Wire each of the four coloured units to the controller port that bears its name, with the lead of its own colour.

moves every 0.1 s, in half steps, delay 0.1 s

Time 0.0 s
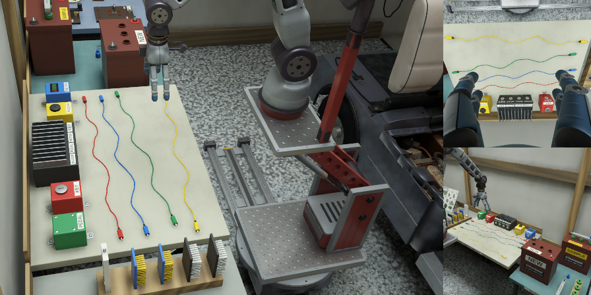C541 R476731588500600500528500404126t518426647i518574647m482574647r482426647e548608601

hold
B500495500
B500483500
B500470500
B500466500
B500474500
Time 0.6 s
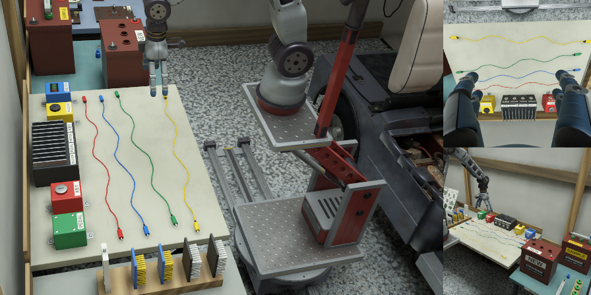C541 R474731595500600500528500404126t518426647i518574647m482574647r482426647e546608606

hold
hold
hold
hold
hold
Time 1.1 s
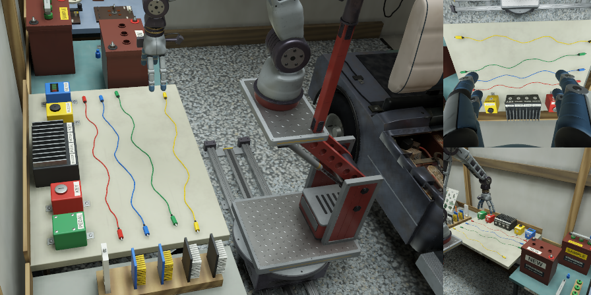C541 R473731600500600500528500404126t518426647i518574647m482574647r482426647e544608613

hold
R496504478500494500500t500501500i500499500m500499500r500501500
R493508454500488500500t500504500i500496500m500496500r500504500
R490514427500480500500t500508500i500493500m500493500r500508500
R488516409500470498500t500510500i500491500m500491500r500509500
R482518389502460498500t500510500i500490500m500490500r500510500
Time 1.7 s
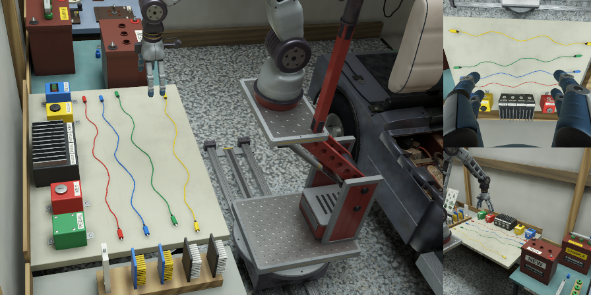C541 R471733589500600500538500408119t518433647i518568647m482568647r482433647e540610607

R481520381502452498500t500508500i500489500m500489500r500510500
R482524377500444498500t500506500i500489500m500489500r500511500
R482526377500440498500t500505500i500489500m500489500r500511500
R480530378502438498500t500506500i500489500m500489500r500511500
R480534380502436498500t500507500i500489500m500489500r500511500
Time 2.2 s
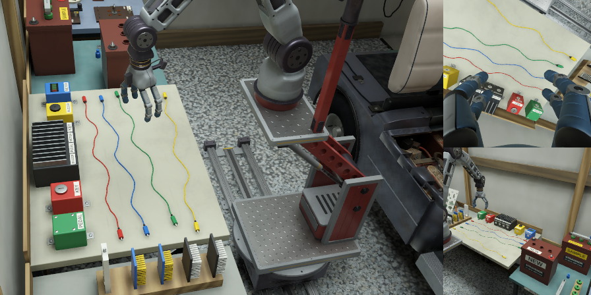C541 R467738561502600502573500431093t518444647i518552647m482552647r482448647e532616594

R481544383502434500500t500508500i500489500m500489500r500511500
R484552385500434500500t500508500i500489500m500489500r500511500
R484562389500436500500t500508500i500489500m500489500r500511500
R484570397502440500500t500508500i500489500m500489500r500511500
R485582405502444500500t500509500i500488500m500488500r500512500
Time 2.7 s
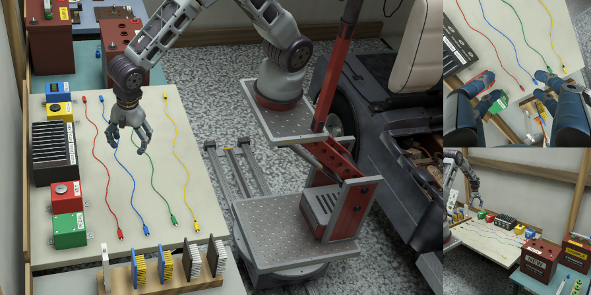C541 R462752528501600505599500489061t518457647i518534647m482534647r482466647e520635570

R487592413500448500500t500509500i500494500m500494500r500506500
R489600423500452500500t500510499i500494499m500494499r500506499
R491604434500460502500t500511500
R492600451500474502500t500501499
R495588464498486502500t500509497i500483495m500483495r500517495
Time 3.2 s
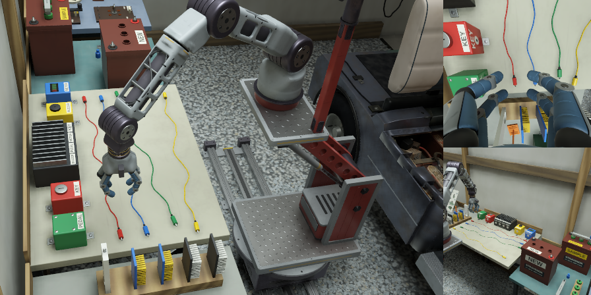C541 R459774509499600507596499528037t518471647i518524646m482524646r482476646e514654556

R495570476t500502500i500499500m500499500r500501500
R499550484t500503501
R498530492t500503500i500499500m500499500r500501500
R499518496t500500501i500501501m500501501r500499501
Rt500503501
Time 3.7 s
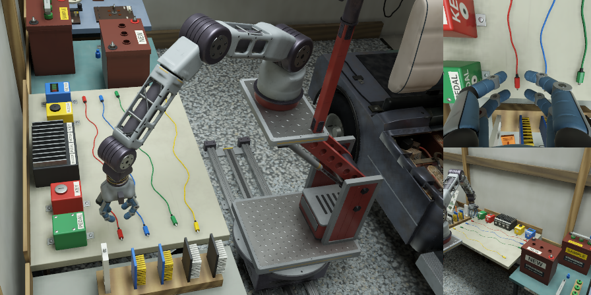C541 R458791502498600507594500534028t518476646i518520646m482520646r482480646e511667549

R500502500t500502500i500498500m500498500r500502500
Rt500510497i500487496m500487496r500513496
Rt500501500i500501501m500501501r500499501
hold
Ri500508502m500508502r500492502
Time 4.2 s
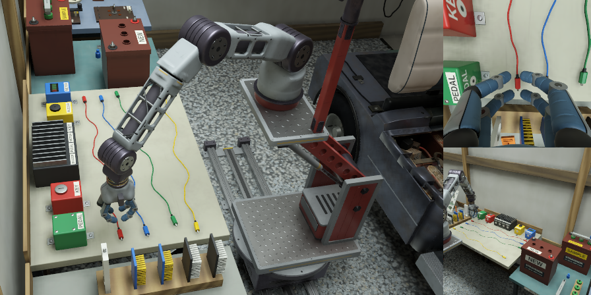C541 R458792502497600506594500534014t518483645i518513645m482513645r482487645e511668549

hold
hold
R500524500
R500548500
R502566500
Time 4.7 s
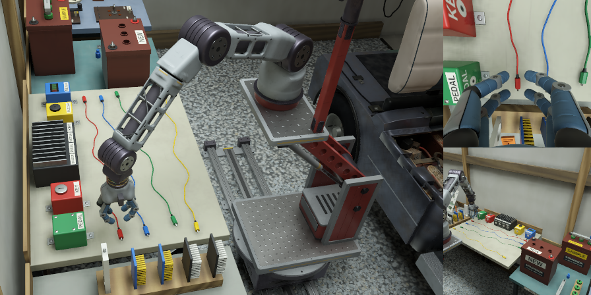C541 R458795502497600506594500534025t518480647i518521647m482521647r482479647e510671548

R502564500
R500550500
R500528500
R500510498
hold
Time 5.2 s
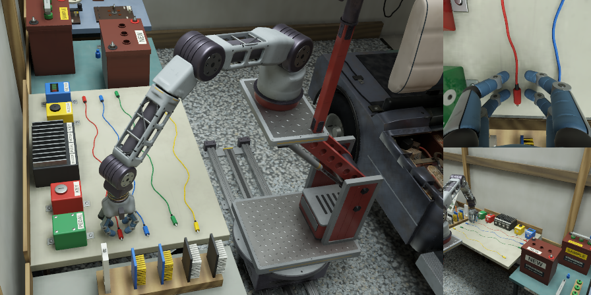C541 R458807502498600507594500534025t518480647i518521647m482521647r482479646e508679547

R500504500t500502500i500498500m500499500r500501500
Rt500505500i500495500m500496500r500504500
Rt500505500
Rt500505500i500495500m500496500r500504500
Rt500505500i500495500m500496500r500504500
Rt500505500i500495500m500496500r500504500
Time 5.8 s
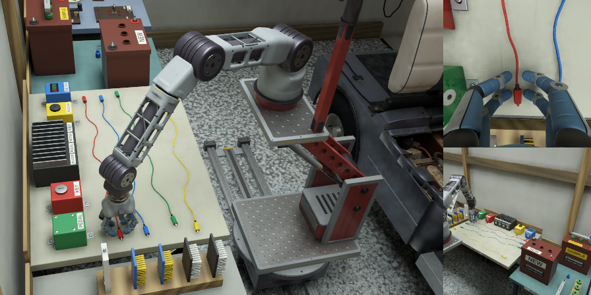C541 R458807502497600506594500534015t518485647i518516647m482518646r482483646e508679547

Rt500505500i500495500m500496500r500504500
Rt500505500i500495500m500496500r500504500
Rt500505500i500495500m500496500r500504500
Rt500505500i500495500m500501500r500499500
Rt500506500i500494500m500501500r500499500
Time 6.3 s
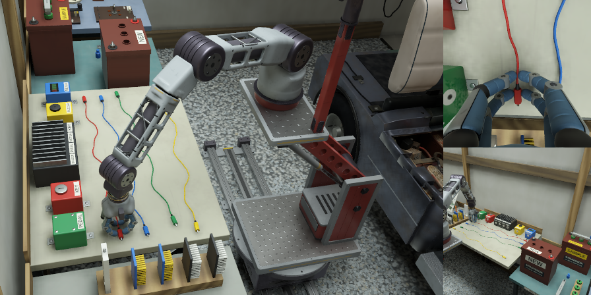C541 R458807502497600506594500534001t518493647i518509647m482515647r482486647e508679547

Rt500507499i500493499
Ri500491498
Rt500512494i500484492m500489496r500511496
Rt500526484i500464477m500469484r500531483
Rt500537472i500451458m500455467r500545467
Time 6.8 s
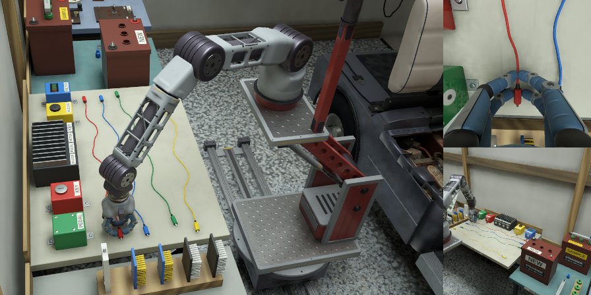C541 R458807502497600506594500534000t518495649i518508649m482514646r482487646e508679547

Rt500538469i500449452m500452462r500547461
Rt501537470i500450453m500453463r500546462
hold
hold
R500484502500504500500
R498466502500512500500
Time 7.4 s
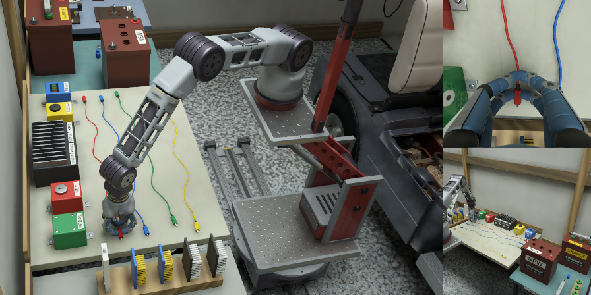C541 R458807502497600506594500534000t518497647i518507647m482512645r482489645e508678547

R497454505500530500500
R498458511502548500500
R498460523502560500500
R496462533502566500500
R494472544502570500500
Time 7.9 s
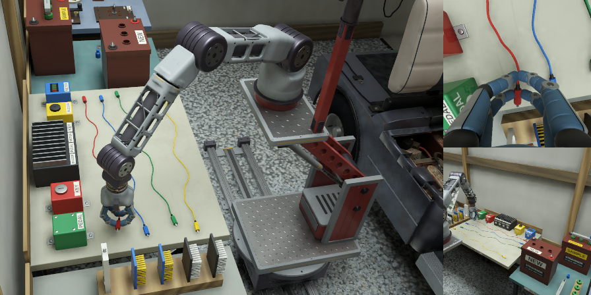C541 R458797505500600507600500503000t518497647i518507647m482512645r482489645e509671549

R495482550502570500500
R494492552502570500500
R494496552502568500500
R494500554502568498500
R494500554502570498500
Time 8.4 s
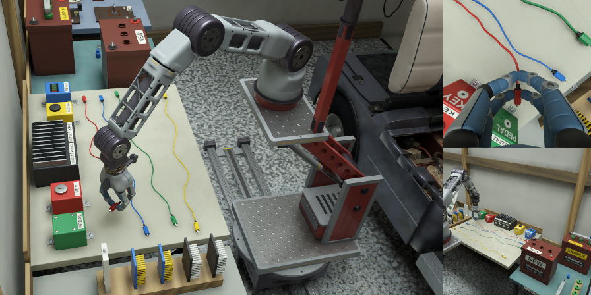C541 R456793519505600507579500439000t518497647i518507647m482512645r482489645e505664558

R490504553502570500500
R490508551502566500500
R486514542500556500500
R477520529500544500500
R467522510500524500500
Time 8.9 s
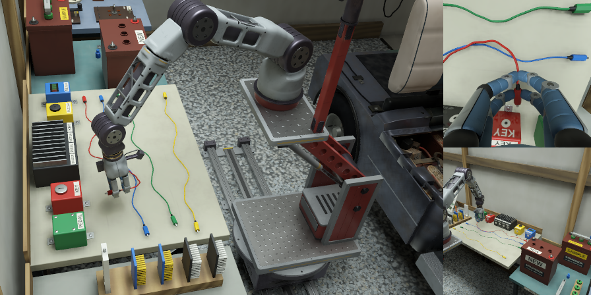C541 R454794530509600504538500407000t518497647i518507647m482512645r482489645e501662564

R463520497500508500500
R470514492
R481506496
R491500498
hold
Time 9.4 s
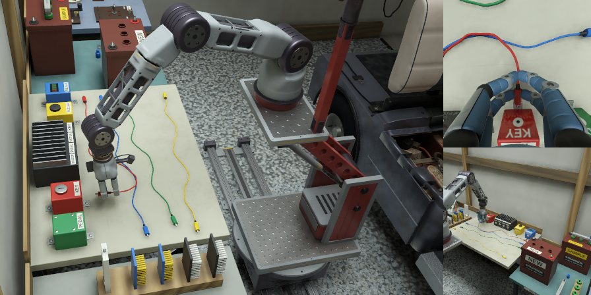C541 R447799531510599503527500404000t518497647i518507648m482512645r482489645e497669565

R500500500
hold
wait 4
R489500498500496500500
R477502496500492498500
R464504493
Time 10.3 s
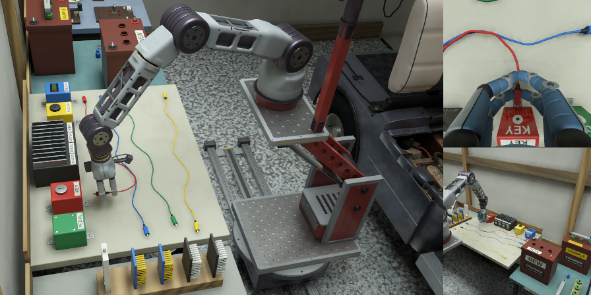C541 R445798530510600503529500404000t518498646i518507648m482512645r482489645e497670565

R460502492500496500500
R466500490
R476500492
R483500495
R483500495r500546463
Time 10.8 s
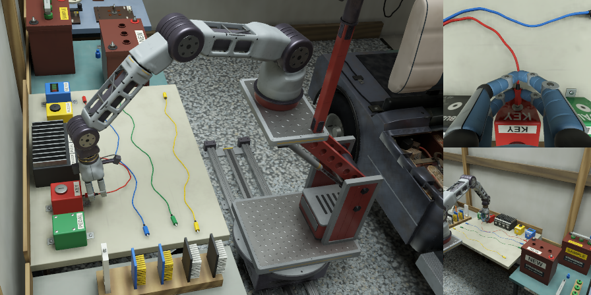C541 R437799529510599503532500405000t518498646i518507648m482512645r482489645e494677565

R478500494
R476500492
R476498492
R483498495
hold
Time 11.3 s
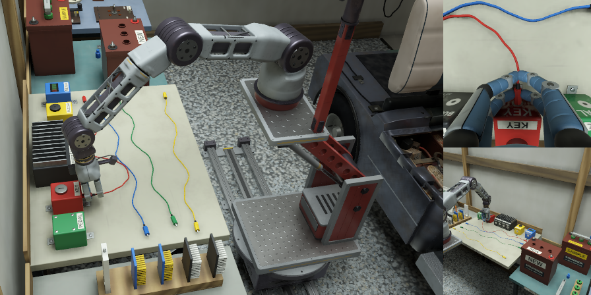C541 R435799528511599504532500405000t518498646i518507648m482512645r482489645e493680565

hold
R496500499
R504500501
R504500501
hold
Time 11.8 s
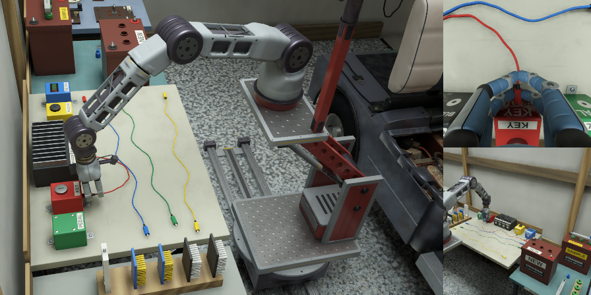C541 R435799528510599503532500405000t518498646i518507648m482512645r482489645e493679565

R502500502
hold
Rt501536471i500450454m500454464
Rt501525481i500460469m500463476r500536476
R500500500t501502495i500488491m500486494r500512494
Rt501485500i500511499m500505501r500493501
Rt501483501i500515500m500508501r500490501
Rt500484501i500518501m500509501r500490501
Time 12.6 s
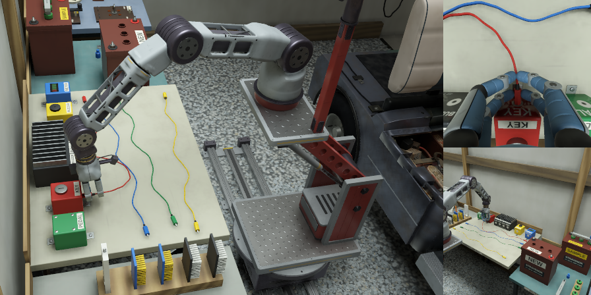C541 R435799528510599503532500405012t519485646i518513646m482516646r482484646e493678565

Rt500494501i500509501m500506501r500494501
R502498502i500502500m500502500r500499500
R515484505t500502500r500501500
R527466513m500499500
R535448534500504500500
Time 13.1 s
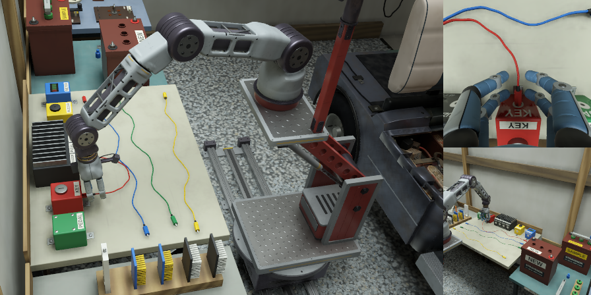C541 R437797529510599503532500405026t519479647i518521646m482521646r482479647e494677566

R532444561500512498500
R510456594498522498500
R484476615498532500500
R465492625498540500500
R461498624498546500500
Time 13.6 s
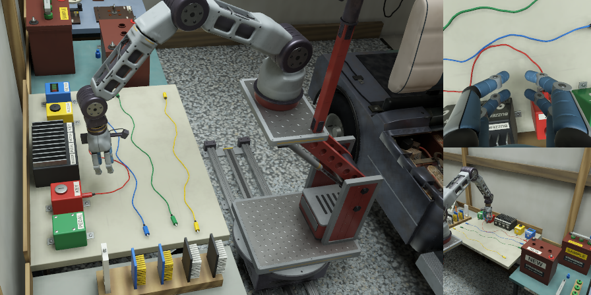C541 R439786553510600499510498401026t519480647i518521646m482521646r482479646e495658581

R457504625496550501500
R457502625496552501500
R457502625496554503500
R459502622498554502500
R459502622498556502500
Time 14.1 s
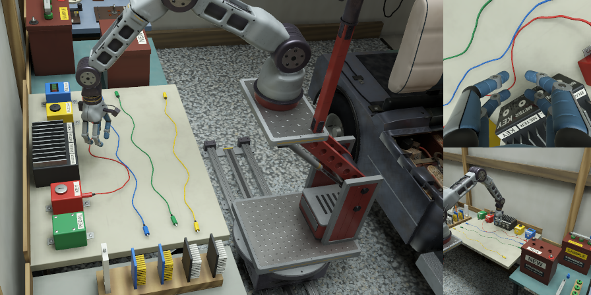C541 R428787586506599491464494407026t519480647i518521646m482521646r482479646e489656603

R457502623498556502500
R457502625499556504500
R459502622499556504500
R459502622499552504500
R459502622499548504500
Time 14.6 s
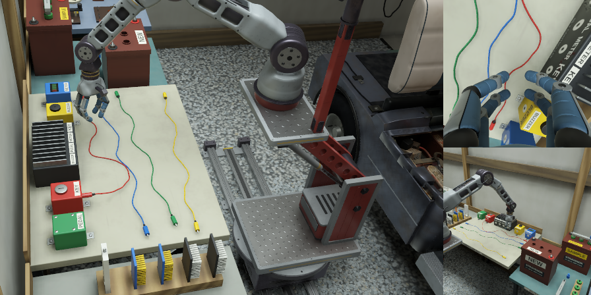C541 R418787615499599488427492433026t519480647i518521646m482521646r482479646e486658619

R457504625499544504500
R458508620501540504500
R462516607501534504500
R469520590500524502500
R476524566500514502500
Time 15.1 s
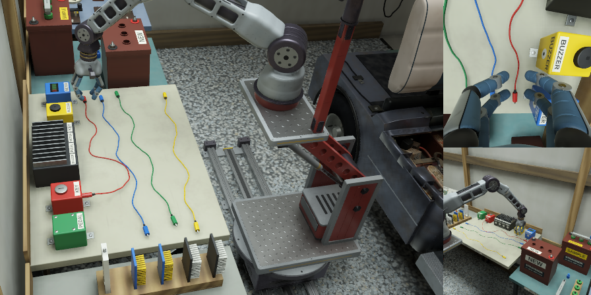C541 R407790645492599489408489463026t519480647i518521646m482521646r482479646e484666637

R484524544
R491518526
R495512515
hold
hold
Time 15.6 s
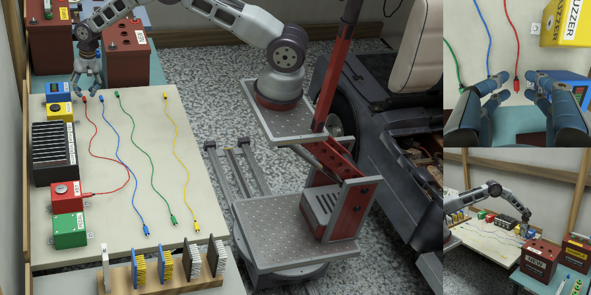C541 R404794654491599489407488466026t519480647i518521646m482521646r482479646e482674643

hold
hold
R498520502
R498540502498500502500
R498552502
R500548502
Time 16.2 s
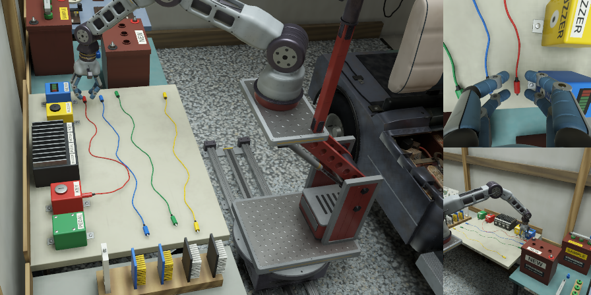C541 R404800654490599489407487466026t519480647i518521646m482521646r482479646e481678644

R500540500500500502500
R500526500
R500510500
R500506500
hold
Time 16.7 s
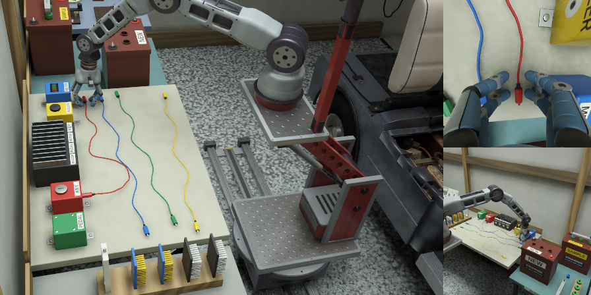C541 R404806655489599489407486466026t519480647i518521646m482521646r482480646e480682644

Rt500502500i500499500m500499500r500500501
Rt500505500i500495500m500495500r500503501
hold
Rt500505500i500495500m500495500r500503501
Rt500505500i500495500m500495500r500504501
Rt500505500i500495500m500495500
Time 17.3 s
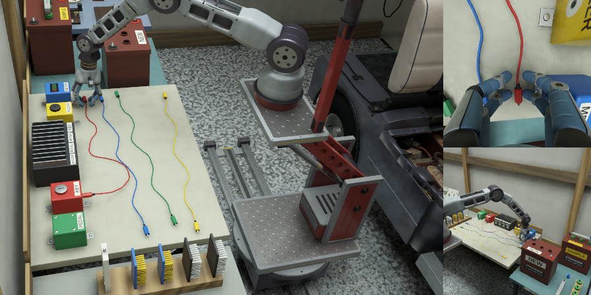C541 R404806655489599489407486466016t519485647i518516646m482516647r482483646e480682644

Rt500505500i500495500m500495500r500504500
Rt500505500i500495500m500499500r500504500
Rt500505500i500495500m500500499r500499500
Rt500505500i500495500m500500499r500499500
Rt500505500i500495500
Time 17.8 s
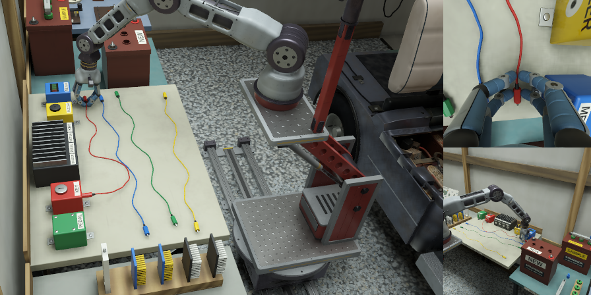C541 R404806655489599489407486466000t519493647i518509647m482514647r482486646e480682644

Rt500506500i500494500
Ri500493499
Rt500503499i500492499
Rt500517491i500475487m500479491r500519492
Rt500531479i500458468m500461475r500538477
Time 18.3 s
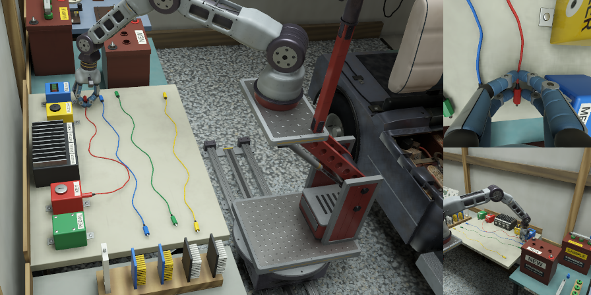C541 R404806655489599489407486466000t519495648i518508649m482514647r482486646e480682644

Rt500539468i500449450m500451460r500548462
Rt500538470i500450452m500452461r500547463
Rt500537470
Rm500453462
hold
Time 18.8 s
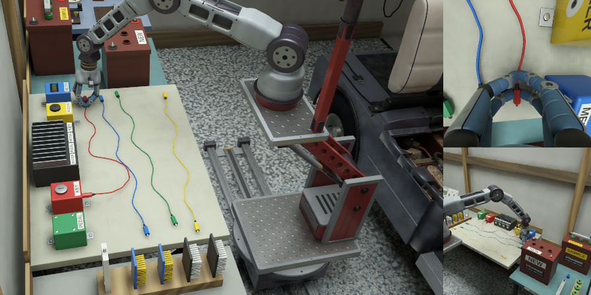C541 R404807655489599489407486466000t519498647i518507648m482511645r482488645e480683644

hold
R509484502500496498500
R519464502500490498500
R529446494500474498500
R537442481501458496500
R542452455503444495500
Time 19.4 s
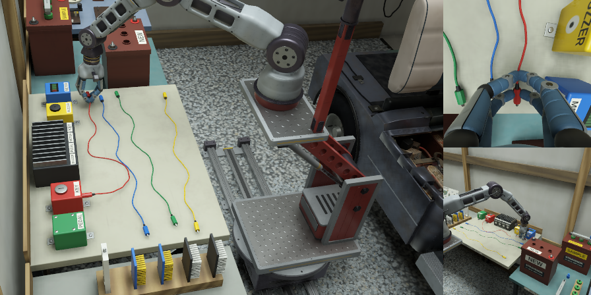C541 R409799654492599488412487455000t519499646i518507648m482511645r482488645e482676644

R544468432503438493500
R543486416503436493500
R540494413503436493500
R540498411503436495500
R539500409503436495500
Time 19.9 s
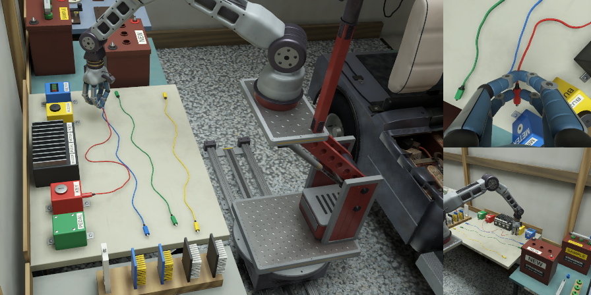C541 R421793633504599490454493411000t519499646i518507648m482511645r482488645e484663631

R539500409506436497500
R539500409506436497500
R537500409506436497500
R534506412504438497500
R520516423504450499500
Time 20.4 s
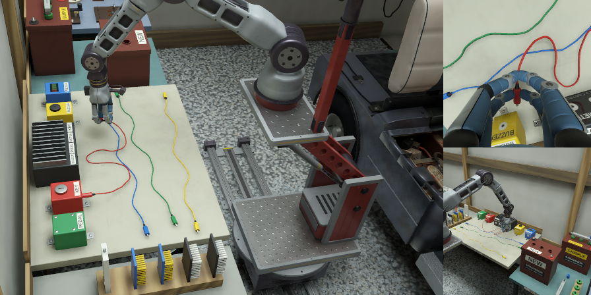C541 R430794609510600499510498400000t519499646i518507648m482511645r482488645e486659613

R503524440504462499500
R480526461502480500500t499536471
R469520479
R470510492
R481504496
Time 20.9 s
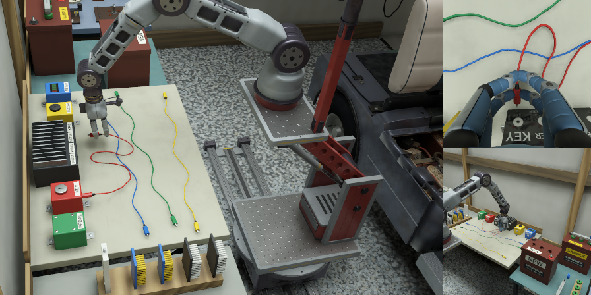C541 R427799600510599503527500404000t519499646i518507648m482511645r482488645e484665606

hold
hold
hold
R487498498500496498500
R475498497501492496500
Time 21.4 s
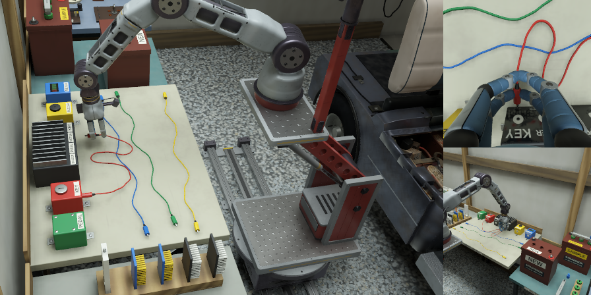C541 R425798599510599503528500404000t518499646i518507648m482511645r482488645e483667606

R466500492501492494500
R464498491501496496500
R468500492
R476500492
R482502493
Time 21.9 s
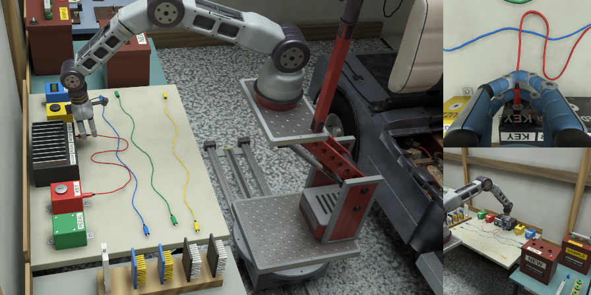C541 R418798598513599504531500405000t518499646i518507648m482511645r482489645e481674605

R480500494t500536471
R476498492
R472498491
R474498493
hold
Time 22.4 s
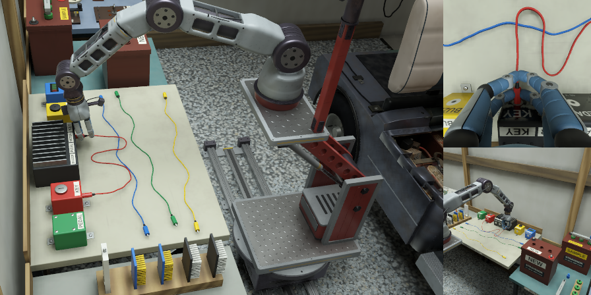C541 R415798597514599504531499405000t518499646i518507648m482511645r482489645e480677605

Rr500545464
hold
R483500495
R494500499
R502500502
R504500501
hold
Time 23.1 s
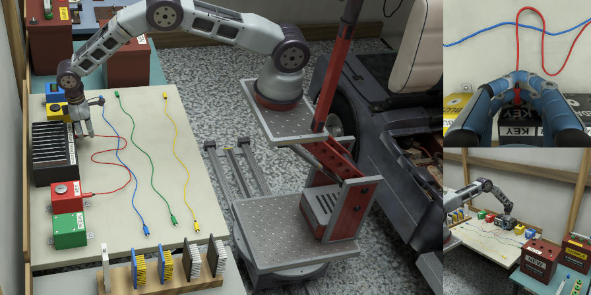C541 R416798597513599504531500405000t518499646i518507648m482511645r482489645e480675605

R502502502
hold
Rt500535472i500450454m500454463r500545465
Rt500525482i500460468m500463475r500535477
R500502500t500501495i500488489m500487493r500512494
Rt500483500i500510497m500507500r500493501
Rt500483501i500514500m500510501r500490502
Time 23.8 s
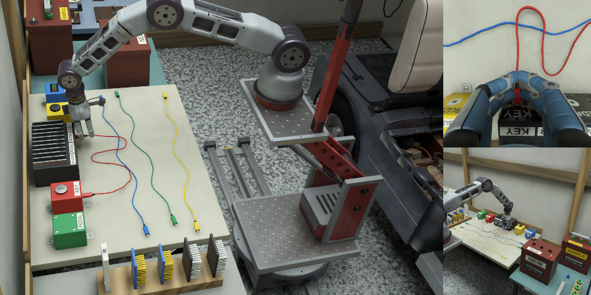C541 R416798597513599504531500405000t519493644i518507645m482513645r482487645e480676605

Rt500486502m500510501r500490502
Rm500506501r500494501
R502496502m500501500r500499500
R513484506i500501500m500499500
R527468513500502500500
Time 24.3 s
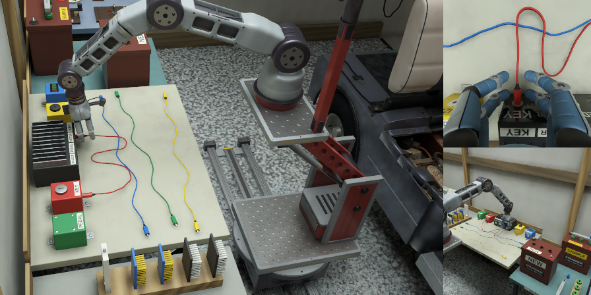C541 R417797598513599504531500405025t519479646i518520647m482521646r482479647e481674605

R540454527500512500500
R545450544500526500500
R542458569500542502500
R533472587500556502500
R523490597500562502500
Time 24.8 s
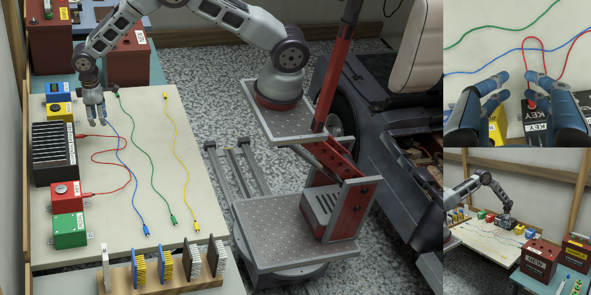C541 R426787609512599501509500400025t519479646i518521647m482521646r482479647e486660611

R514498601500564502500
R510504602500564502500
R510504602501564504500
R510504602503562504500
R510504604502562502500
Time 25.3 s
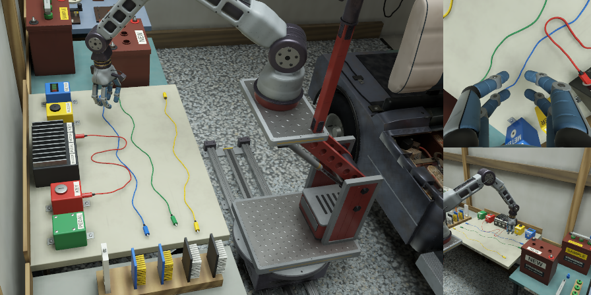C541 R430787635508600495453499412025t519479646i518521647m482521646r482479647e488655629

R512508602502564502500
R511512598502562502500
R509516588502556502500
R506522574502546502500
R505524556502530502500
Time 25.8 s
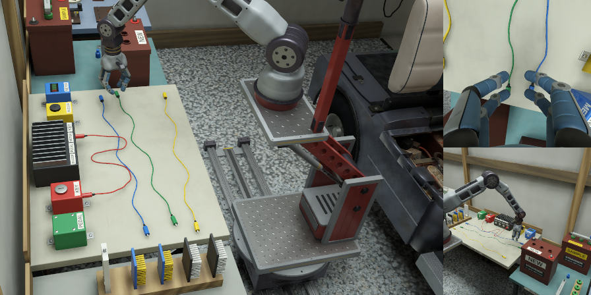C541 R432791662503600493413500451025t519479646i518520647m482521646r482479647e491658647

R504524540502514500500
R501518526
R501510514
R501504506
R500502502
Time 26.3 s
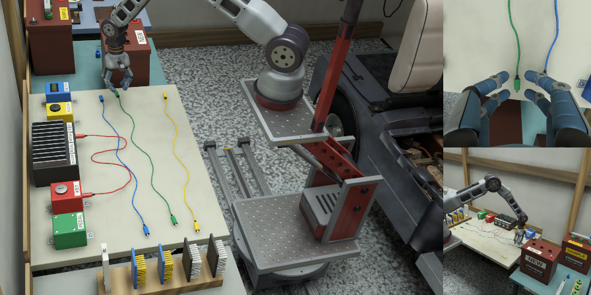C541 R433794668503600494410500457025t519479646i518520647m482521646r482479647e490661651

hold
hold
R502520498500504500500
R502540498500506500500
R502552498500506500500
R500550500
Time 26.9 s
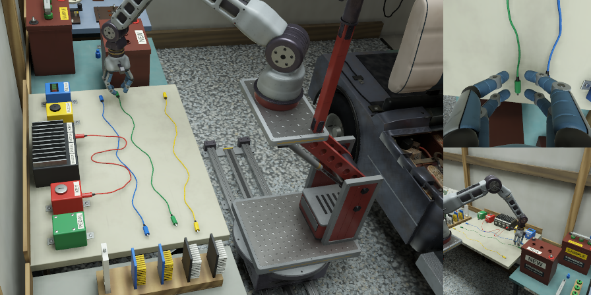C541 R433799668503600494409500459025t519479646i518521647m482521646r482479647e489664651

R500540500
R500526500
R500510500
R500506500
hold
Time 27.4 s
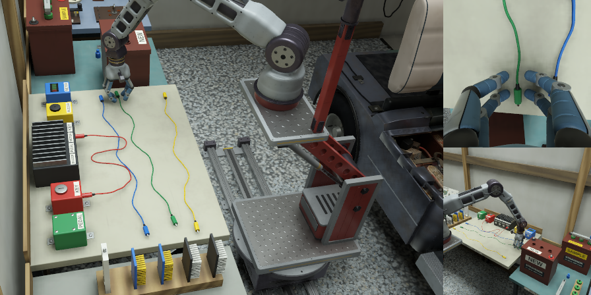C541 R433807668503600494408500460025t519479646i518521647m482520646r482479646e487670652

Rt500501500i500498500m500500501r500501500
Rt500505500i500494499m500496500r500504500
Ri500494499
Rt500505500i500495500r500504500
Rt500505500i500496500m500496500r500504500
Rt500505500i500496500
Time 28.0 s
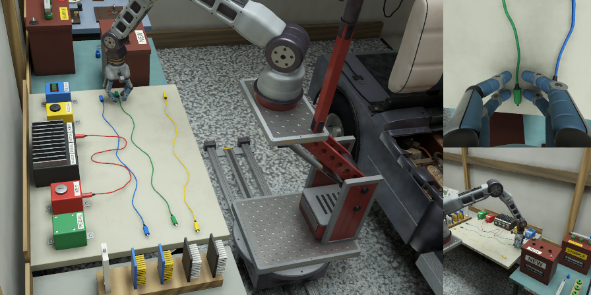C541 R433807668502600494408500460014t519485646i518514646m482517646r482481646e487670652

Rt500505500i500495500m500497500r500504500
Rt500505500i500496500m500497500r500504500
Rt500505500i500496500m500497500
Rt500505500i500495500m500497501r500504501
Rt500505500i500495500m500501501
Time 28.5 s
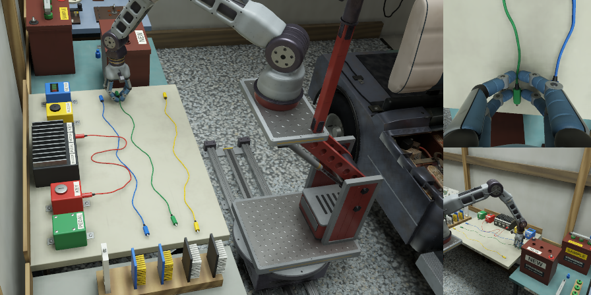C541 R433807668502600494408500460002t519492647i518509647m482514646r482485646e487670652

Rt500506499i500494499r500499500
Rt500507499i500493499
Rt500504498i500495498m500498499r500502499
Rt500518490i500475486m500478490r500523490
Rt500531479i500458469m500461475r500541475
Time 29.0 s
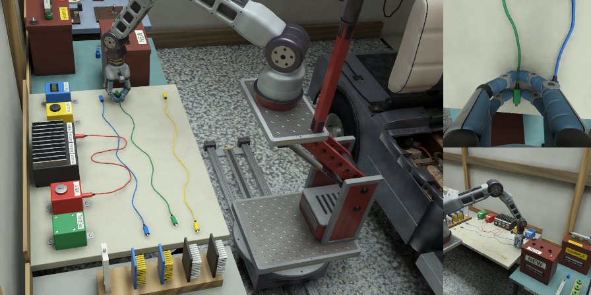C541 R433807668502600494408500460000t518494648i518509648m482514646r482485646e487670652

Rt500539469i500449453m500452461r500549461
Rt500536471i500451455
Rt500534473i500452456m500452462r500547462
hold
hold
R502482500
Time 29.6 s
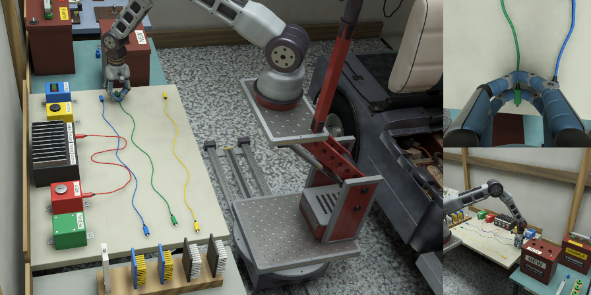C541 R433807668502600494408500460000t518498645i518506647m482512645r482489645e487670652

R503458493500496500500
R503436473500484500500
R504432446500474498500
R507452411500462498500
R509478388498452498500
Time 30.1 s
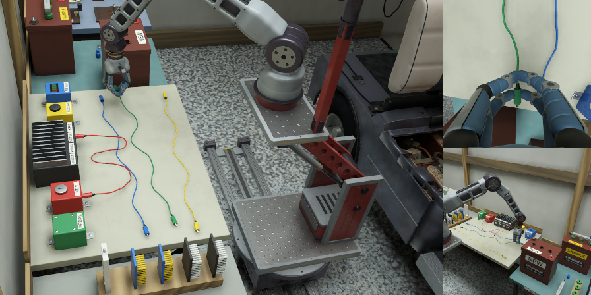C541 R434795660504600494414500449000t518498645i518507647m482512645r482489645e489661648

R510494374498444498500
R510498376498440498500
R510500376500436498500
R511500378498436498500
R510500376498436498500
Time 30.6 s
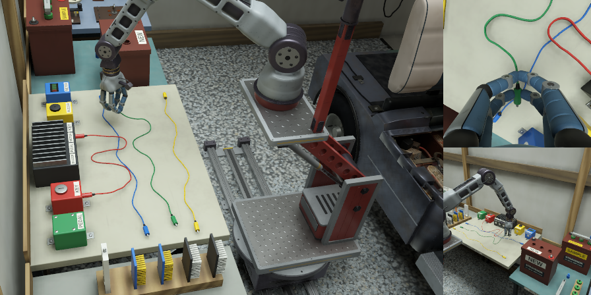C541 R436793628508600497452501412000t518498645i518507647m482512645r482489645e488655628

R511500378498438498500
R510502376500438498500
R510500376500442500500
R510502374498446500500
R507504378498454498500
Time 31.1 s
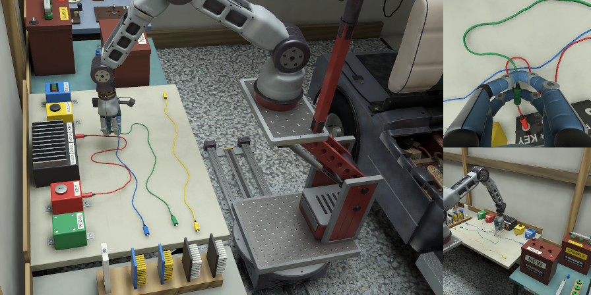C541 R439793596509600501505500400000t518498645i518507647m482512645r482489645e489655606

R496516395500466498500
R482526420500478500500
R470526453
R465518476
R470510492
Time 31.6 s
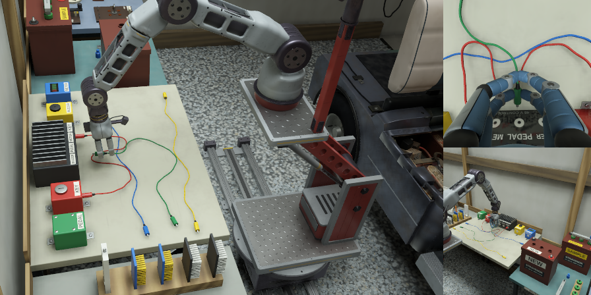C541 R435798574510599503527500404000t518498645i518507647m482512645r482489645e488664591

R481504496
hold
hold
hold
R500500500
R494500499500496498500
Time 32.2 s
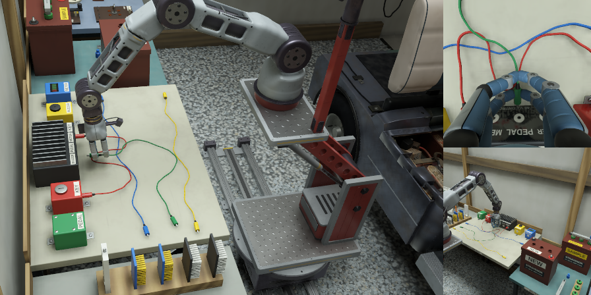C541 R432799574509600502527500404000t518498645i518507647m482512645r482489645e487666591

R485500497501492496500
R474502493501492496500
R467502490502494498500
R467500490
R476500492
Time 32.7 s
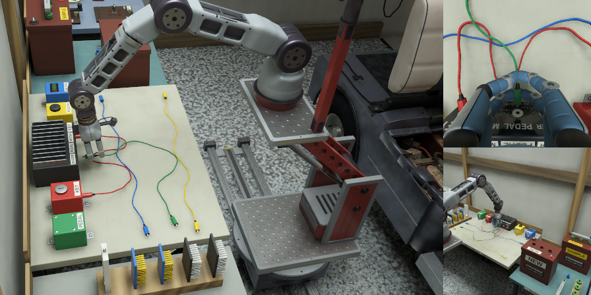C541 R427799572512599504532500405000t518498645i518507647m482512645r482489645e485672590

R480500494
R483500495
R478500494
R474498493
R475498495
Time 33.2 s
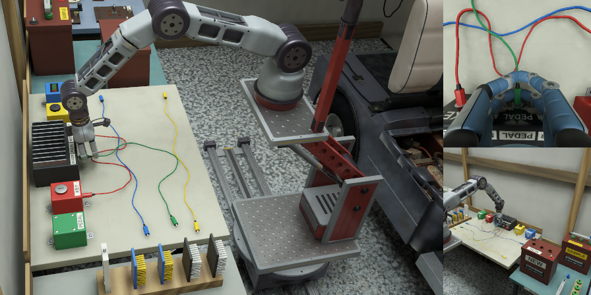C541 R423799571512599504532500405000t518498645i518507647m482512645r482489645e484675589

R479500496498500502500
R481500496
hold
hold
R494500499
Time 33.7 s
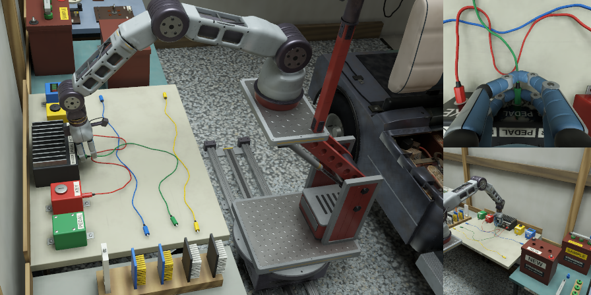C541 R423799571513599504533499405000t518498645i518507647m482512645r482489645e483676589

R504500501
R504500501
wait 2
Rt500533474i500452456m500453463r500546463
R500500500t500523483i500462471m500462475r500537476
Rt500501496i500489492m500486494r500513494
Rt500484501i500511499m500506501r500493501
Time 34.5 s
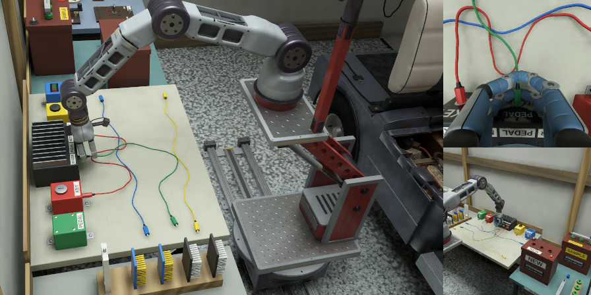C541 R423799571512599504532499405000t518497645i518506647m482512645r482489645e484674590

Rt500482501i500514500m500509501r500490501
Rt500487502i500514502m500509501r500490501
Rm500506501r500494501
R500498502m500501500r500499500
R513484506r500501500
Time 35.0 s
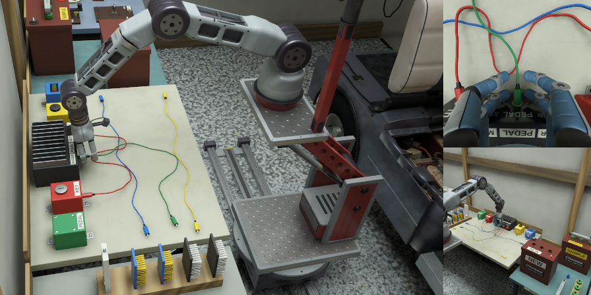C541 R423799571512599504532499405024t518480646i518520646m482522647r482478647e484674590

R527468513
R539452531500508500500
R539448555500518500500
R525456587500534500500
R507476607500548500500
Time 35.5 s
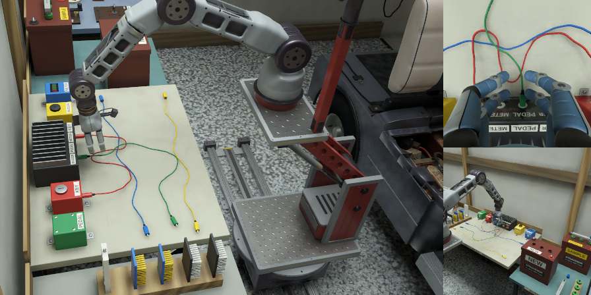C541 R430790578512599503527500404025t518480647i518520647m482521647r482479646e488662594

R492492614500558502500
R486498607500562502500
R483502601500562502500
R482504597502562502500
R484502595502562502500
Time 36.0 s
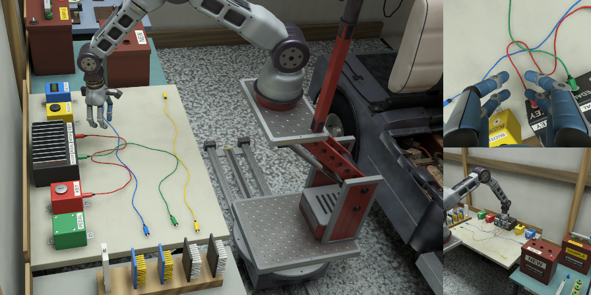C541 R428787608510599496472499404025t518480647i518520647m482521647r482479646e487656615

R484502593502564502500
R484502595502564502500
R483504599502562502500
R482506605503560504500
R481510610502560502500
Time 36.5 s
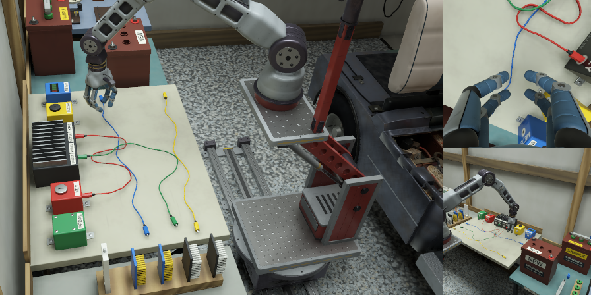C541 R424788633506600493424500434025t518480647i518520647m482521647r482479646e487659631

R481516602502550502500
R483522589502536502500
R488524565502520500500
R493522546500510500500
R497518525
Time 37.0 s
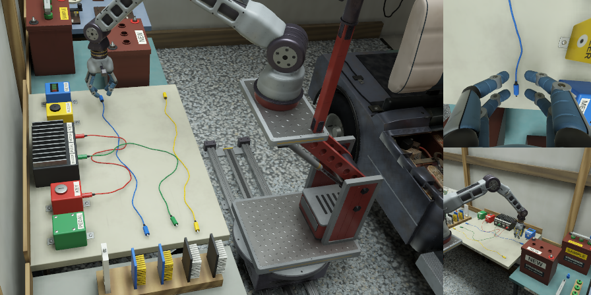C541 R420793655503600493407500464025t518480647i518520647m482521647r482479646e485666643

R499512515
R497506505
hold
hold
hold
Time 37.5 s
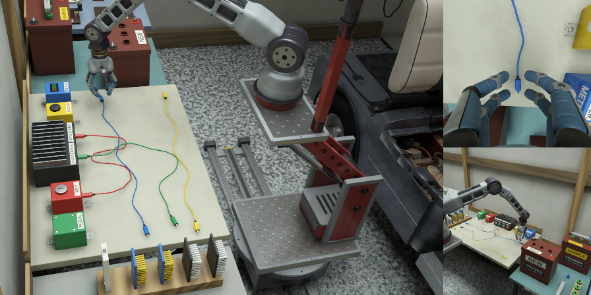C541 R419795658503600493407500464025t518480647i518520647m482521647r482479646e485668645

R498520500
R498540502
R498552502
R500550500
R498540500
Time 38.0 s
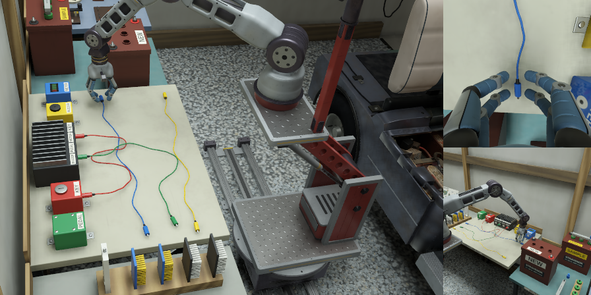C541 R419802659503600493407500464025t518480647i518520647m482521647r482479646e483673645

R500526500
R500512500
hold
hold
Rt500503500i500497500m500498500r500503500
Rt500505500i500495500m500496500r500504500
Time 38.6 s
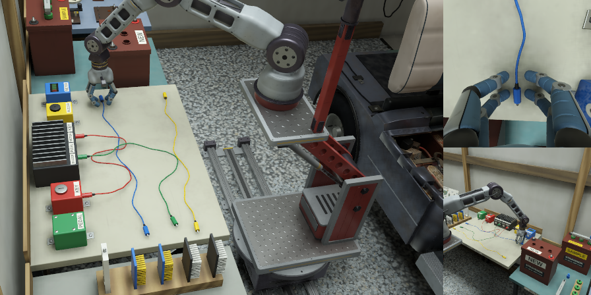C541 R419807658502600493407500464025t518480647i518520647m482520646r482479646e482677645

Rt500505500
Rt500505500i500495500r500504500
Rt500505500i500495500m500496500r500504500
Rt500505500i500495500
Rt500505500i500495500m500496501r500504501
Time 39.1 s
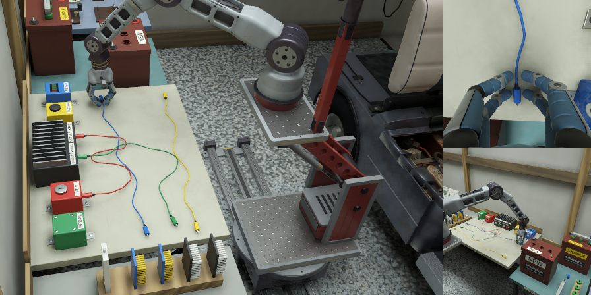C541 R419807659502600494407500464011t518487647i518514647m482517646r482482646e482677645

Rt500505500i500495500m500496501r500504501
Rt500505500i500495500m500496500r500504500
Rt500505500i500495500m500495500r500506500
Rt500506500i500494500m500499500r500506500
Rt500506499i500493499r500501500
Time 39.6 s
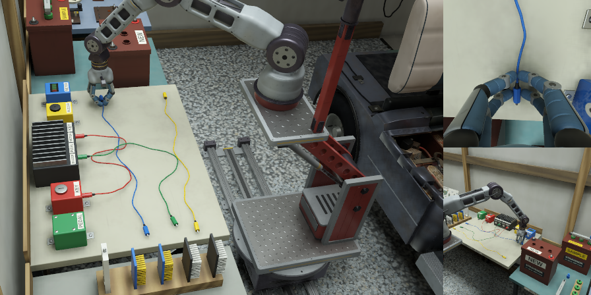C541 R419807659502600494407500464000t518494648i518509648m482513647r482485647e482677645

Rt500504498i500491498
Rt500517491i500476487m500478490r500522490
Rt500530480i500459470m500460475r500541475
Rt500539469i500450452m500450459r500551459
Ri500451453
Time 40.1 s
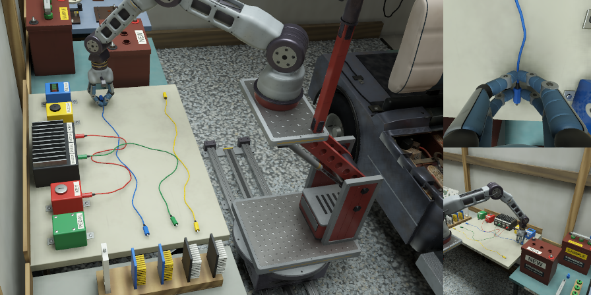C541 R419807659502600494407500464000t518496647i518505647m482512646r482488646e482677645

Rt500537471i500451454r500548460
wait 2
R497494505500494500500
R494484509500488498500
R492482510500474498500
R495488505500458500500
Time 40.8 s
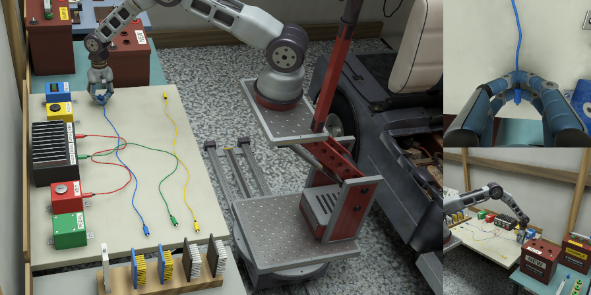C541 R418805659503600494408500461000t518497646i518506647m482512646r482489646e482677646

R496492503498446500500
R494492503498440498500
R493492503500438498500
R494492501500438498500
R494492501500438498500
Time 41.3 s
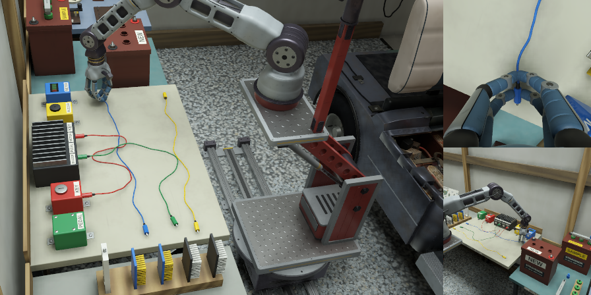C541 R416803661506600495440500420000t518497646i518506647m482512646r482489646e482678645

R494494501500438498500
R492492502500438500500
R493492503500438500500
R493494503500438498500
R492496502500440498500
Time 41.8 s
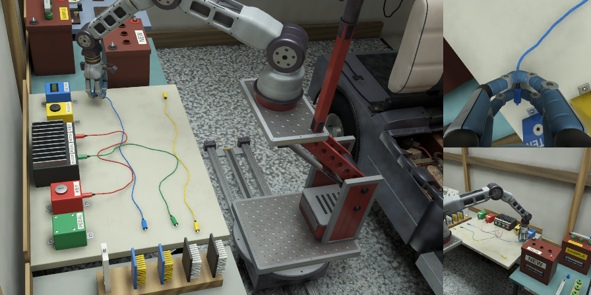C541 R415801661509600500492500400000t518497646i518506647m482512646r482489646e481679644

R490494500500448498500
R486492501500458500500
R473492499500476500500
R465492497
R470496494
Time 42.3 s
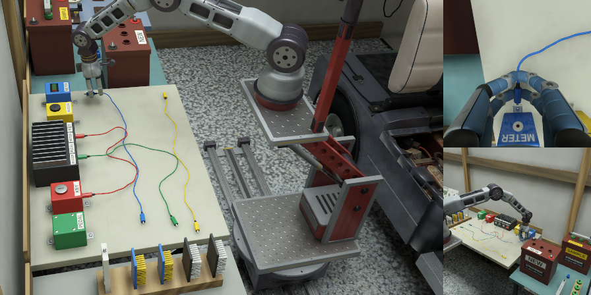C541 R410799661509600503528500404000t518497646i518506647m482512646r482489646e480683642

R483500495
R491502498
R496500501
hold
hold
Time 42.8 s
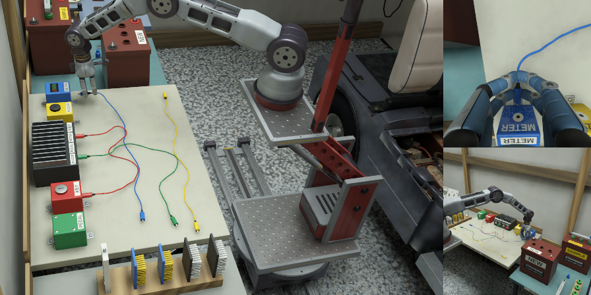C541 R407799661509600503528500404000t518497646i518506647m482512646r482489646e479685642

hold
R492500500498494502500
R484498499499490504500
R475498497499492504500
R472500493
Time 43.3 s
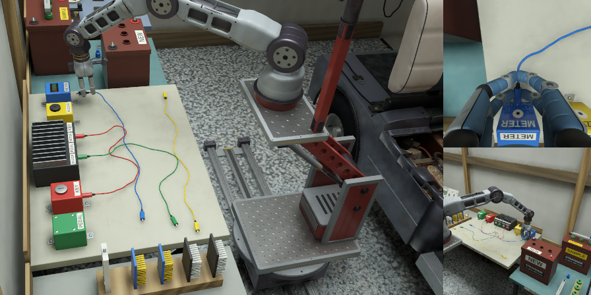C541 R405798661507600502532500405000t518497646i518506647m482512646r482489646e479686642

R474502493500498502500
R480500494
R483500495500498500500
R481500496
R479500496
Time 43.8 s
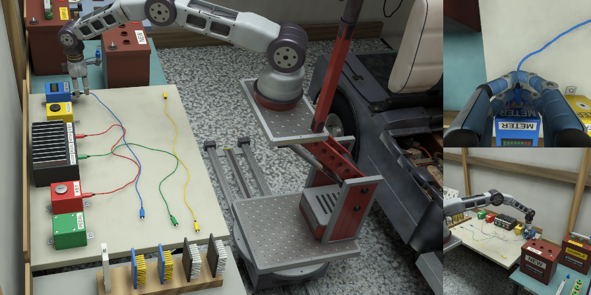C541 R399799659507600502533500406000t518497646i518506647m482512646r482489646e477693640

R476498494
R481498496r500547461
hold
hold
R494498501
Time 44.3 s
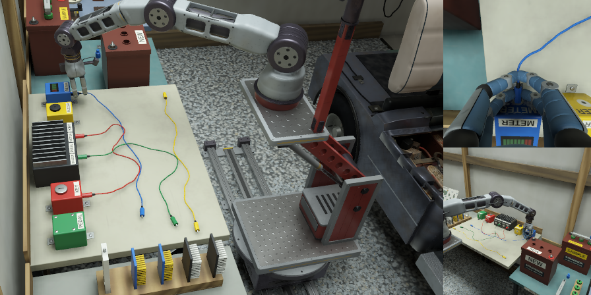C541 R398799659508600502534499406000t518497646i518506647m482513646r482490646e477697640

R505498503
R505498503
hold
R502500502
hold
Rt500536472i500451455m500451461
Rt500526482i500462470m500460474r500537475
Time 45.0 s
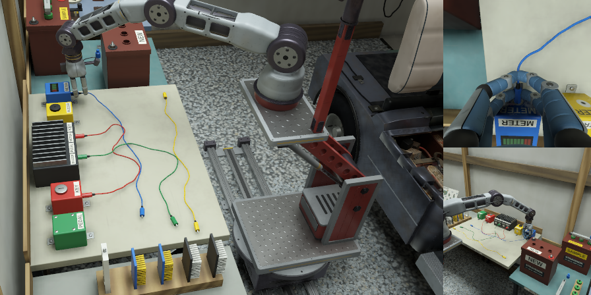C541 R398798659506600502534500406000t518497646i518506647m482513646r482489646e477693640

R500500502t500503495i500489491m500485492r500513493
Rt500485500i500512499m500505500r500493500
Rt500483501i500516500m500508500r500490501
Rt500484501i500518501m500508500r500489501
Rt500494500i500510501r500494501
Ri500502500m500502500r500498500
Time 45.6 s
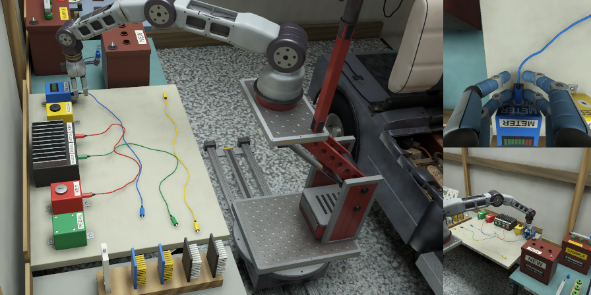C541 R398798659507600502533500406027t518478646i518521646m482520646r482479647e477694640

Rt500501500m500500501r500501500
R500500498i500498500
Rm500499500
hold
hold
R515484503
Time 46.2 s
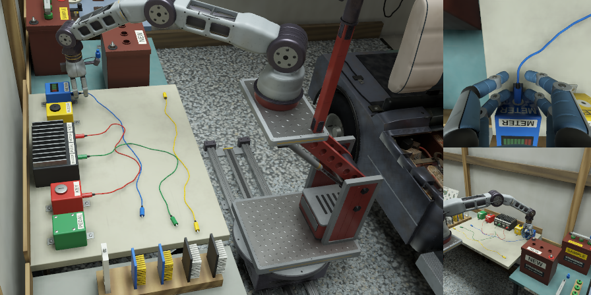C541 R398798659507600502533500406026t518479646i518521646m482521647r482479647e477694640

R532468508500502500500
R551454512500512500500
R566456516500526500500
R581458517500544500500
R589470517500558500500
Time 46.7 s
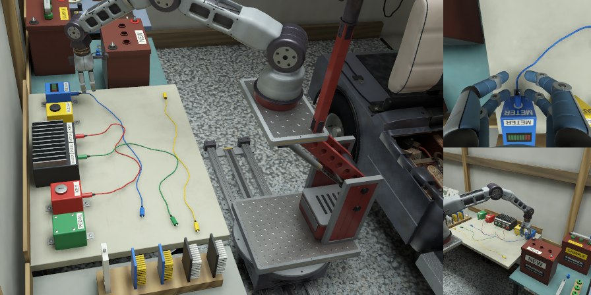C541 R410789662506600502521500402026t518479646i518521646m482521646r482480647e483671643

R593484515500562498500
R594494514500564498500
R596500512500564500500
R596502514500564500500
R596502514500564498500
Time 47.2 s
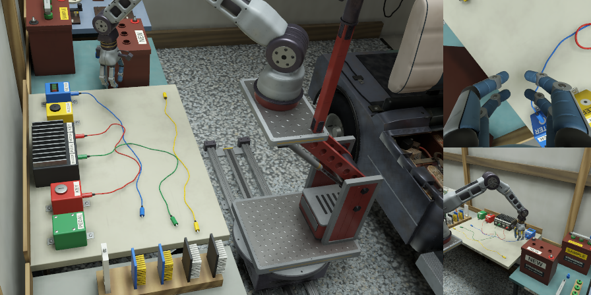C541 R434787665506600498465500406026t518479646i518521646m482521646r482480647e493654647

R594504512500564498500
R596502512500564500500
R596504514500564500500
R596506514500562500500
R592510513500562498500
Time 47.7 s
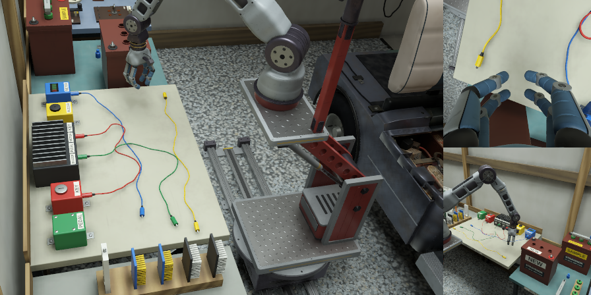C541 R459788668504600495419500441026t518479646i518521646m482521646r482480647e503643653

R584516510500556498500
R569520509500546500500
R554522506500530500500
R540522506500514500500
R525518503
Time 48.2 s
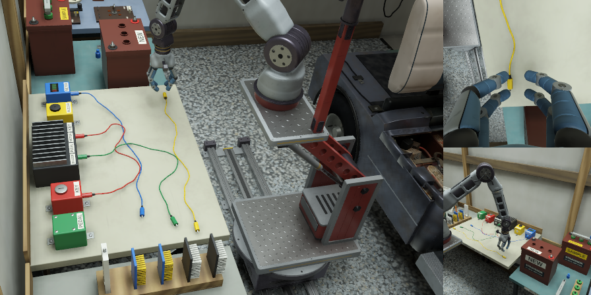C541 R477792671501600493403499477026t518479646i518520646m482521646r482480647e507642659

R515512501
hold
hold
hold
R501520504
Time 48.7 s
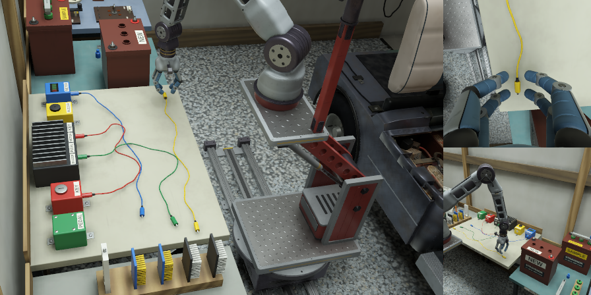C541 R480795671501600493403500478026t518479646i518520646m482521646r482480647e507643660

R503540507
R503552507
R503550504
R502540502
R500526500
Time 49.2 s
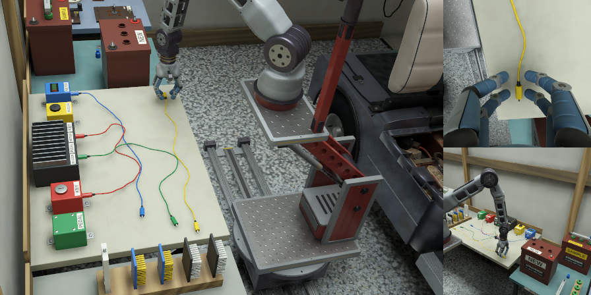C541 R481805672501600493403500478026t518479646i518520646m482521646r482480647e502652664

R500510500
R500504500
hold
Rt500501500i500499500m500499500r500501500
Rt500504500i500496500m500496500r500504500
hold
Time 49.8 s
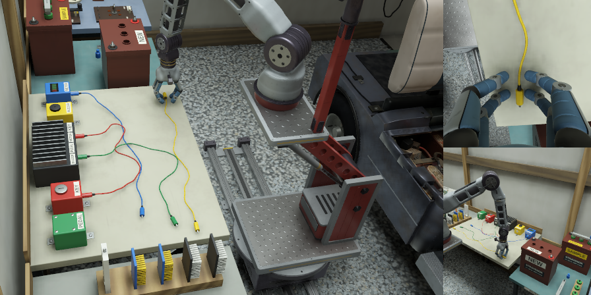C541 R481807672501600494403500477025t518480646i518520646m482520646r482480646e501653664

Rt500504500i500496500m500496500r500504500
Rt500504500i500496500m500496500r500504500
Rt500504500i500496500m500496500r500504500
Rt500504500i500496500m500496500r500504500
Rt500504500i500496500m500496500r500504500
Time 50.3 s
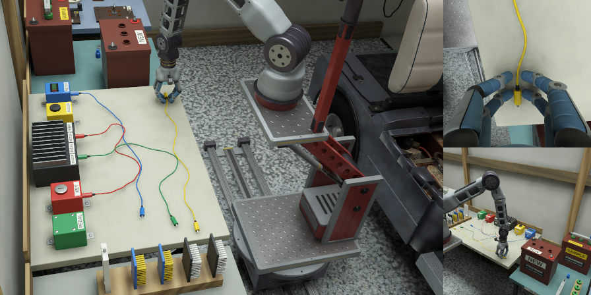C541 R481807672501600494403500477012t518486646i518514646m482515646r482485646e501653664

Rt500504500i500496500m500496500r500504500
Rt500504500i500496500m500501500r500499500
Rt500504500i500496500m500501500r500499500
Rt500504500i500496500
Rt500504500i500496500
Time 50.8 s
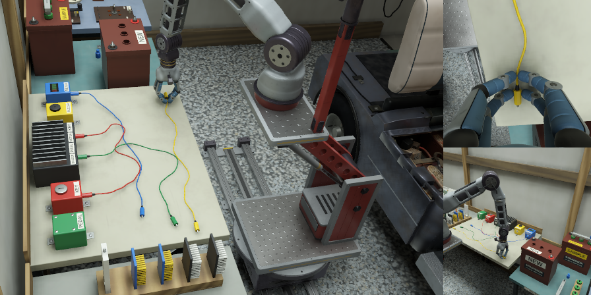C541 R481807672501600494403500477000t518493647i518508647m482515646r482486646e501653664

Rt500505500i500495500
Rt500505499i500494499
Rt500506499i500493499
Rt500503499i500495498m500499500r500501500
Rt500517490i500475486m500479490r500521490
Rt500531479i500458468m500461475r500539475
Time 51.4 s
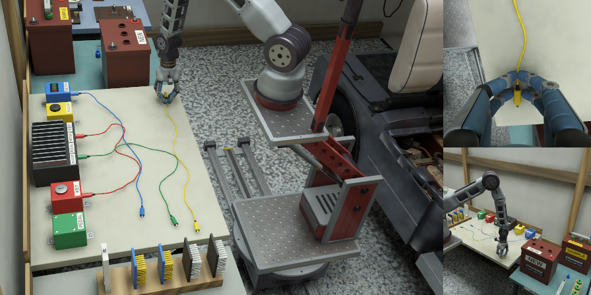C541 R481807672501600494403500477000t518494648i518508648m482515646r482486646e501653664

Rt500538470i500450452m500452461r500548461
Rt500536472i500451455m500453463r500547463
Rm500453463r500546463
hold
hold
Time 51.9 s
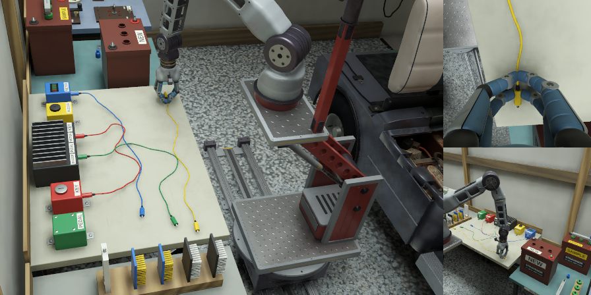C541 R481807672501600493403500477000t518498646i518506647m482512645r482489645e501653664

R498480500500496500500i500450454
R493458497500488500500
R481438485500472500500
R464436472498454498500
R441452457498440498500
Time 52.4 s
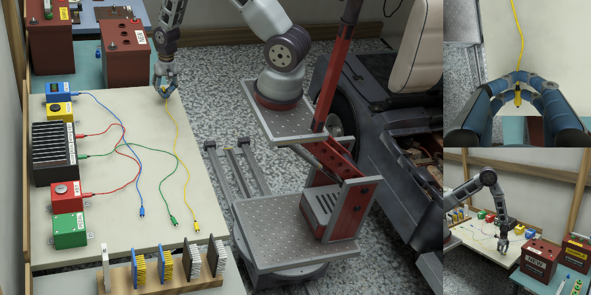C541 R478798670502600494407500464000t518498646i518506647m482512645r482489645e504647661

R422476444498434498500
R412494434500432498500
R410498434500432498500
R408500435498432500500
R410502434498432500500
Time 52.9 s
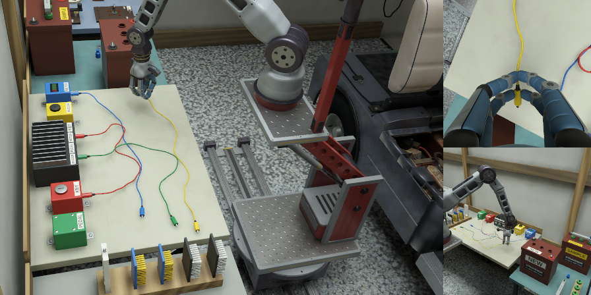C541 R455793654508600496448500414000t518498646i518506647m482512645r482489645e495648643

R410502434500432500500
R410502434500432498500
R410502434498432498500
R410506436498434500500
R420514446500444500500
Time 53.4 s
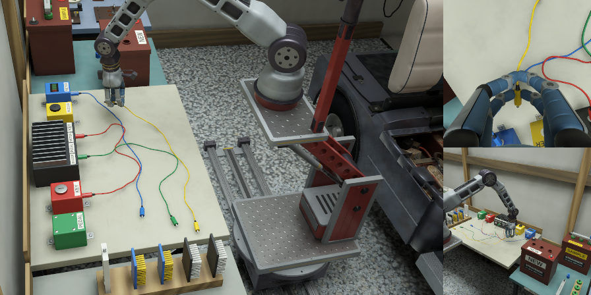C541 R434793638510599500501500400000t518498646i518506647m482512645r482489645e488656632

R431524459500456500500
R444526472500476500500
R454520483
R468512492
R481504496
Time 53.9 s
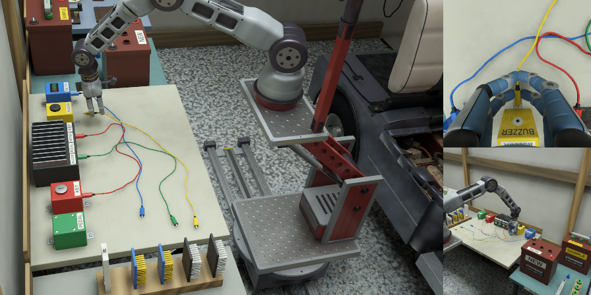C541 R418799630510599503527500404000t518498646i518506647m482512645r482489645e480672624

R491500498
R498500498500500502500
hold
hold
hold
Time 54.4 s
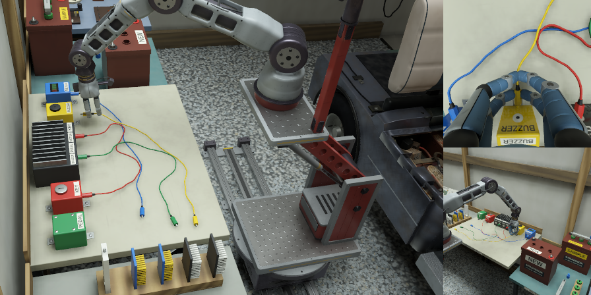C541 R416799629509600503527500404000t518498646i518506647m482512645r482489645e480672624

hold
R492500500500498498500
R483498497501496496500
R475500495501496496500
R472500493
R474500493500498498500
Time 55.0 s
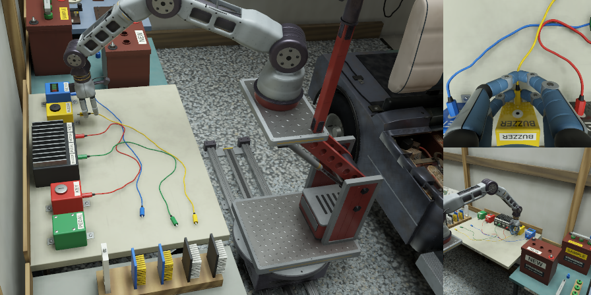C541 R413798629512599504529500404000t518498646i518506647m482512645r482489645e479675623

R480500494
R483500495
R483500495
R478500494
R476500492
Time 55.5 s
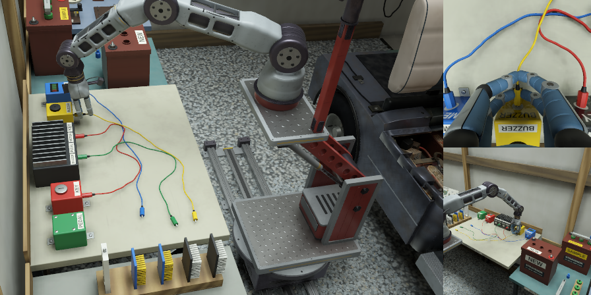C541 R408799627513599504530499405000t518498646i518506647m482512645r482489645e477682622

R478498494
hold
hold
R496500499
R504500501
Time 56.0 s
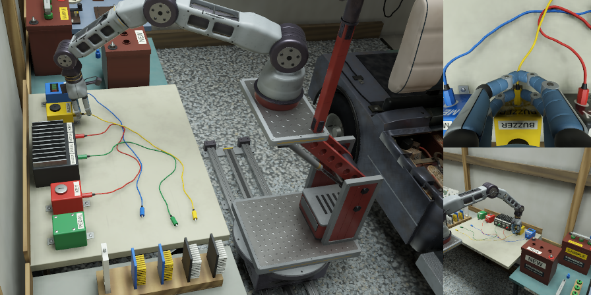C541 R408798627513599504530499405000t518498646i518506647m482512645r482489645e477682622

R504500501
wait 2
Rt500531477i500454460m500457468r500542468
R500500500t500513490i500474482m500474486r500525486
Rt500490499i500502497m500498499r500501499
Rt501482501i500514499m500508501r500491501
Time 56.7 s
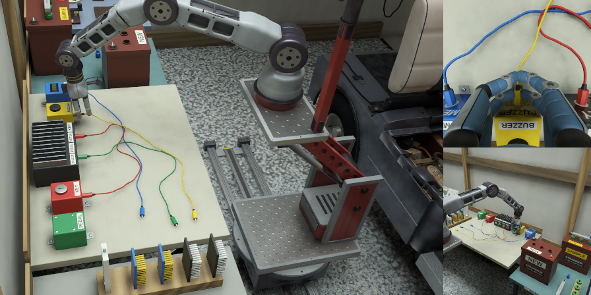C541 R408798627512599503530500405000t518496645i518506646m482512645r482488645e477681622

Ri500517501m500509501r500490501
Rt500491502i500513502m500509502r500491502
Ri500505501m500504501r500496501
Rm500501500r500500501
R508492500m500499500r500501500
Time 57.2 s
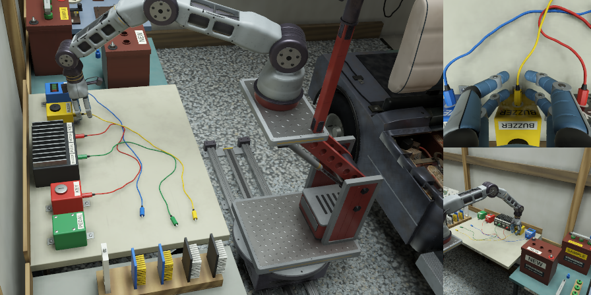C541 R408798627512599503530500405026t518480647i518521647m482522647r482478647e477681622

R523476504
R542456498500498500500m500499500
R562444484500492500500
R575450455500482500500
R576468422500472500500
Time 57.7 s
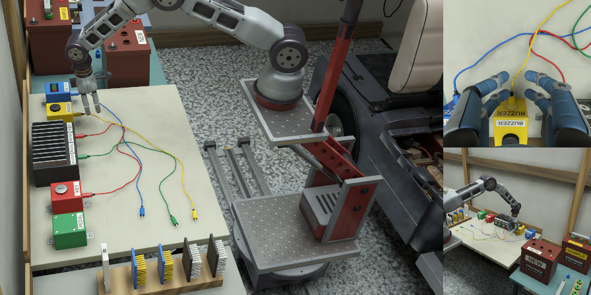C541 R420788624511599504536500407026t518480647i518521647m482521647r482479647e484663620

R571486394500462500500
R567496385498454500500
R565500383498450500500
R564502381498448500500
R562502382498446502500
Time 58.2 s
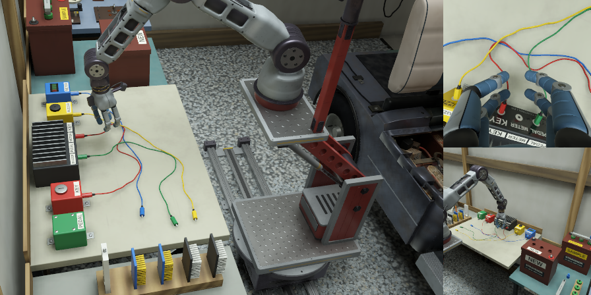C541 R436787598508599507566500425026t518480647i518521647m482521647r482479647e490653605

R563504384498444500500
R563502384498442500500
R562502382496442501500
R562502382496446501500
R562502382496448499500
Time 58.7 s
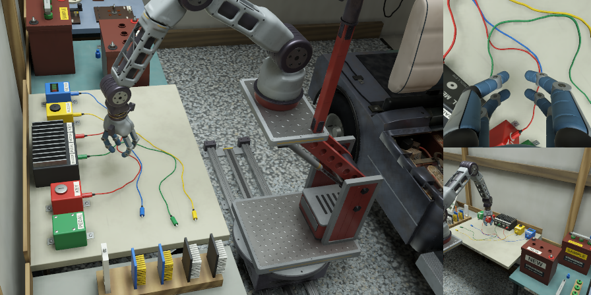C541 R452787567502600509594500467026t518480647i518521647m482521647r482479647e499648585

R563504384498450498500
R561506384498454500500
R558512391498462500500
R551518405498472498500
R538522425498482498500
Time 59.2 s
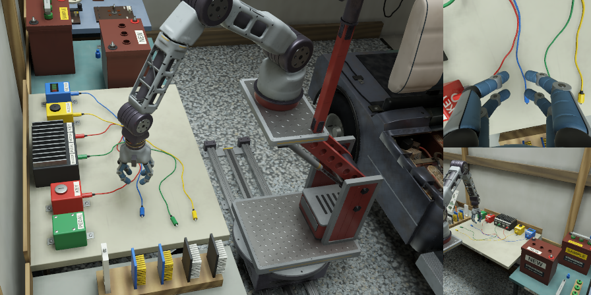C541 R467789537499600508600500507026t518480647i518521647m482521647r482479647e510648566

R528526446498490500500
R518522466498496500500
R511516482
R503508493
hold
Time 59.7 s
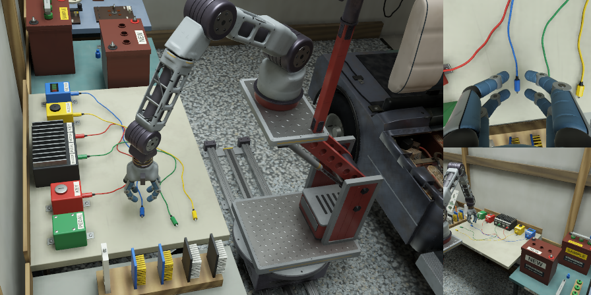C541 R473795526499600507599500514026t518480647i518521647m482521647r482479647e513653557

R500500500
hold
hold
R500520498500502500500
R500540498
R500554500500502500500
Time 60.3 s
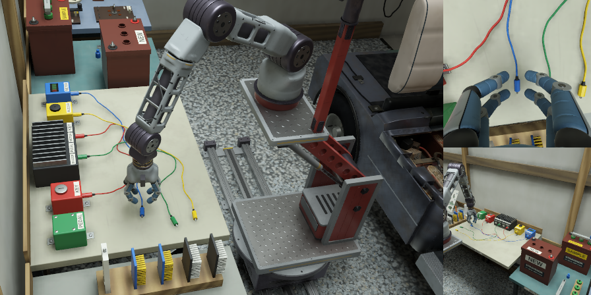C541 R473797526499600507599500513026t518480647i518521647m482521647r482479647e513654557

R500550500500502500500
R500540500
R500526500
R500512500
hold
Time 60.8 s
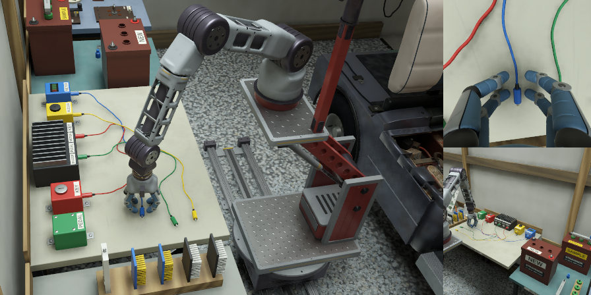C541 R473807526499600507599500512026t518480647i518521647m482521647r482479647e509663554

Rt500504500i500496500m500496500r500504500
Rt500506500i500495500m500495500r500505500
Rt500506500i500495500m500495500r500505500
Rt500506500i500495500m500495500r500505500
Rt500506500i500495500m500495500r500505500
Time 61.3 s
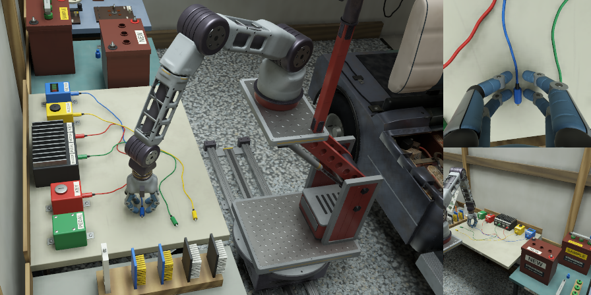C541 R473807526499600506599500512013t518487647i518516647m482518647r482484647e509663554

Rt500506500i500495500m500495500r500505500
Rt500506500i500494500m500495500r500505500
Rt500505500i500494500m500495500r500502500
Rt500506500i500494500m500499500r500500499
Rt500506499i500494499
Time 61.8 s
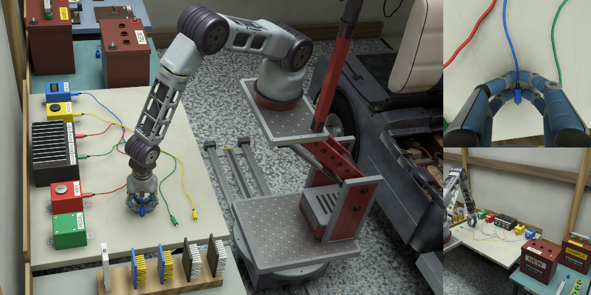C541 R473807526499600506599500512000t518494648i518510647m482515647r482487647e509663554

Rt500506499i500492499
Rt500503498i500494498
Rt500517491i500476487m500479491r500520491
Rt500531479i500459469m500461475r500538476
Rt500539469i500450453m500451460r500548462
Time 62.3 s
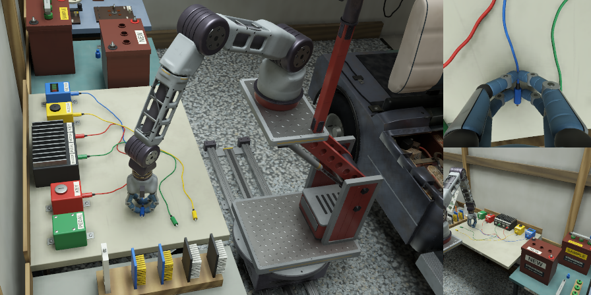C541 R473807526500600506599500512000t518497647i518507647m482513646r482489645e509663554

Ri500451455m500451461
Rm500452462
hold
Rr500545464
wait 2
R498480502500502500500
R497458507500506500500
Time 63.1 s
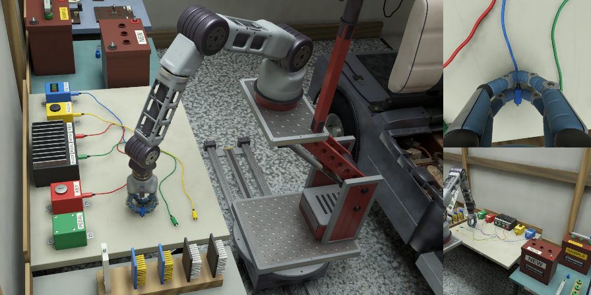C541 R473807526499600507599500512000t519497647i518506646m482513645r482490645e509663554

R487436525500520500500
R473434548502534500500
R456450576502550500500
R447478592502560500500
R444496599502564500500
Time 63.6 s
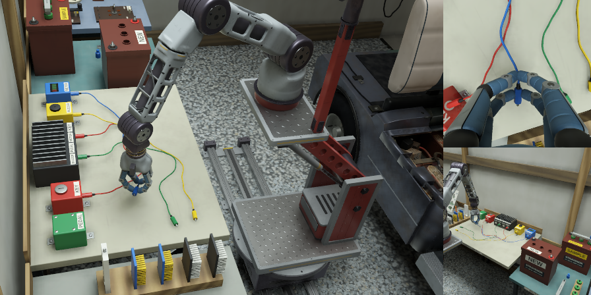C541 R465793540502600507597500477000t519497647i518506646m482513645r482490645e507652566

R447500594502566500500
R448500590502566500500
R448500590502566500500
R446500590502564500500
R445500594502564500500
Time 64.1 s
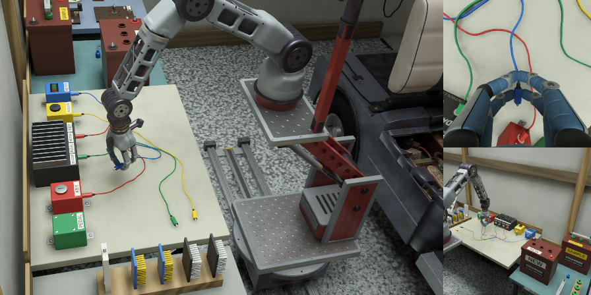C541 R453793562506600506572500431000t519497647i518506646m482513645r482490645e499653579

R440502599502562500500i500452456
R438504602502560500500
R437516584502546500500
R440526559502530500500
R446526525
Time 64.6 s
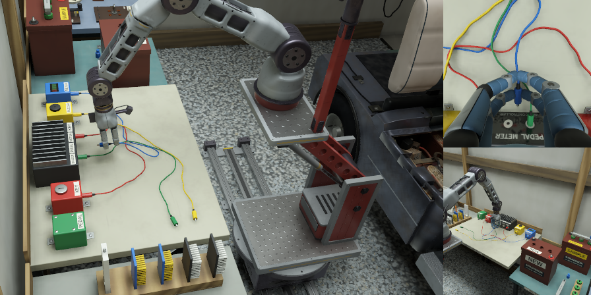C541 R436796587510599503529500404000t518498646i518506646m482513645r482490645e488660598

R456518503500504500500t500536471
R470510492
R482506493
R493500495
hold
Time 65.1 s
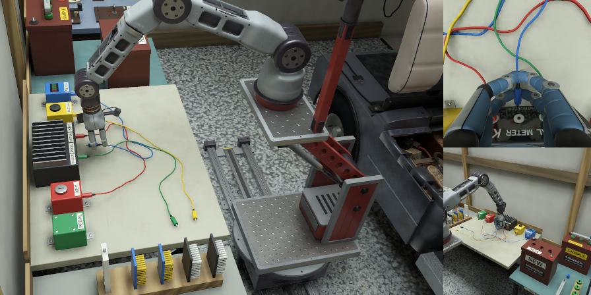C541 R428799587510599503527500404000t518498646i518506646m482513645r482490645e485666598

hold
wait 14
R498500500
R492500500500496498500
R481500498501494496500
R472500493501494496500
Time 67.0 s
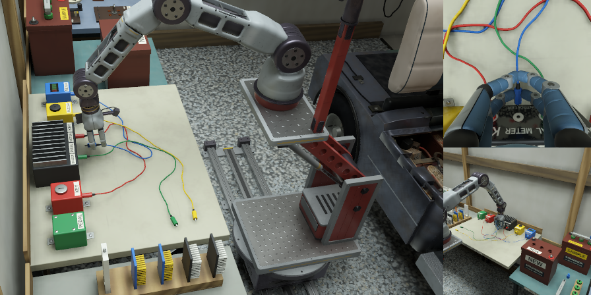C541 R427799586510599503529500404000t518498646i518506646m482513645r482490645e485667598

R470500492502496498500
R474500493
R478502494
R481500496
R483500495
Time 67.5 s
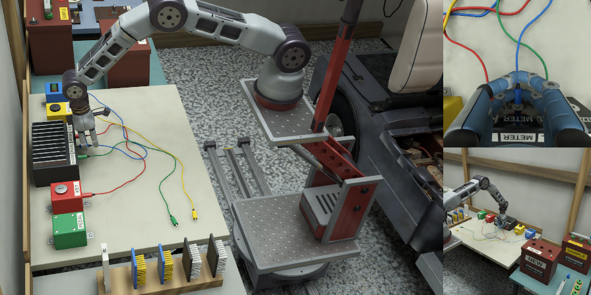C541 R421799585512599504531500405000t518498646i518506646m482513645r482490645e482673597

R480500494
R476500492
hold
hold
R485500497
hold
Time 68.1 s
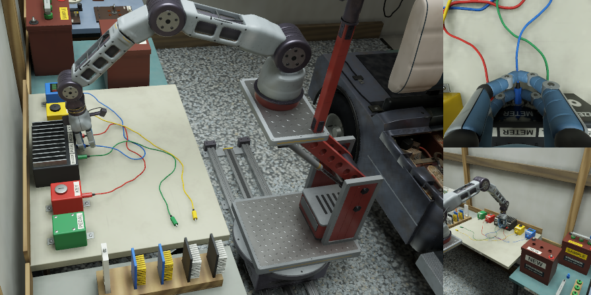C541 R419799584513599504531500405000t518498646i518506646m482513645r482490645e481676597

R487500496498500502500
R496500499
R504500501
R504500501
hold
hold
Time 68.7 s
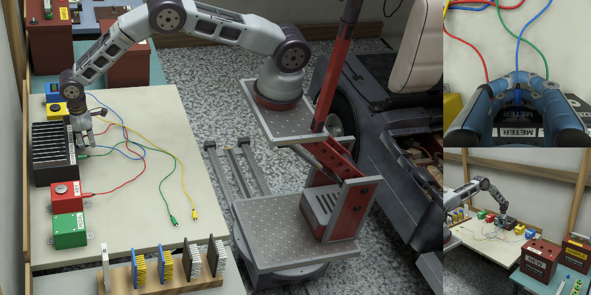C541 R419799584512599504531500405000t518498646i518506646m482513645r482490645e482674597

Rt500532475i500455462m500455467r500542468
R500500500t500514489i500474483m500473485r500525486
Rt500491498i500503497m500498498r500500499
Rt500483501i500514501m500507501r500490502
Ri500518502m500508501r500490502
Ri500513502m500508501r500490501
Rt500497500i500505500m500504500r500496500
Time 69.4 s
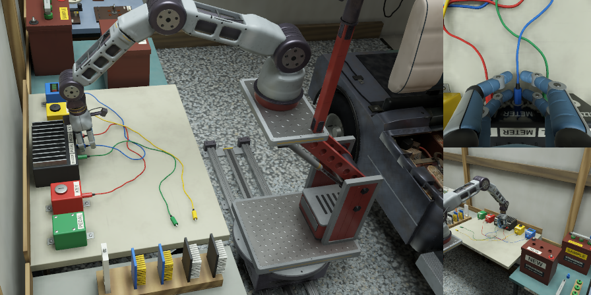C541 R419799584512599504531500405018t518483646i518516646m482518646r482482646e482675597

R502498502m500501500r500499500
R517484503i500499500m500499500r500501500
R533466504500498500500
R560448494500490500500r500501500
R580446480500478500500
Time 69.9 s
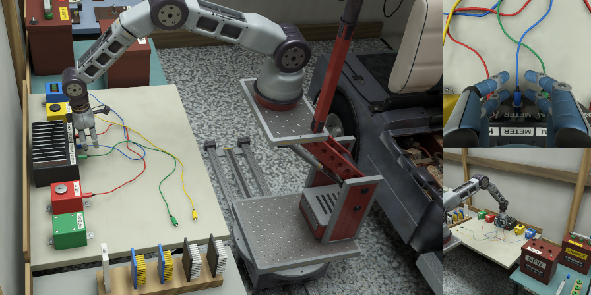C541 R424794585512599504532500405025t518480646i518520646m482521646r482479647e485665597

R596458451500458500500
R600478425500442500500
R597492414498434500500
R587498416498432500500
R582502417498430500500
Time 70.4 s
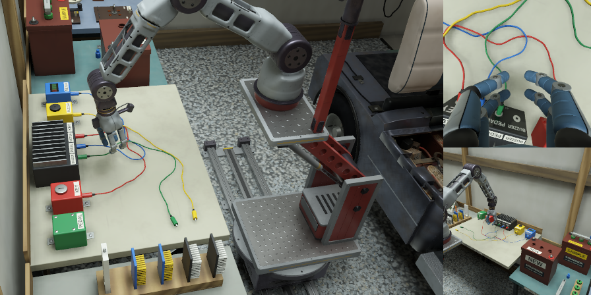C541 R448787569508599508570500429025t518480646i518520646m482521646r482479647e499649584

R578504420498430500500
R577504424498430500500
R575502424498430500500
R578502421496430499500
R580502417496430499500
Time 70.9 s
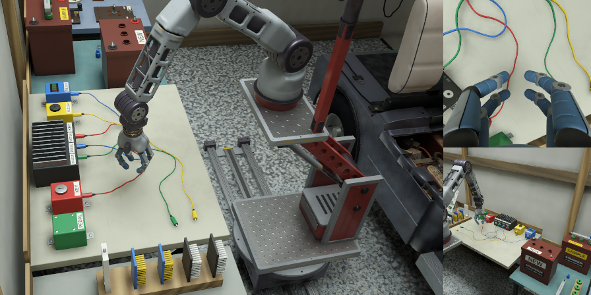C541 R468787548501600510599500484025t518480646i518520646m482521646r482479647e511645569

R585504412496430499500
R588506409498432498500
R582514417498444498500
R570522429498458498500
R553526447498476500500
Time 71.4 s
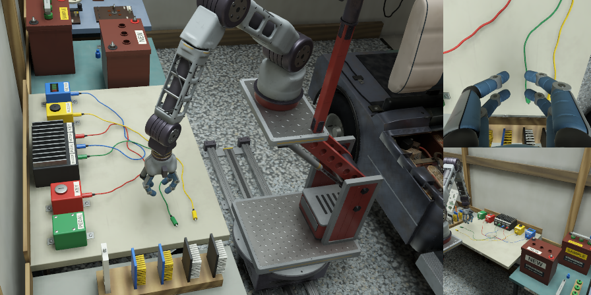C541 R489790526497600507591500540025t518480646i518520646m482521646r482479647e524645554

R537524462498490500500
R520520478
R510514488
hold
hold
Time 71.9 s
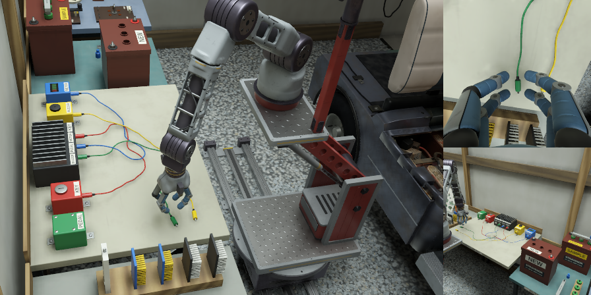C541 R496795518496600506588500547025t518480646i518520646m482521646r482479647e526648549

hold
hold
hold
R500520500
R502540500
R502552500
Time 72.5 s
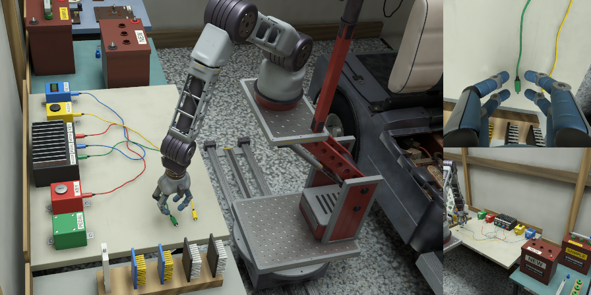C541 R496797518497600506588500547025t518480646i518520646m482521646r482479647e526649549

R500550498500500500500
R500540500
R500526500
R500510500
hold
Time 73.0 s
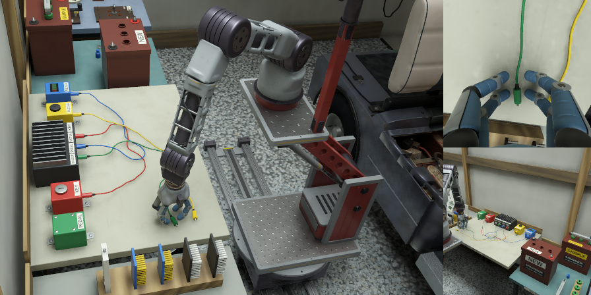C541 R497807518497600506588500547025t518480646i518520646m482521646r482480646e523658545

hold
Rt500501500i500499500m500499500r500501500
Rt500505500i500496500m500496500r500504500
Ri500496500
Rt500505500i500496500m500496500r500504500
Rt500505500i500495500m500496500r500504500
Rt500505500m500496500r500504500
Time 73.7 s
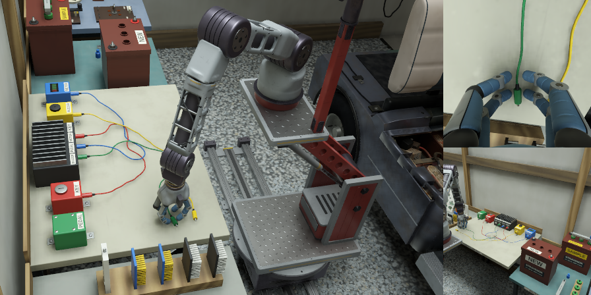C541 R497807518497600506588500547015t518486646i518516646m482518646r482483646e523658545

Rt500505500i500495500m500496500r500504500
Rt500505500i500495500m500496500r500504500
Rt500505500i500495500m500496500r500504500
Rt500505500i500495500m500501500r500499500
R500504500t500505500i500495500
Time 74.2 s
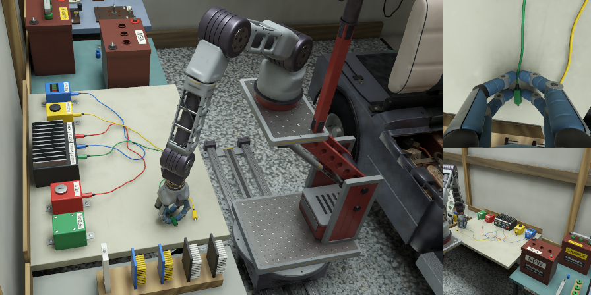C541 R497807518497600506588500547001t518493647i518510647m482515647r482486647e523658545

Rt500506500i500494500
Rt500506499i500493499
Rt500503499i500491499
Rt500517491i500476487m500481492r500519492
Rt500531479i500458469m500462477r500538477
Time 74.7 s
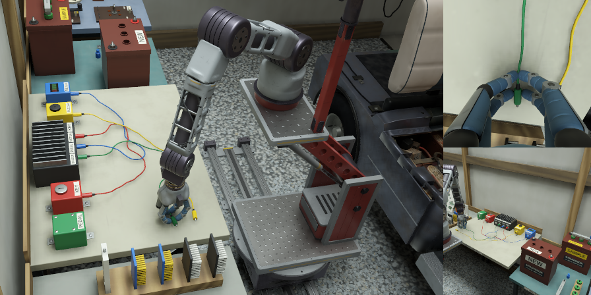C541 R497807518497600506588500547000t518495648i518509649m482516646r482486646e523658545

Rt500540468i500449451m500452462r500547462
Rt500538470i500450453m500453463r500546463
Ri500451454
Rm500454464
hold
R500498500
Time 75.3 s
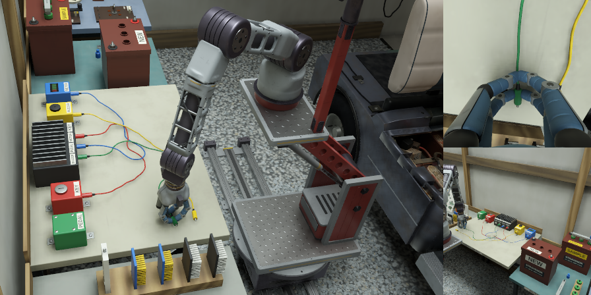C541 R497807518497600506588500547000t518498646i518506647m482513645r482489645e523658545

R500484500500504500500
R498468500500510500500
R493456497500528500500
R487454494502546500500
R477458488502558500500
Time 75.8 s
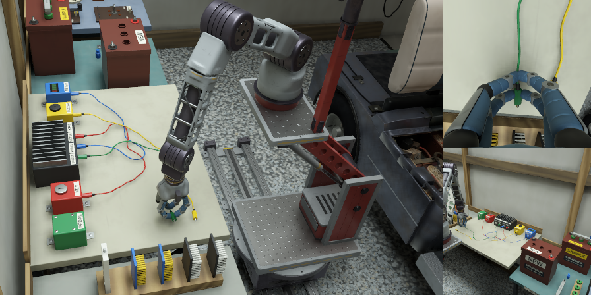C541 R496800518498600506594500535000t518498646i518507647m482513645r482489645e524654547

R466462482502562500500
R455474480502564500500
R449484477502566502500
R446496476502566500500
R448498475500566500500
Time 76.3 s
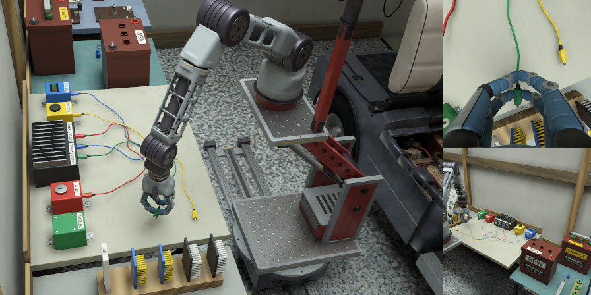C541 R486793513502600508598500478000t518498646i518507647m482513645r482489645e521653550

R446500476500566500500
R446500476500566502500
R446504476500566500500
R446502476500566500500
R446504476500564500500
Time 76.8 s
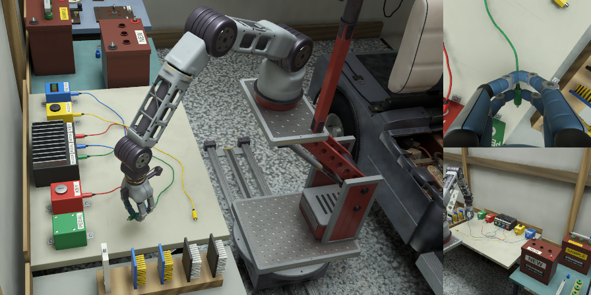C541 R472793507507600506569500427000t518498646i518507647m482513645r482489645e514661550

R447508478500562500500
R451516481500554500500
R456522482500540500500
R456522484500522500500
R459520488
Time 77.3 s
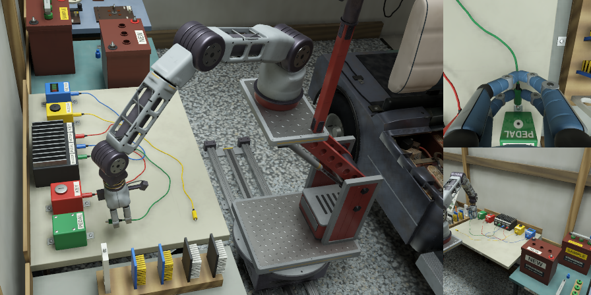C541 R459797501509600503529500404000t518498646i518507647m482513645r482489645e508673550

R472512491
R482504493
hold
hold
hold
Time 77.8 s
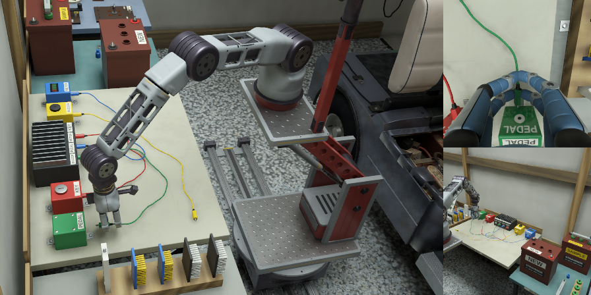C541 R454799500510600502528500404000t518498646i518507647m482513645r482489645e504681550

hold
R489500496501496496500
R480500494502494491500
R474502493502494491500
R472500491501496496500
R474500491
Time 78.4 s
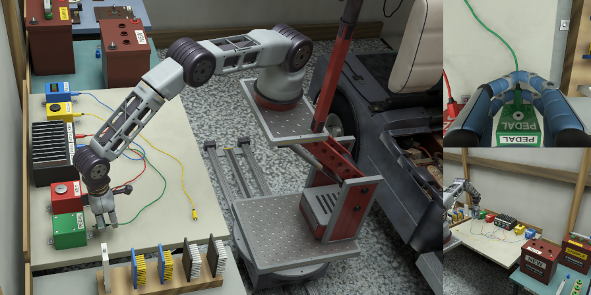C541 R451799499514599504531500405000t518498646i518507647m482513645r482489645e503687550

R478500494
R483500495
R483502495
R478500492
R476500492
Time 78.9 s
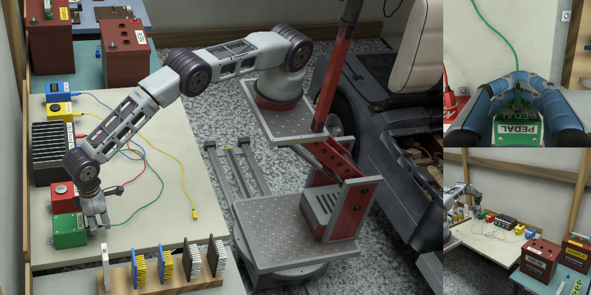C541 R445799497515599505532500405000t518498646i518507647m482513645r482489645e501697550

R478498494
hold
hold
hold
R496500499
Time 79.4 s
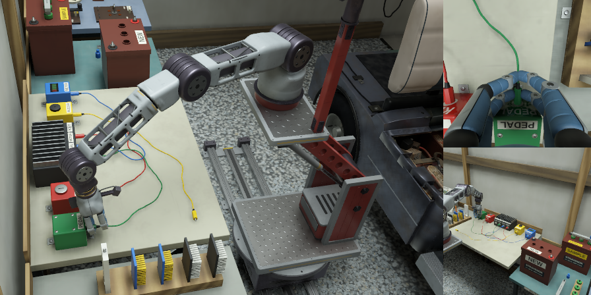C541 R444799497515599505532500405000t518498646i518507647m482513645r482489645e500699550

R504500501
R506500501
R504500501
hold
hold
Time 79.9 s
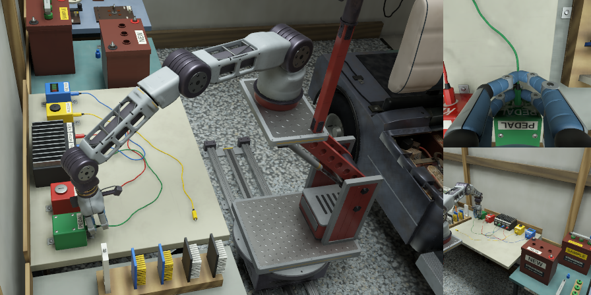C541 R445799497514599504532499405000t518498646i518507647m482513645r482489645e501695550

R502500500t501532475i500454460m500457468r500542468
R500500500t501514489i500473481m500474486r500525486
Rt501490499i500502497m500498499r500500499
Rt500482501i500514500m500508502r500491502
Ri500515501m500508501r500490501
Rm500508501r500490501
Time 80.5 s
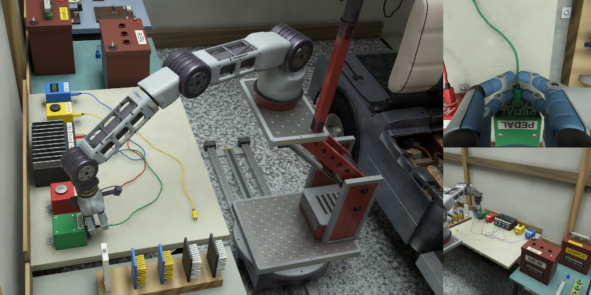C541 R445798497514599504532500405012t518485646i518513646m482517646r482484646e501696550

Rt500497500i500505500m500503500r500496500
R502498500r500500501
R515486503m500499500r500501500
R531470510500498500500r500501500
R550454517498488500500
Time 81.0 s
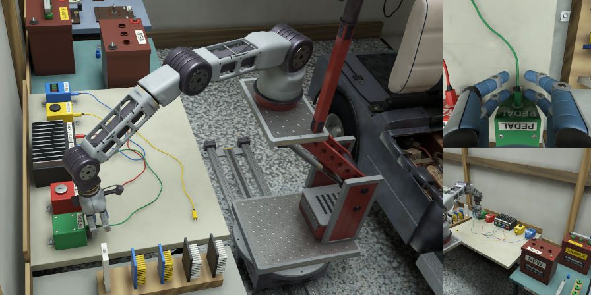C541 R448796498514599504532500405025t518480646i518521646m482521647r482479647e502689550

R563452522498474500500
R579458529500456502500
R586470534500444502500
R591484537498438502500
R592496541498436502500
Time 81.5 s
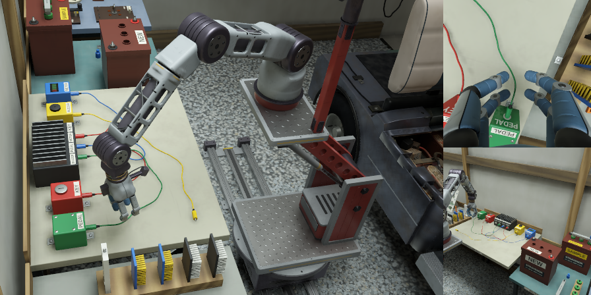C541 R467787505509599507566499425025t518480646i518521646m482521647r482479647e512662551

R594502543498436502500
R594502543498438500500
R592502543498438500500
R592504541498438500500
R592508541498436500500
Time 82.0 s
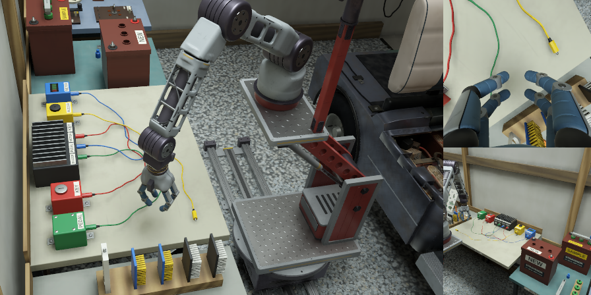C541 R489787515503600509594500467025t518480646i518521646m482521647r482479647e522650552

R590512542498438500500
R579516538498444498500
R567520530498454498500
R551522523498472498500
R538520517500486500500
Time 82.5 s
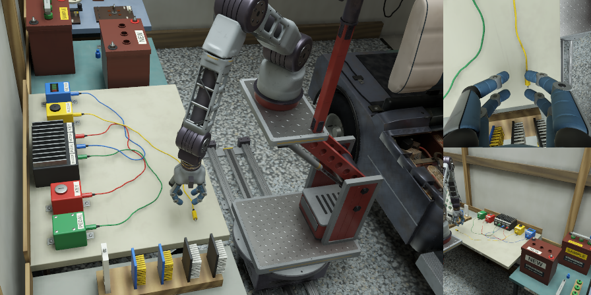C541 R511792525499600507599500517025t518480646i518521646m482521647r482479647e532642550

R523518512
R513512506
hold
hold
hold
R504522501
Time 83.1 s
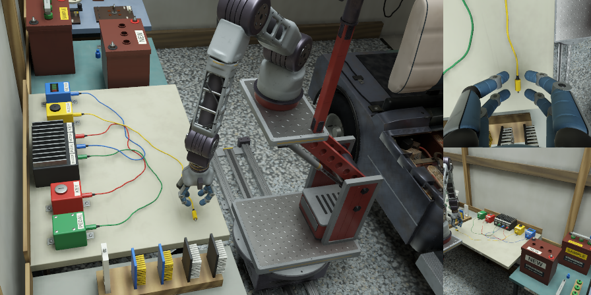C541 R514795526499600507598500519025t518480646i518521646m482521647r482479647e533643549

R507542503
R506554501
R504550501
R502540500
R500526500
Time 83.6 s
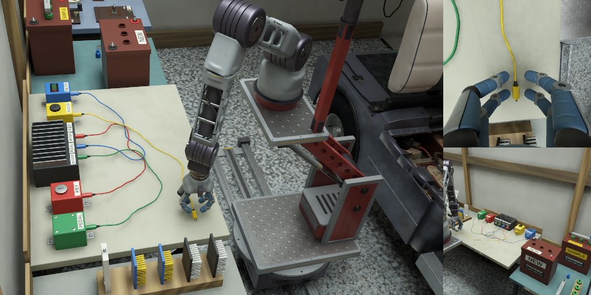C541 R515806527499600507598500519025t518480646i518521646m482521647r482479647e530652543

R500512500
Rt500501500i500499500m500498500r500502500
Rt500505500i500496500m500496500r500504500
hold
Rt500505500i500496500
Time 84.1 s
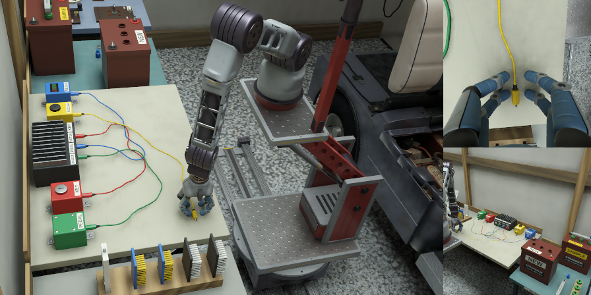C541 R515807526499600507598500519023t518481646i518520646m482520646r482480646e530653543

Rt500505500i500496500m500496500r500504500
Rt500505500i500496500
Rt500505500i500496500m500496500r500504500
Rt500505500i500496500
Rt500505500i500496500m500496501r500504501
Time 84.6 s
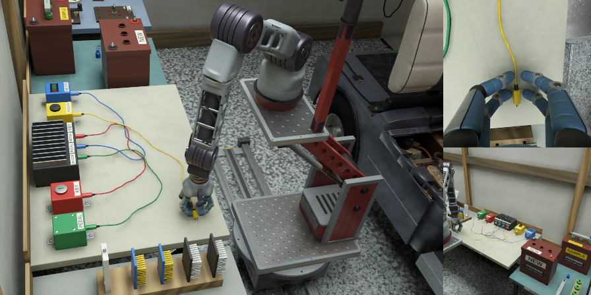C541 R515807526499600506598500519008t518489646i518514646m482517646r482483646e530653543

Rt500505500i500495500
Rt500505500i500495500m500496500r500504500
Rt500505500i500495500m500495500r500505500
Rt500505500i500494500m500497500r500505500
Ri500493499m500499500r500501500
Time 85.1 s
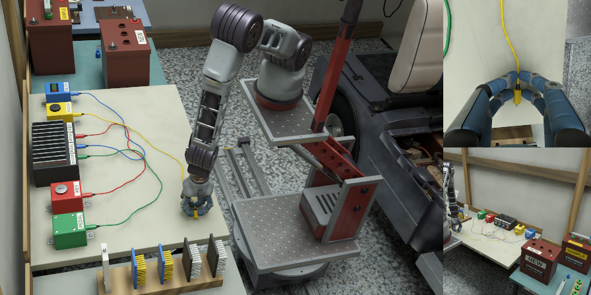C541 R515807526499600506598500519000t518495648i518510648m482515647r482486647e530653543

Rt500503499i500491499
Rt500511494i500485493m500488495r500512495
Rt500526484i500466478m500468483r500532483
Rt500537472i500452459m500454467r500546466
Rt500538469i500450453m500451461r500548460
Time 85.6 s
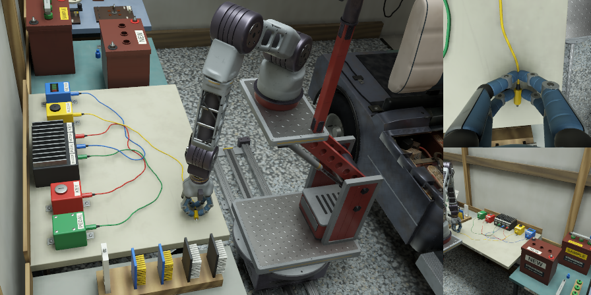C541 R515807526499600507598500519000t518497647i518507648m482514646r482489646e530653543

Rr500547461
Rt501538470
hold
hold
R498480500500502500500
R493456503500508500500
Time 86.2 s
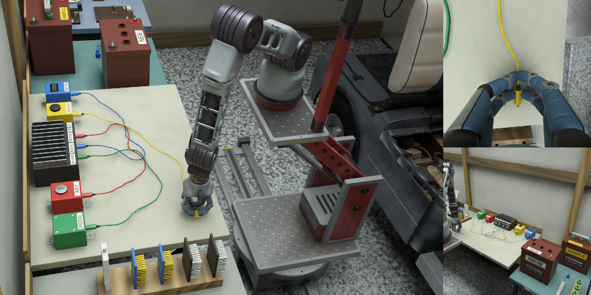C541 R515806526499600507598500518000t518498647i518507648m482513645r482490645e530652543

R472434514502520500500
R446432527502534500500
R417450543502552500500
R396478553502562500500
R389496556502568500500
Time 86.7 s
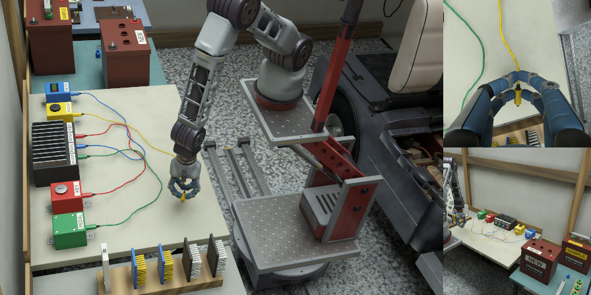C541 R502793533501600507599500489000t518498647i518507648m482513645r482490645e527643554

R393500556502568502500
R396500553502570502500
R398502551502570500500
R396500553502570500500
R393502556502568500500
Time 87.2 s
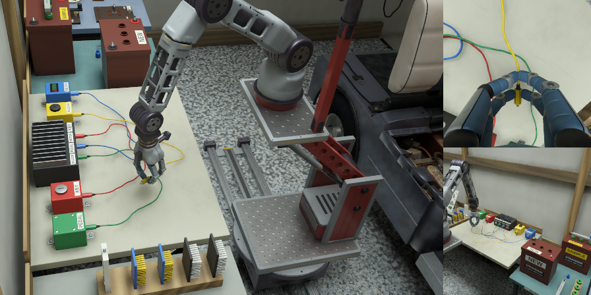C541 R475793547507600506574499433000t517498647i518507648m482513645r482490645e510647568

R387500557502566500500
R383506558502560500500
R393514545500546502500
R408524530500530502500
R432526509500514500500
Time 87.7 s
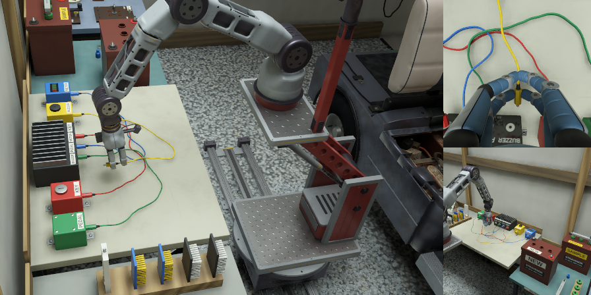C541 R444796562510599503530500404000t517498647i518507648m482513645r482490645e493659583

R450522495500506500500
R469512490
R480504494
R491500498500498502500
hold
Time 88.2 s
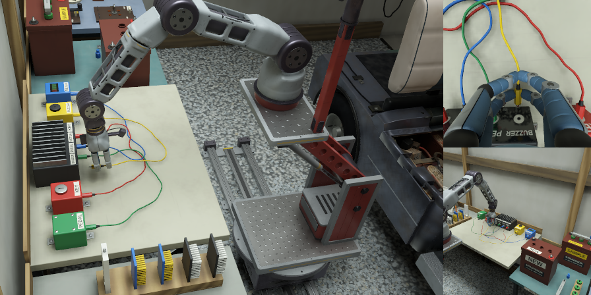C541 R436798561510599503527500404000t517498647i518507648m482513645r482490645e490666583

hold
hold
R491500498500496500500
R481502496500492500500
R470502494500492500500
R468502492
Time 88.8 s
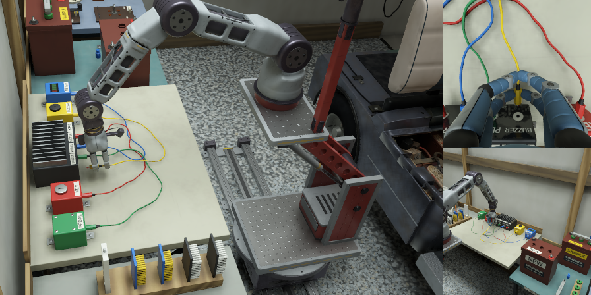C541 R434799560509600503530500405000t517498647i518507648m482513645r482490645e489667582

R470500492498498502500
R478502494
R483500495
R480500494500500500500
R478500494
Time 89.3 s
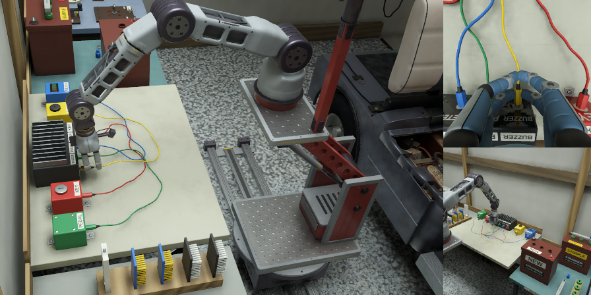C541 R428799559509600503532500405000t517498647i518507648m482513645r482490645e487672582

R474500493
R480500494
hold
hold
R493500497
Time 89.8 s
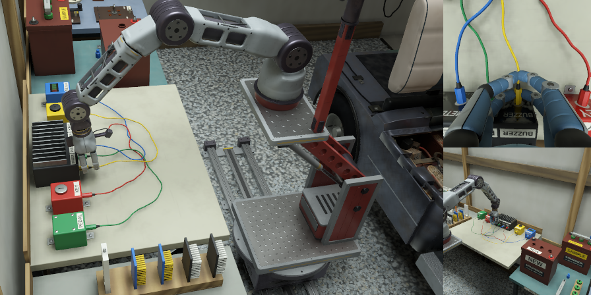C541 R427799558510599503533500405000t517498647i518507648m482513645r482490645e486674582

R504500501
R504500501
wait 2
Rt501534474i500454460m500455467r500543467
R500500500t501515488i500473481m500472485r500526485
Rt501491498i500502496m500497498r500500499
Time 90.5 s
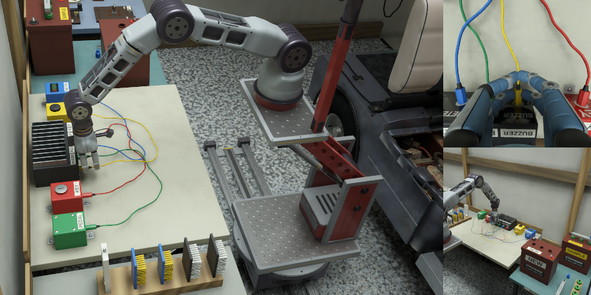C541 R427799558508600503533500405000t517497647i518507648m482513646r482490645e487673582

Rt501483500i500513499m500507501r500490501
Rt501482501i500517501m500508501r500489501
Rt500488501m500508501r500490501
Rt500497501i500505501m500503501r500496501
R502498500t500499500i500502500m500502500r500498500
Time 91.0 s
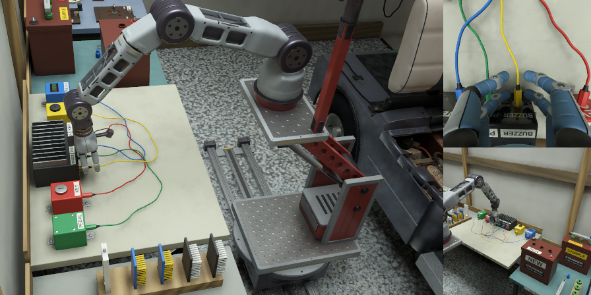C541 R427799558509600503532500405027t518478646i518521646m482520647r482479646e487673582

R513486504t500497500i500504500m500504500r500497500
R528468509r500497500
R548446515
R563432518t500499500i500501500
R578422522
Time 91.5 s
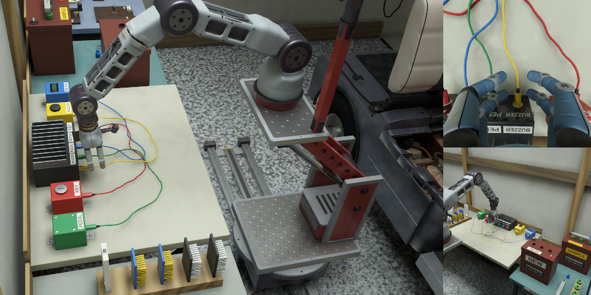C541 R434791561508600503532500405035t518475647i518525646m482525647r482475647e493659584

R584422522
R580428523
R569438521
R552454516
R539468511
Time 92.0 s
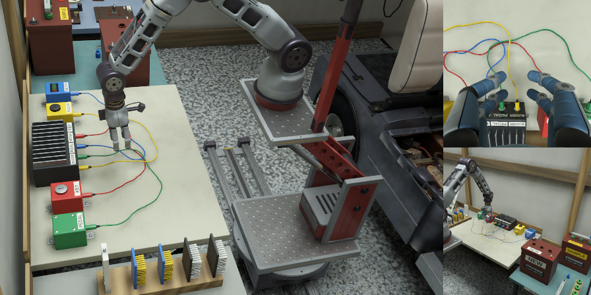C541 R454773566508600503532500405035t518475647i518526646m482525647r482475647e507637588

R524480506
R515488503
hold
hold
hold
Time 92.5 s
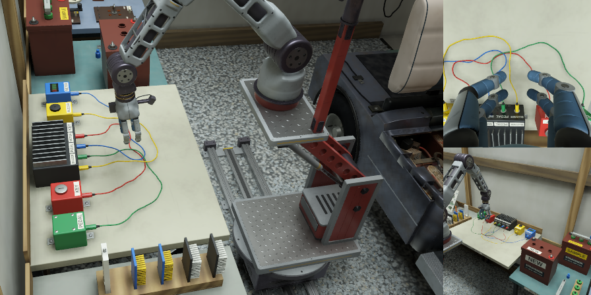C541 R458769567509600503532500405035t518475647i518526646m482525647r482475647e509634589

hold
hold
hold
hold
hold
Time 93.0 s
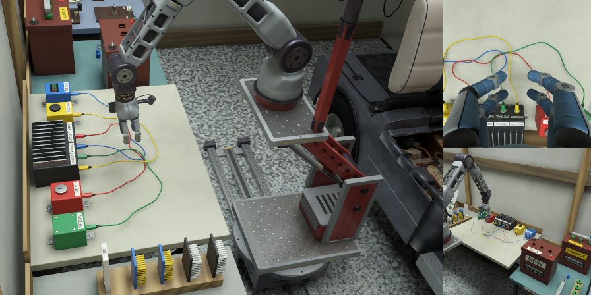C541 R458769567509600503532500405035t518475647i518526646m482525647r482475647e509634589

hold
hold
hold
hold
hold
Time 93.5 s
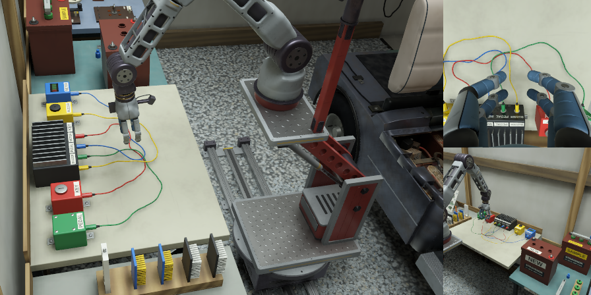C541 R458769567509600503532500405035t518475647i518526646m482525647r482475647e509634589

done
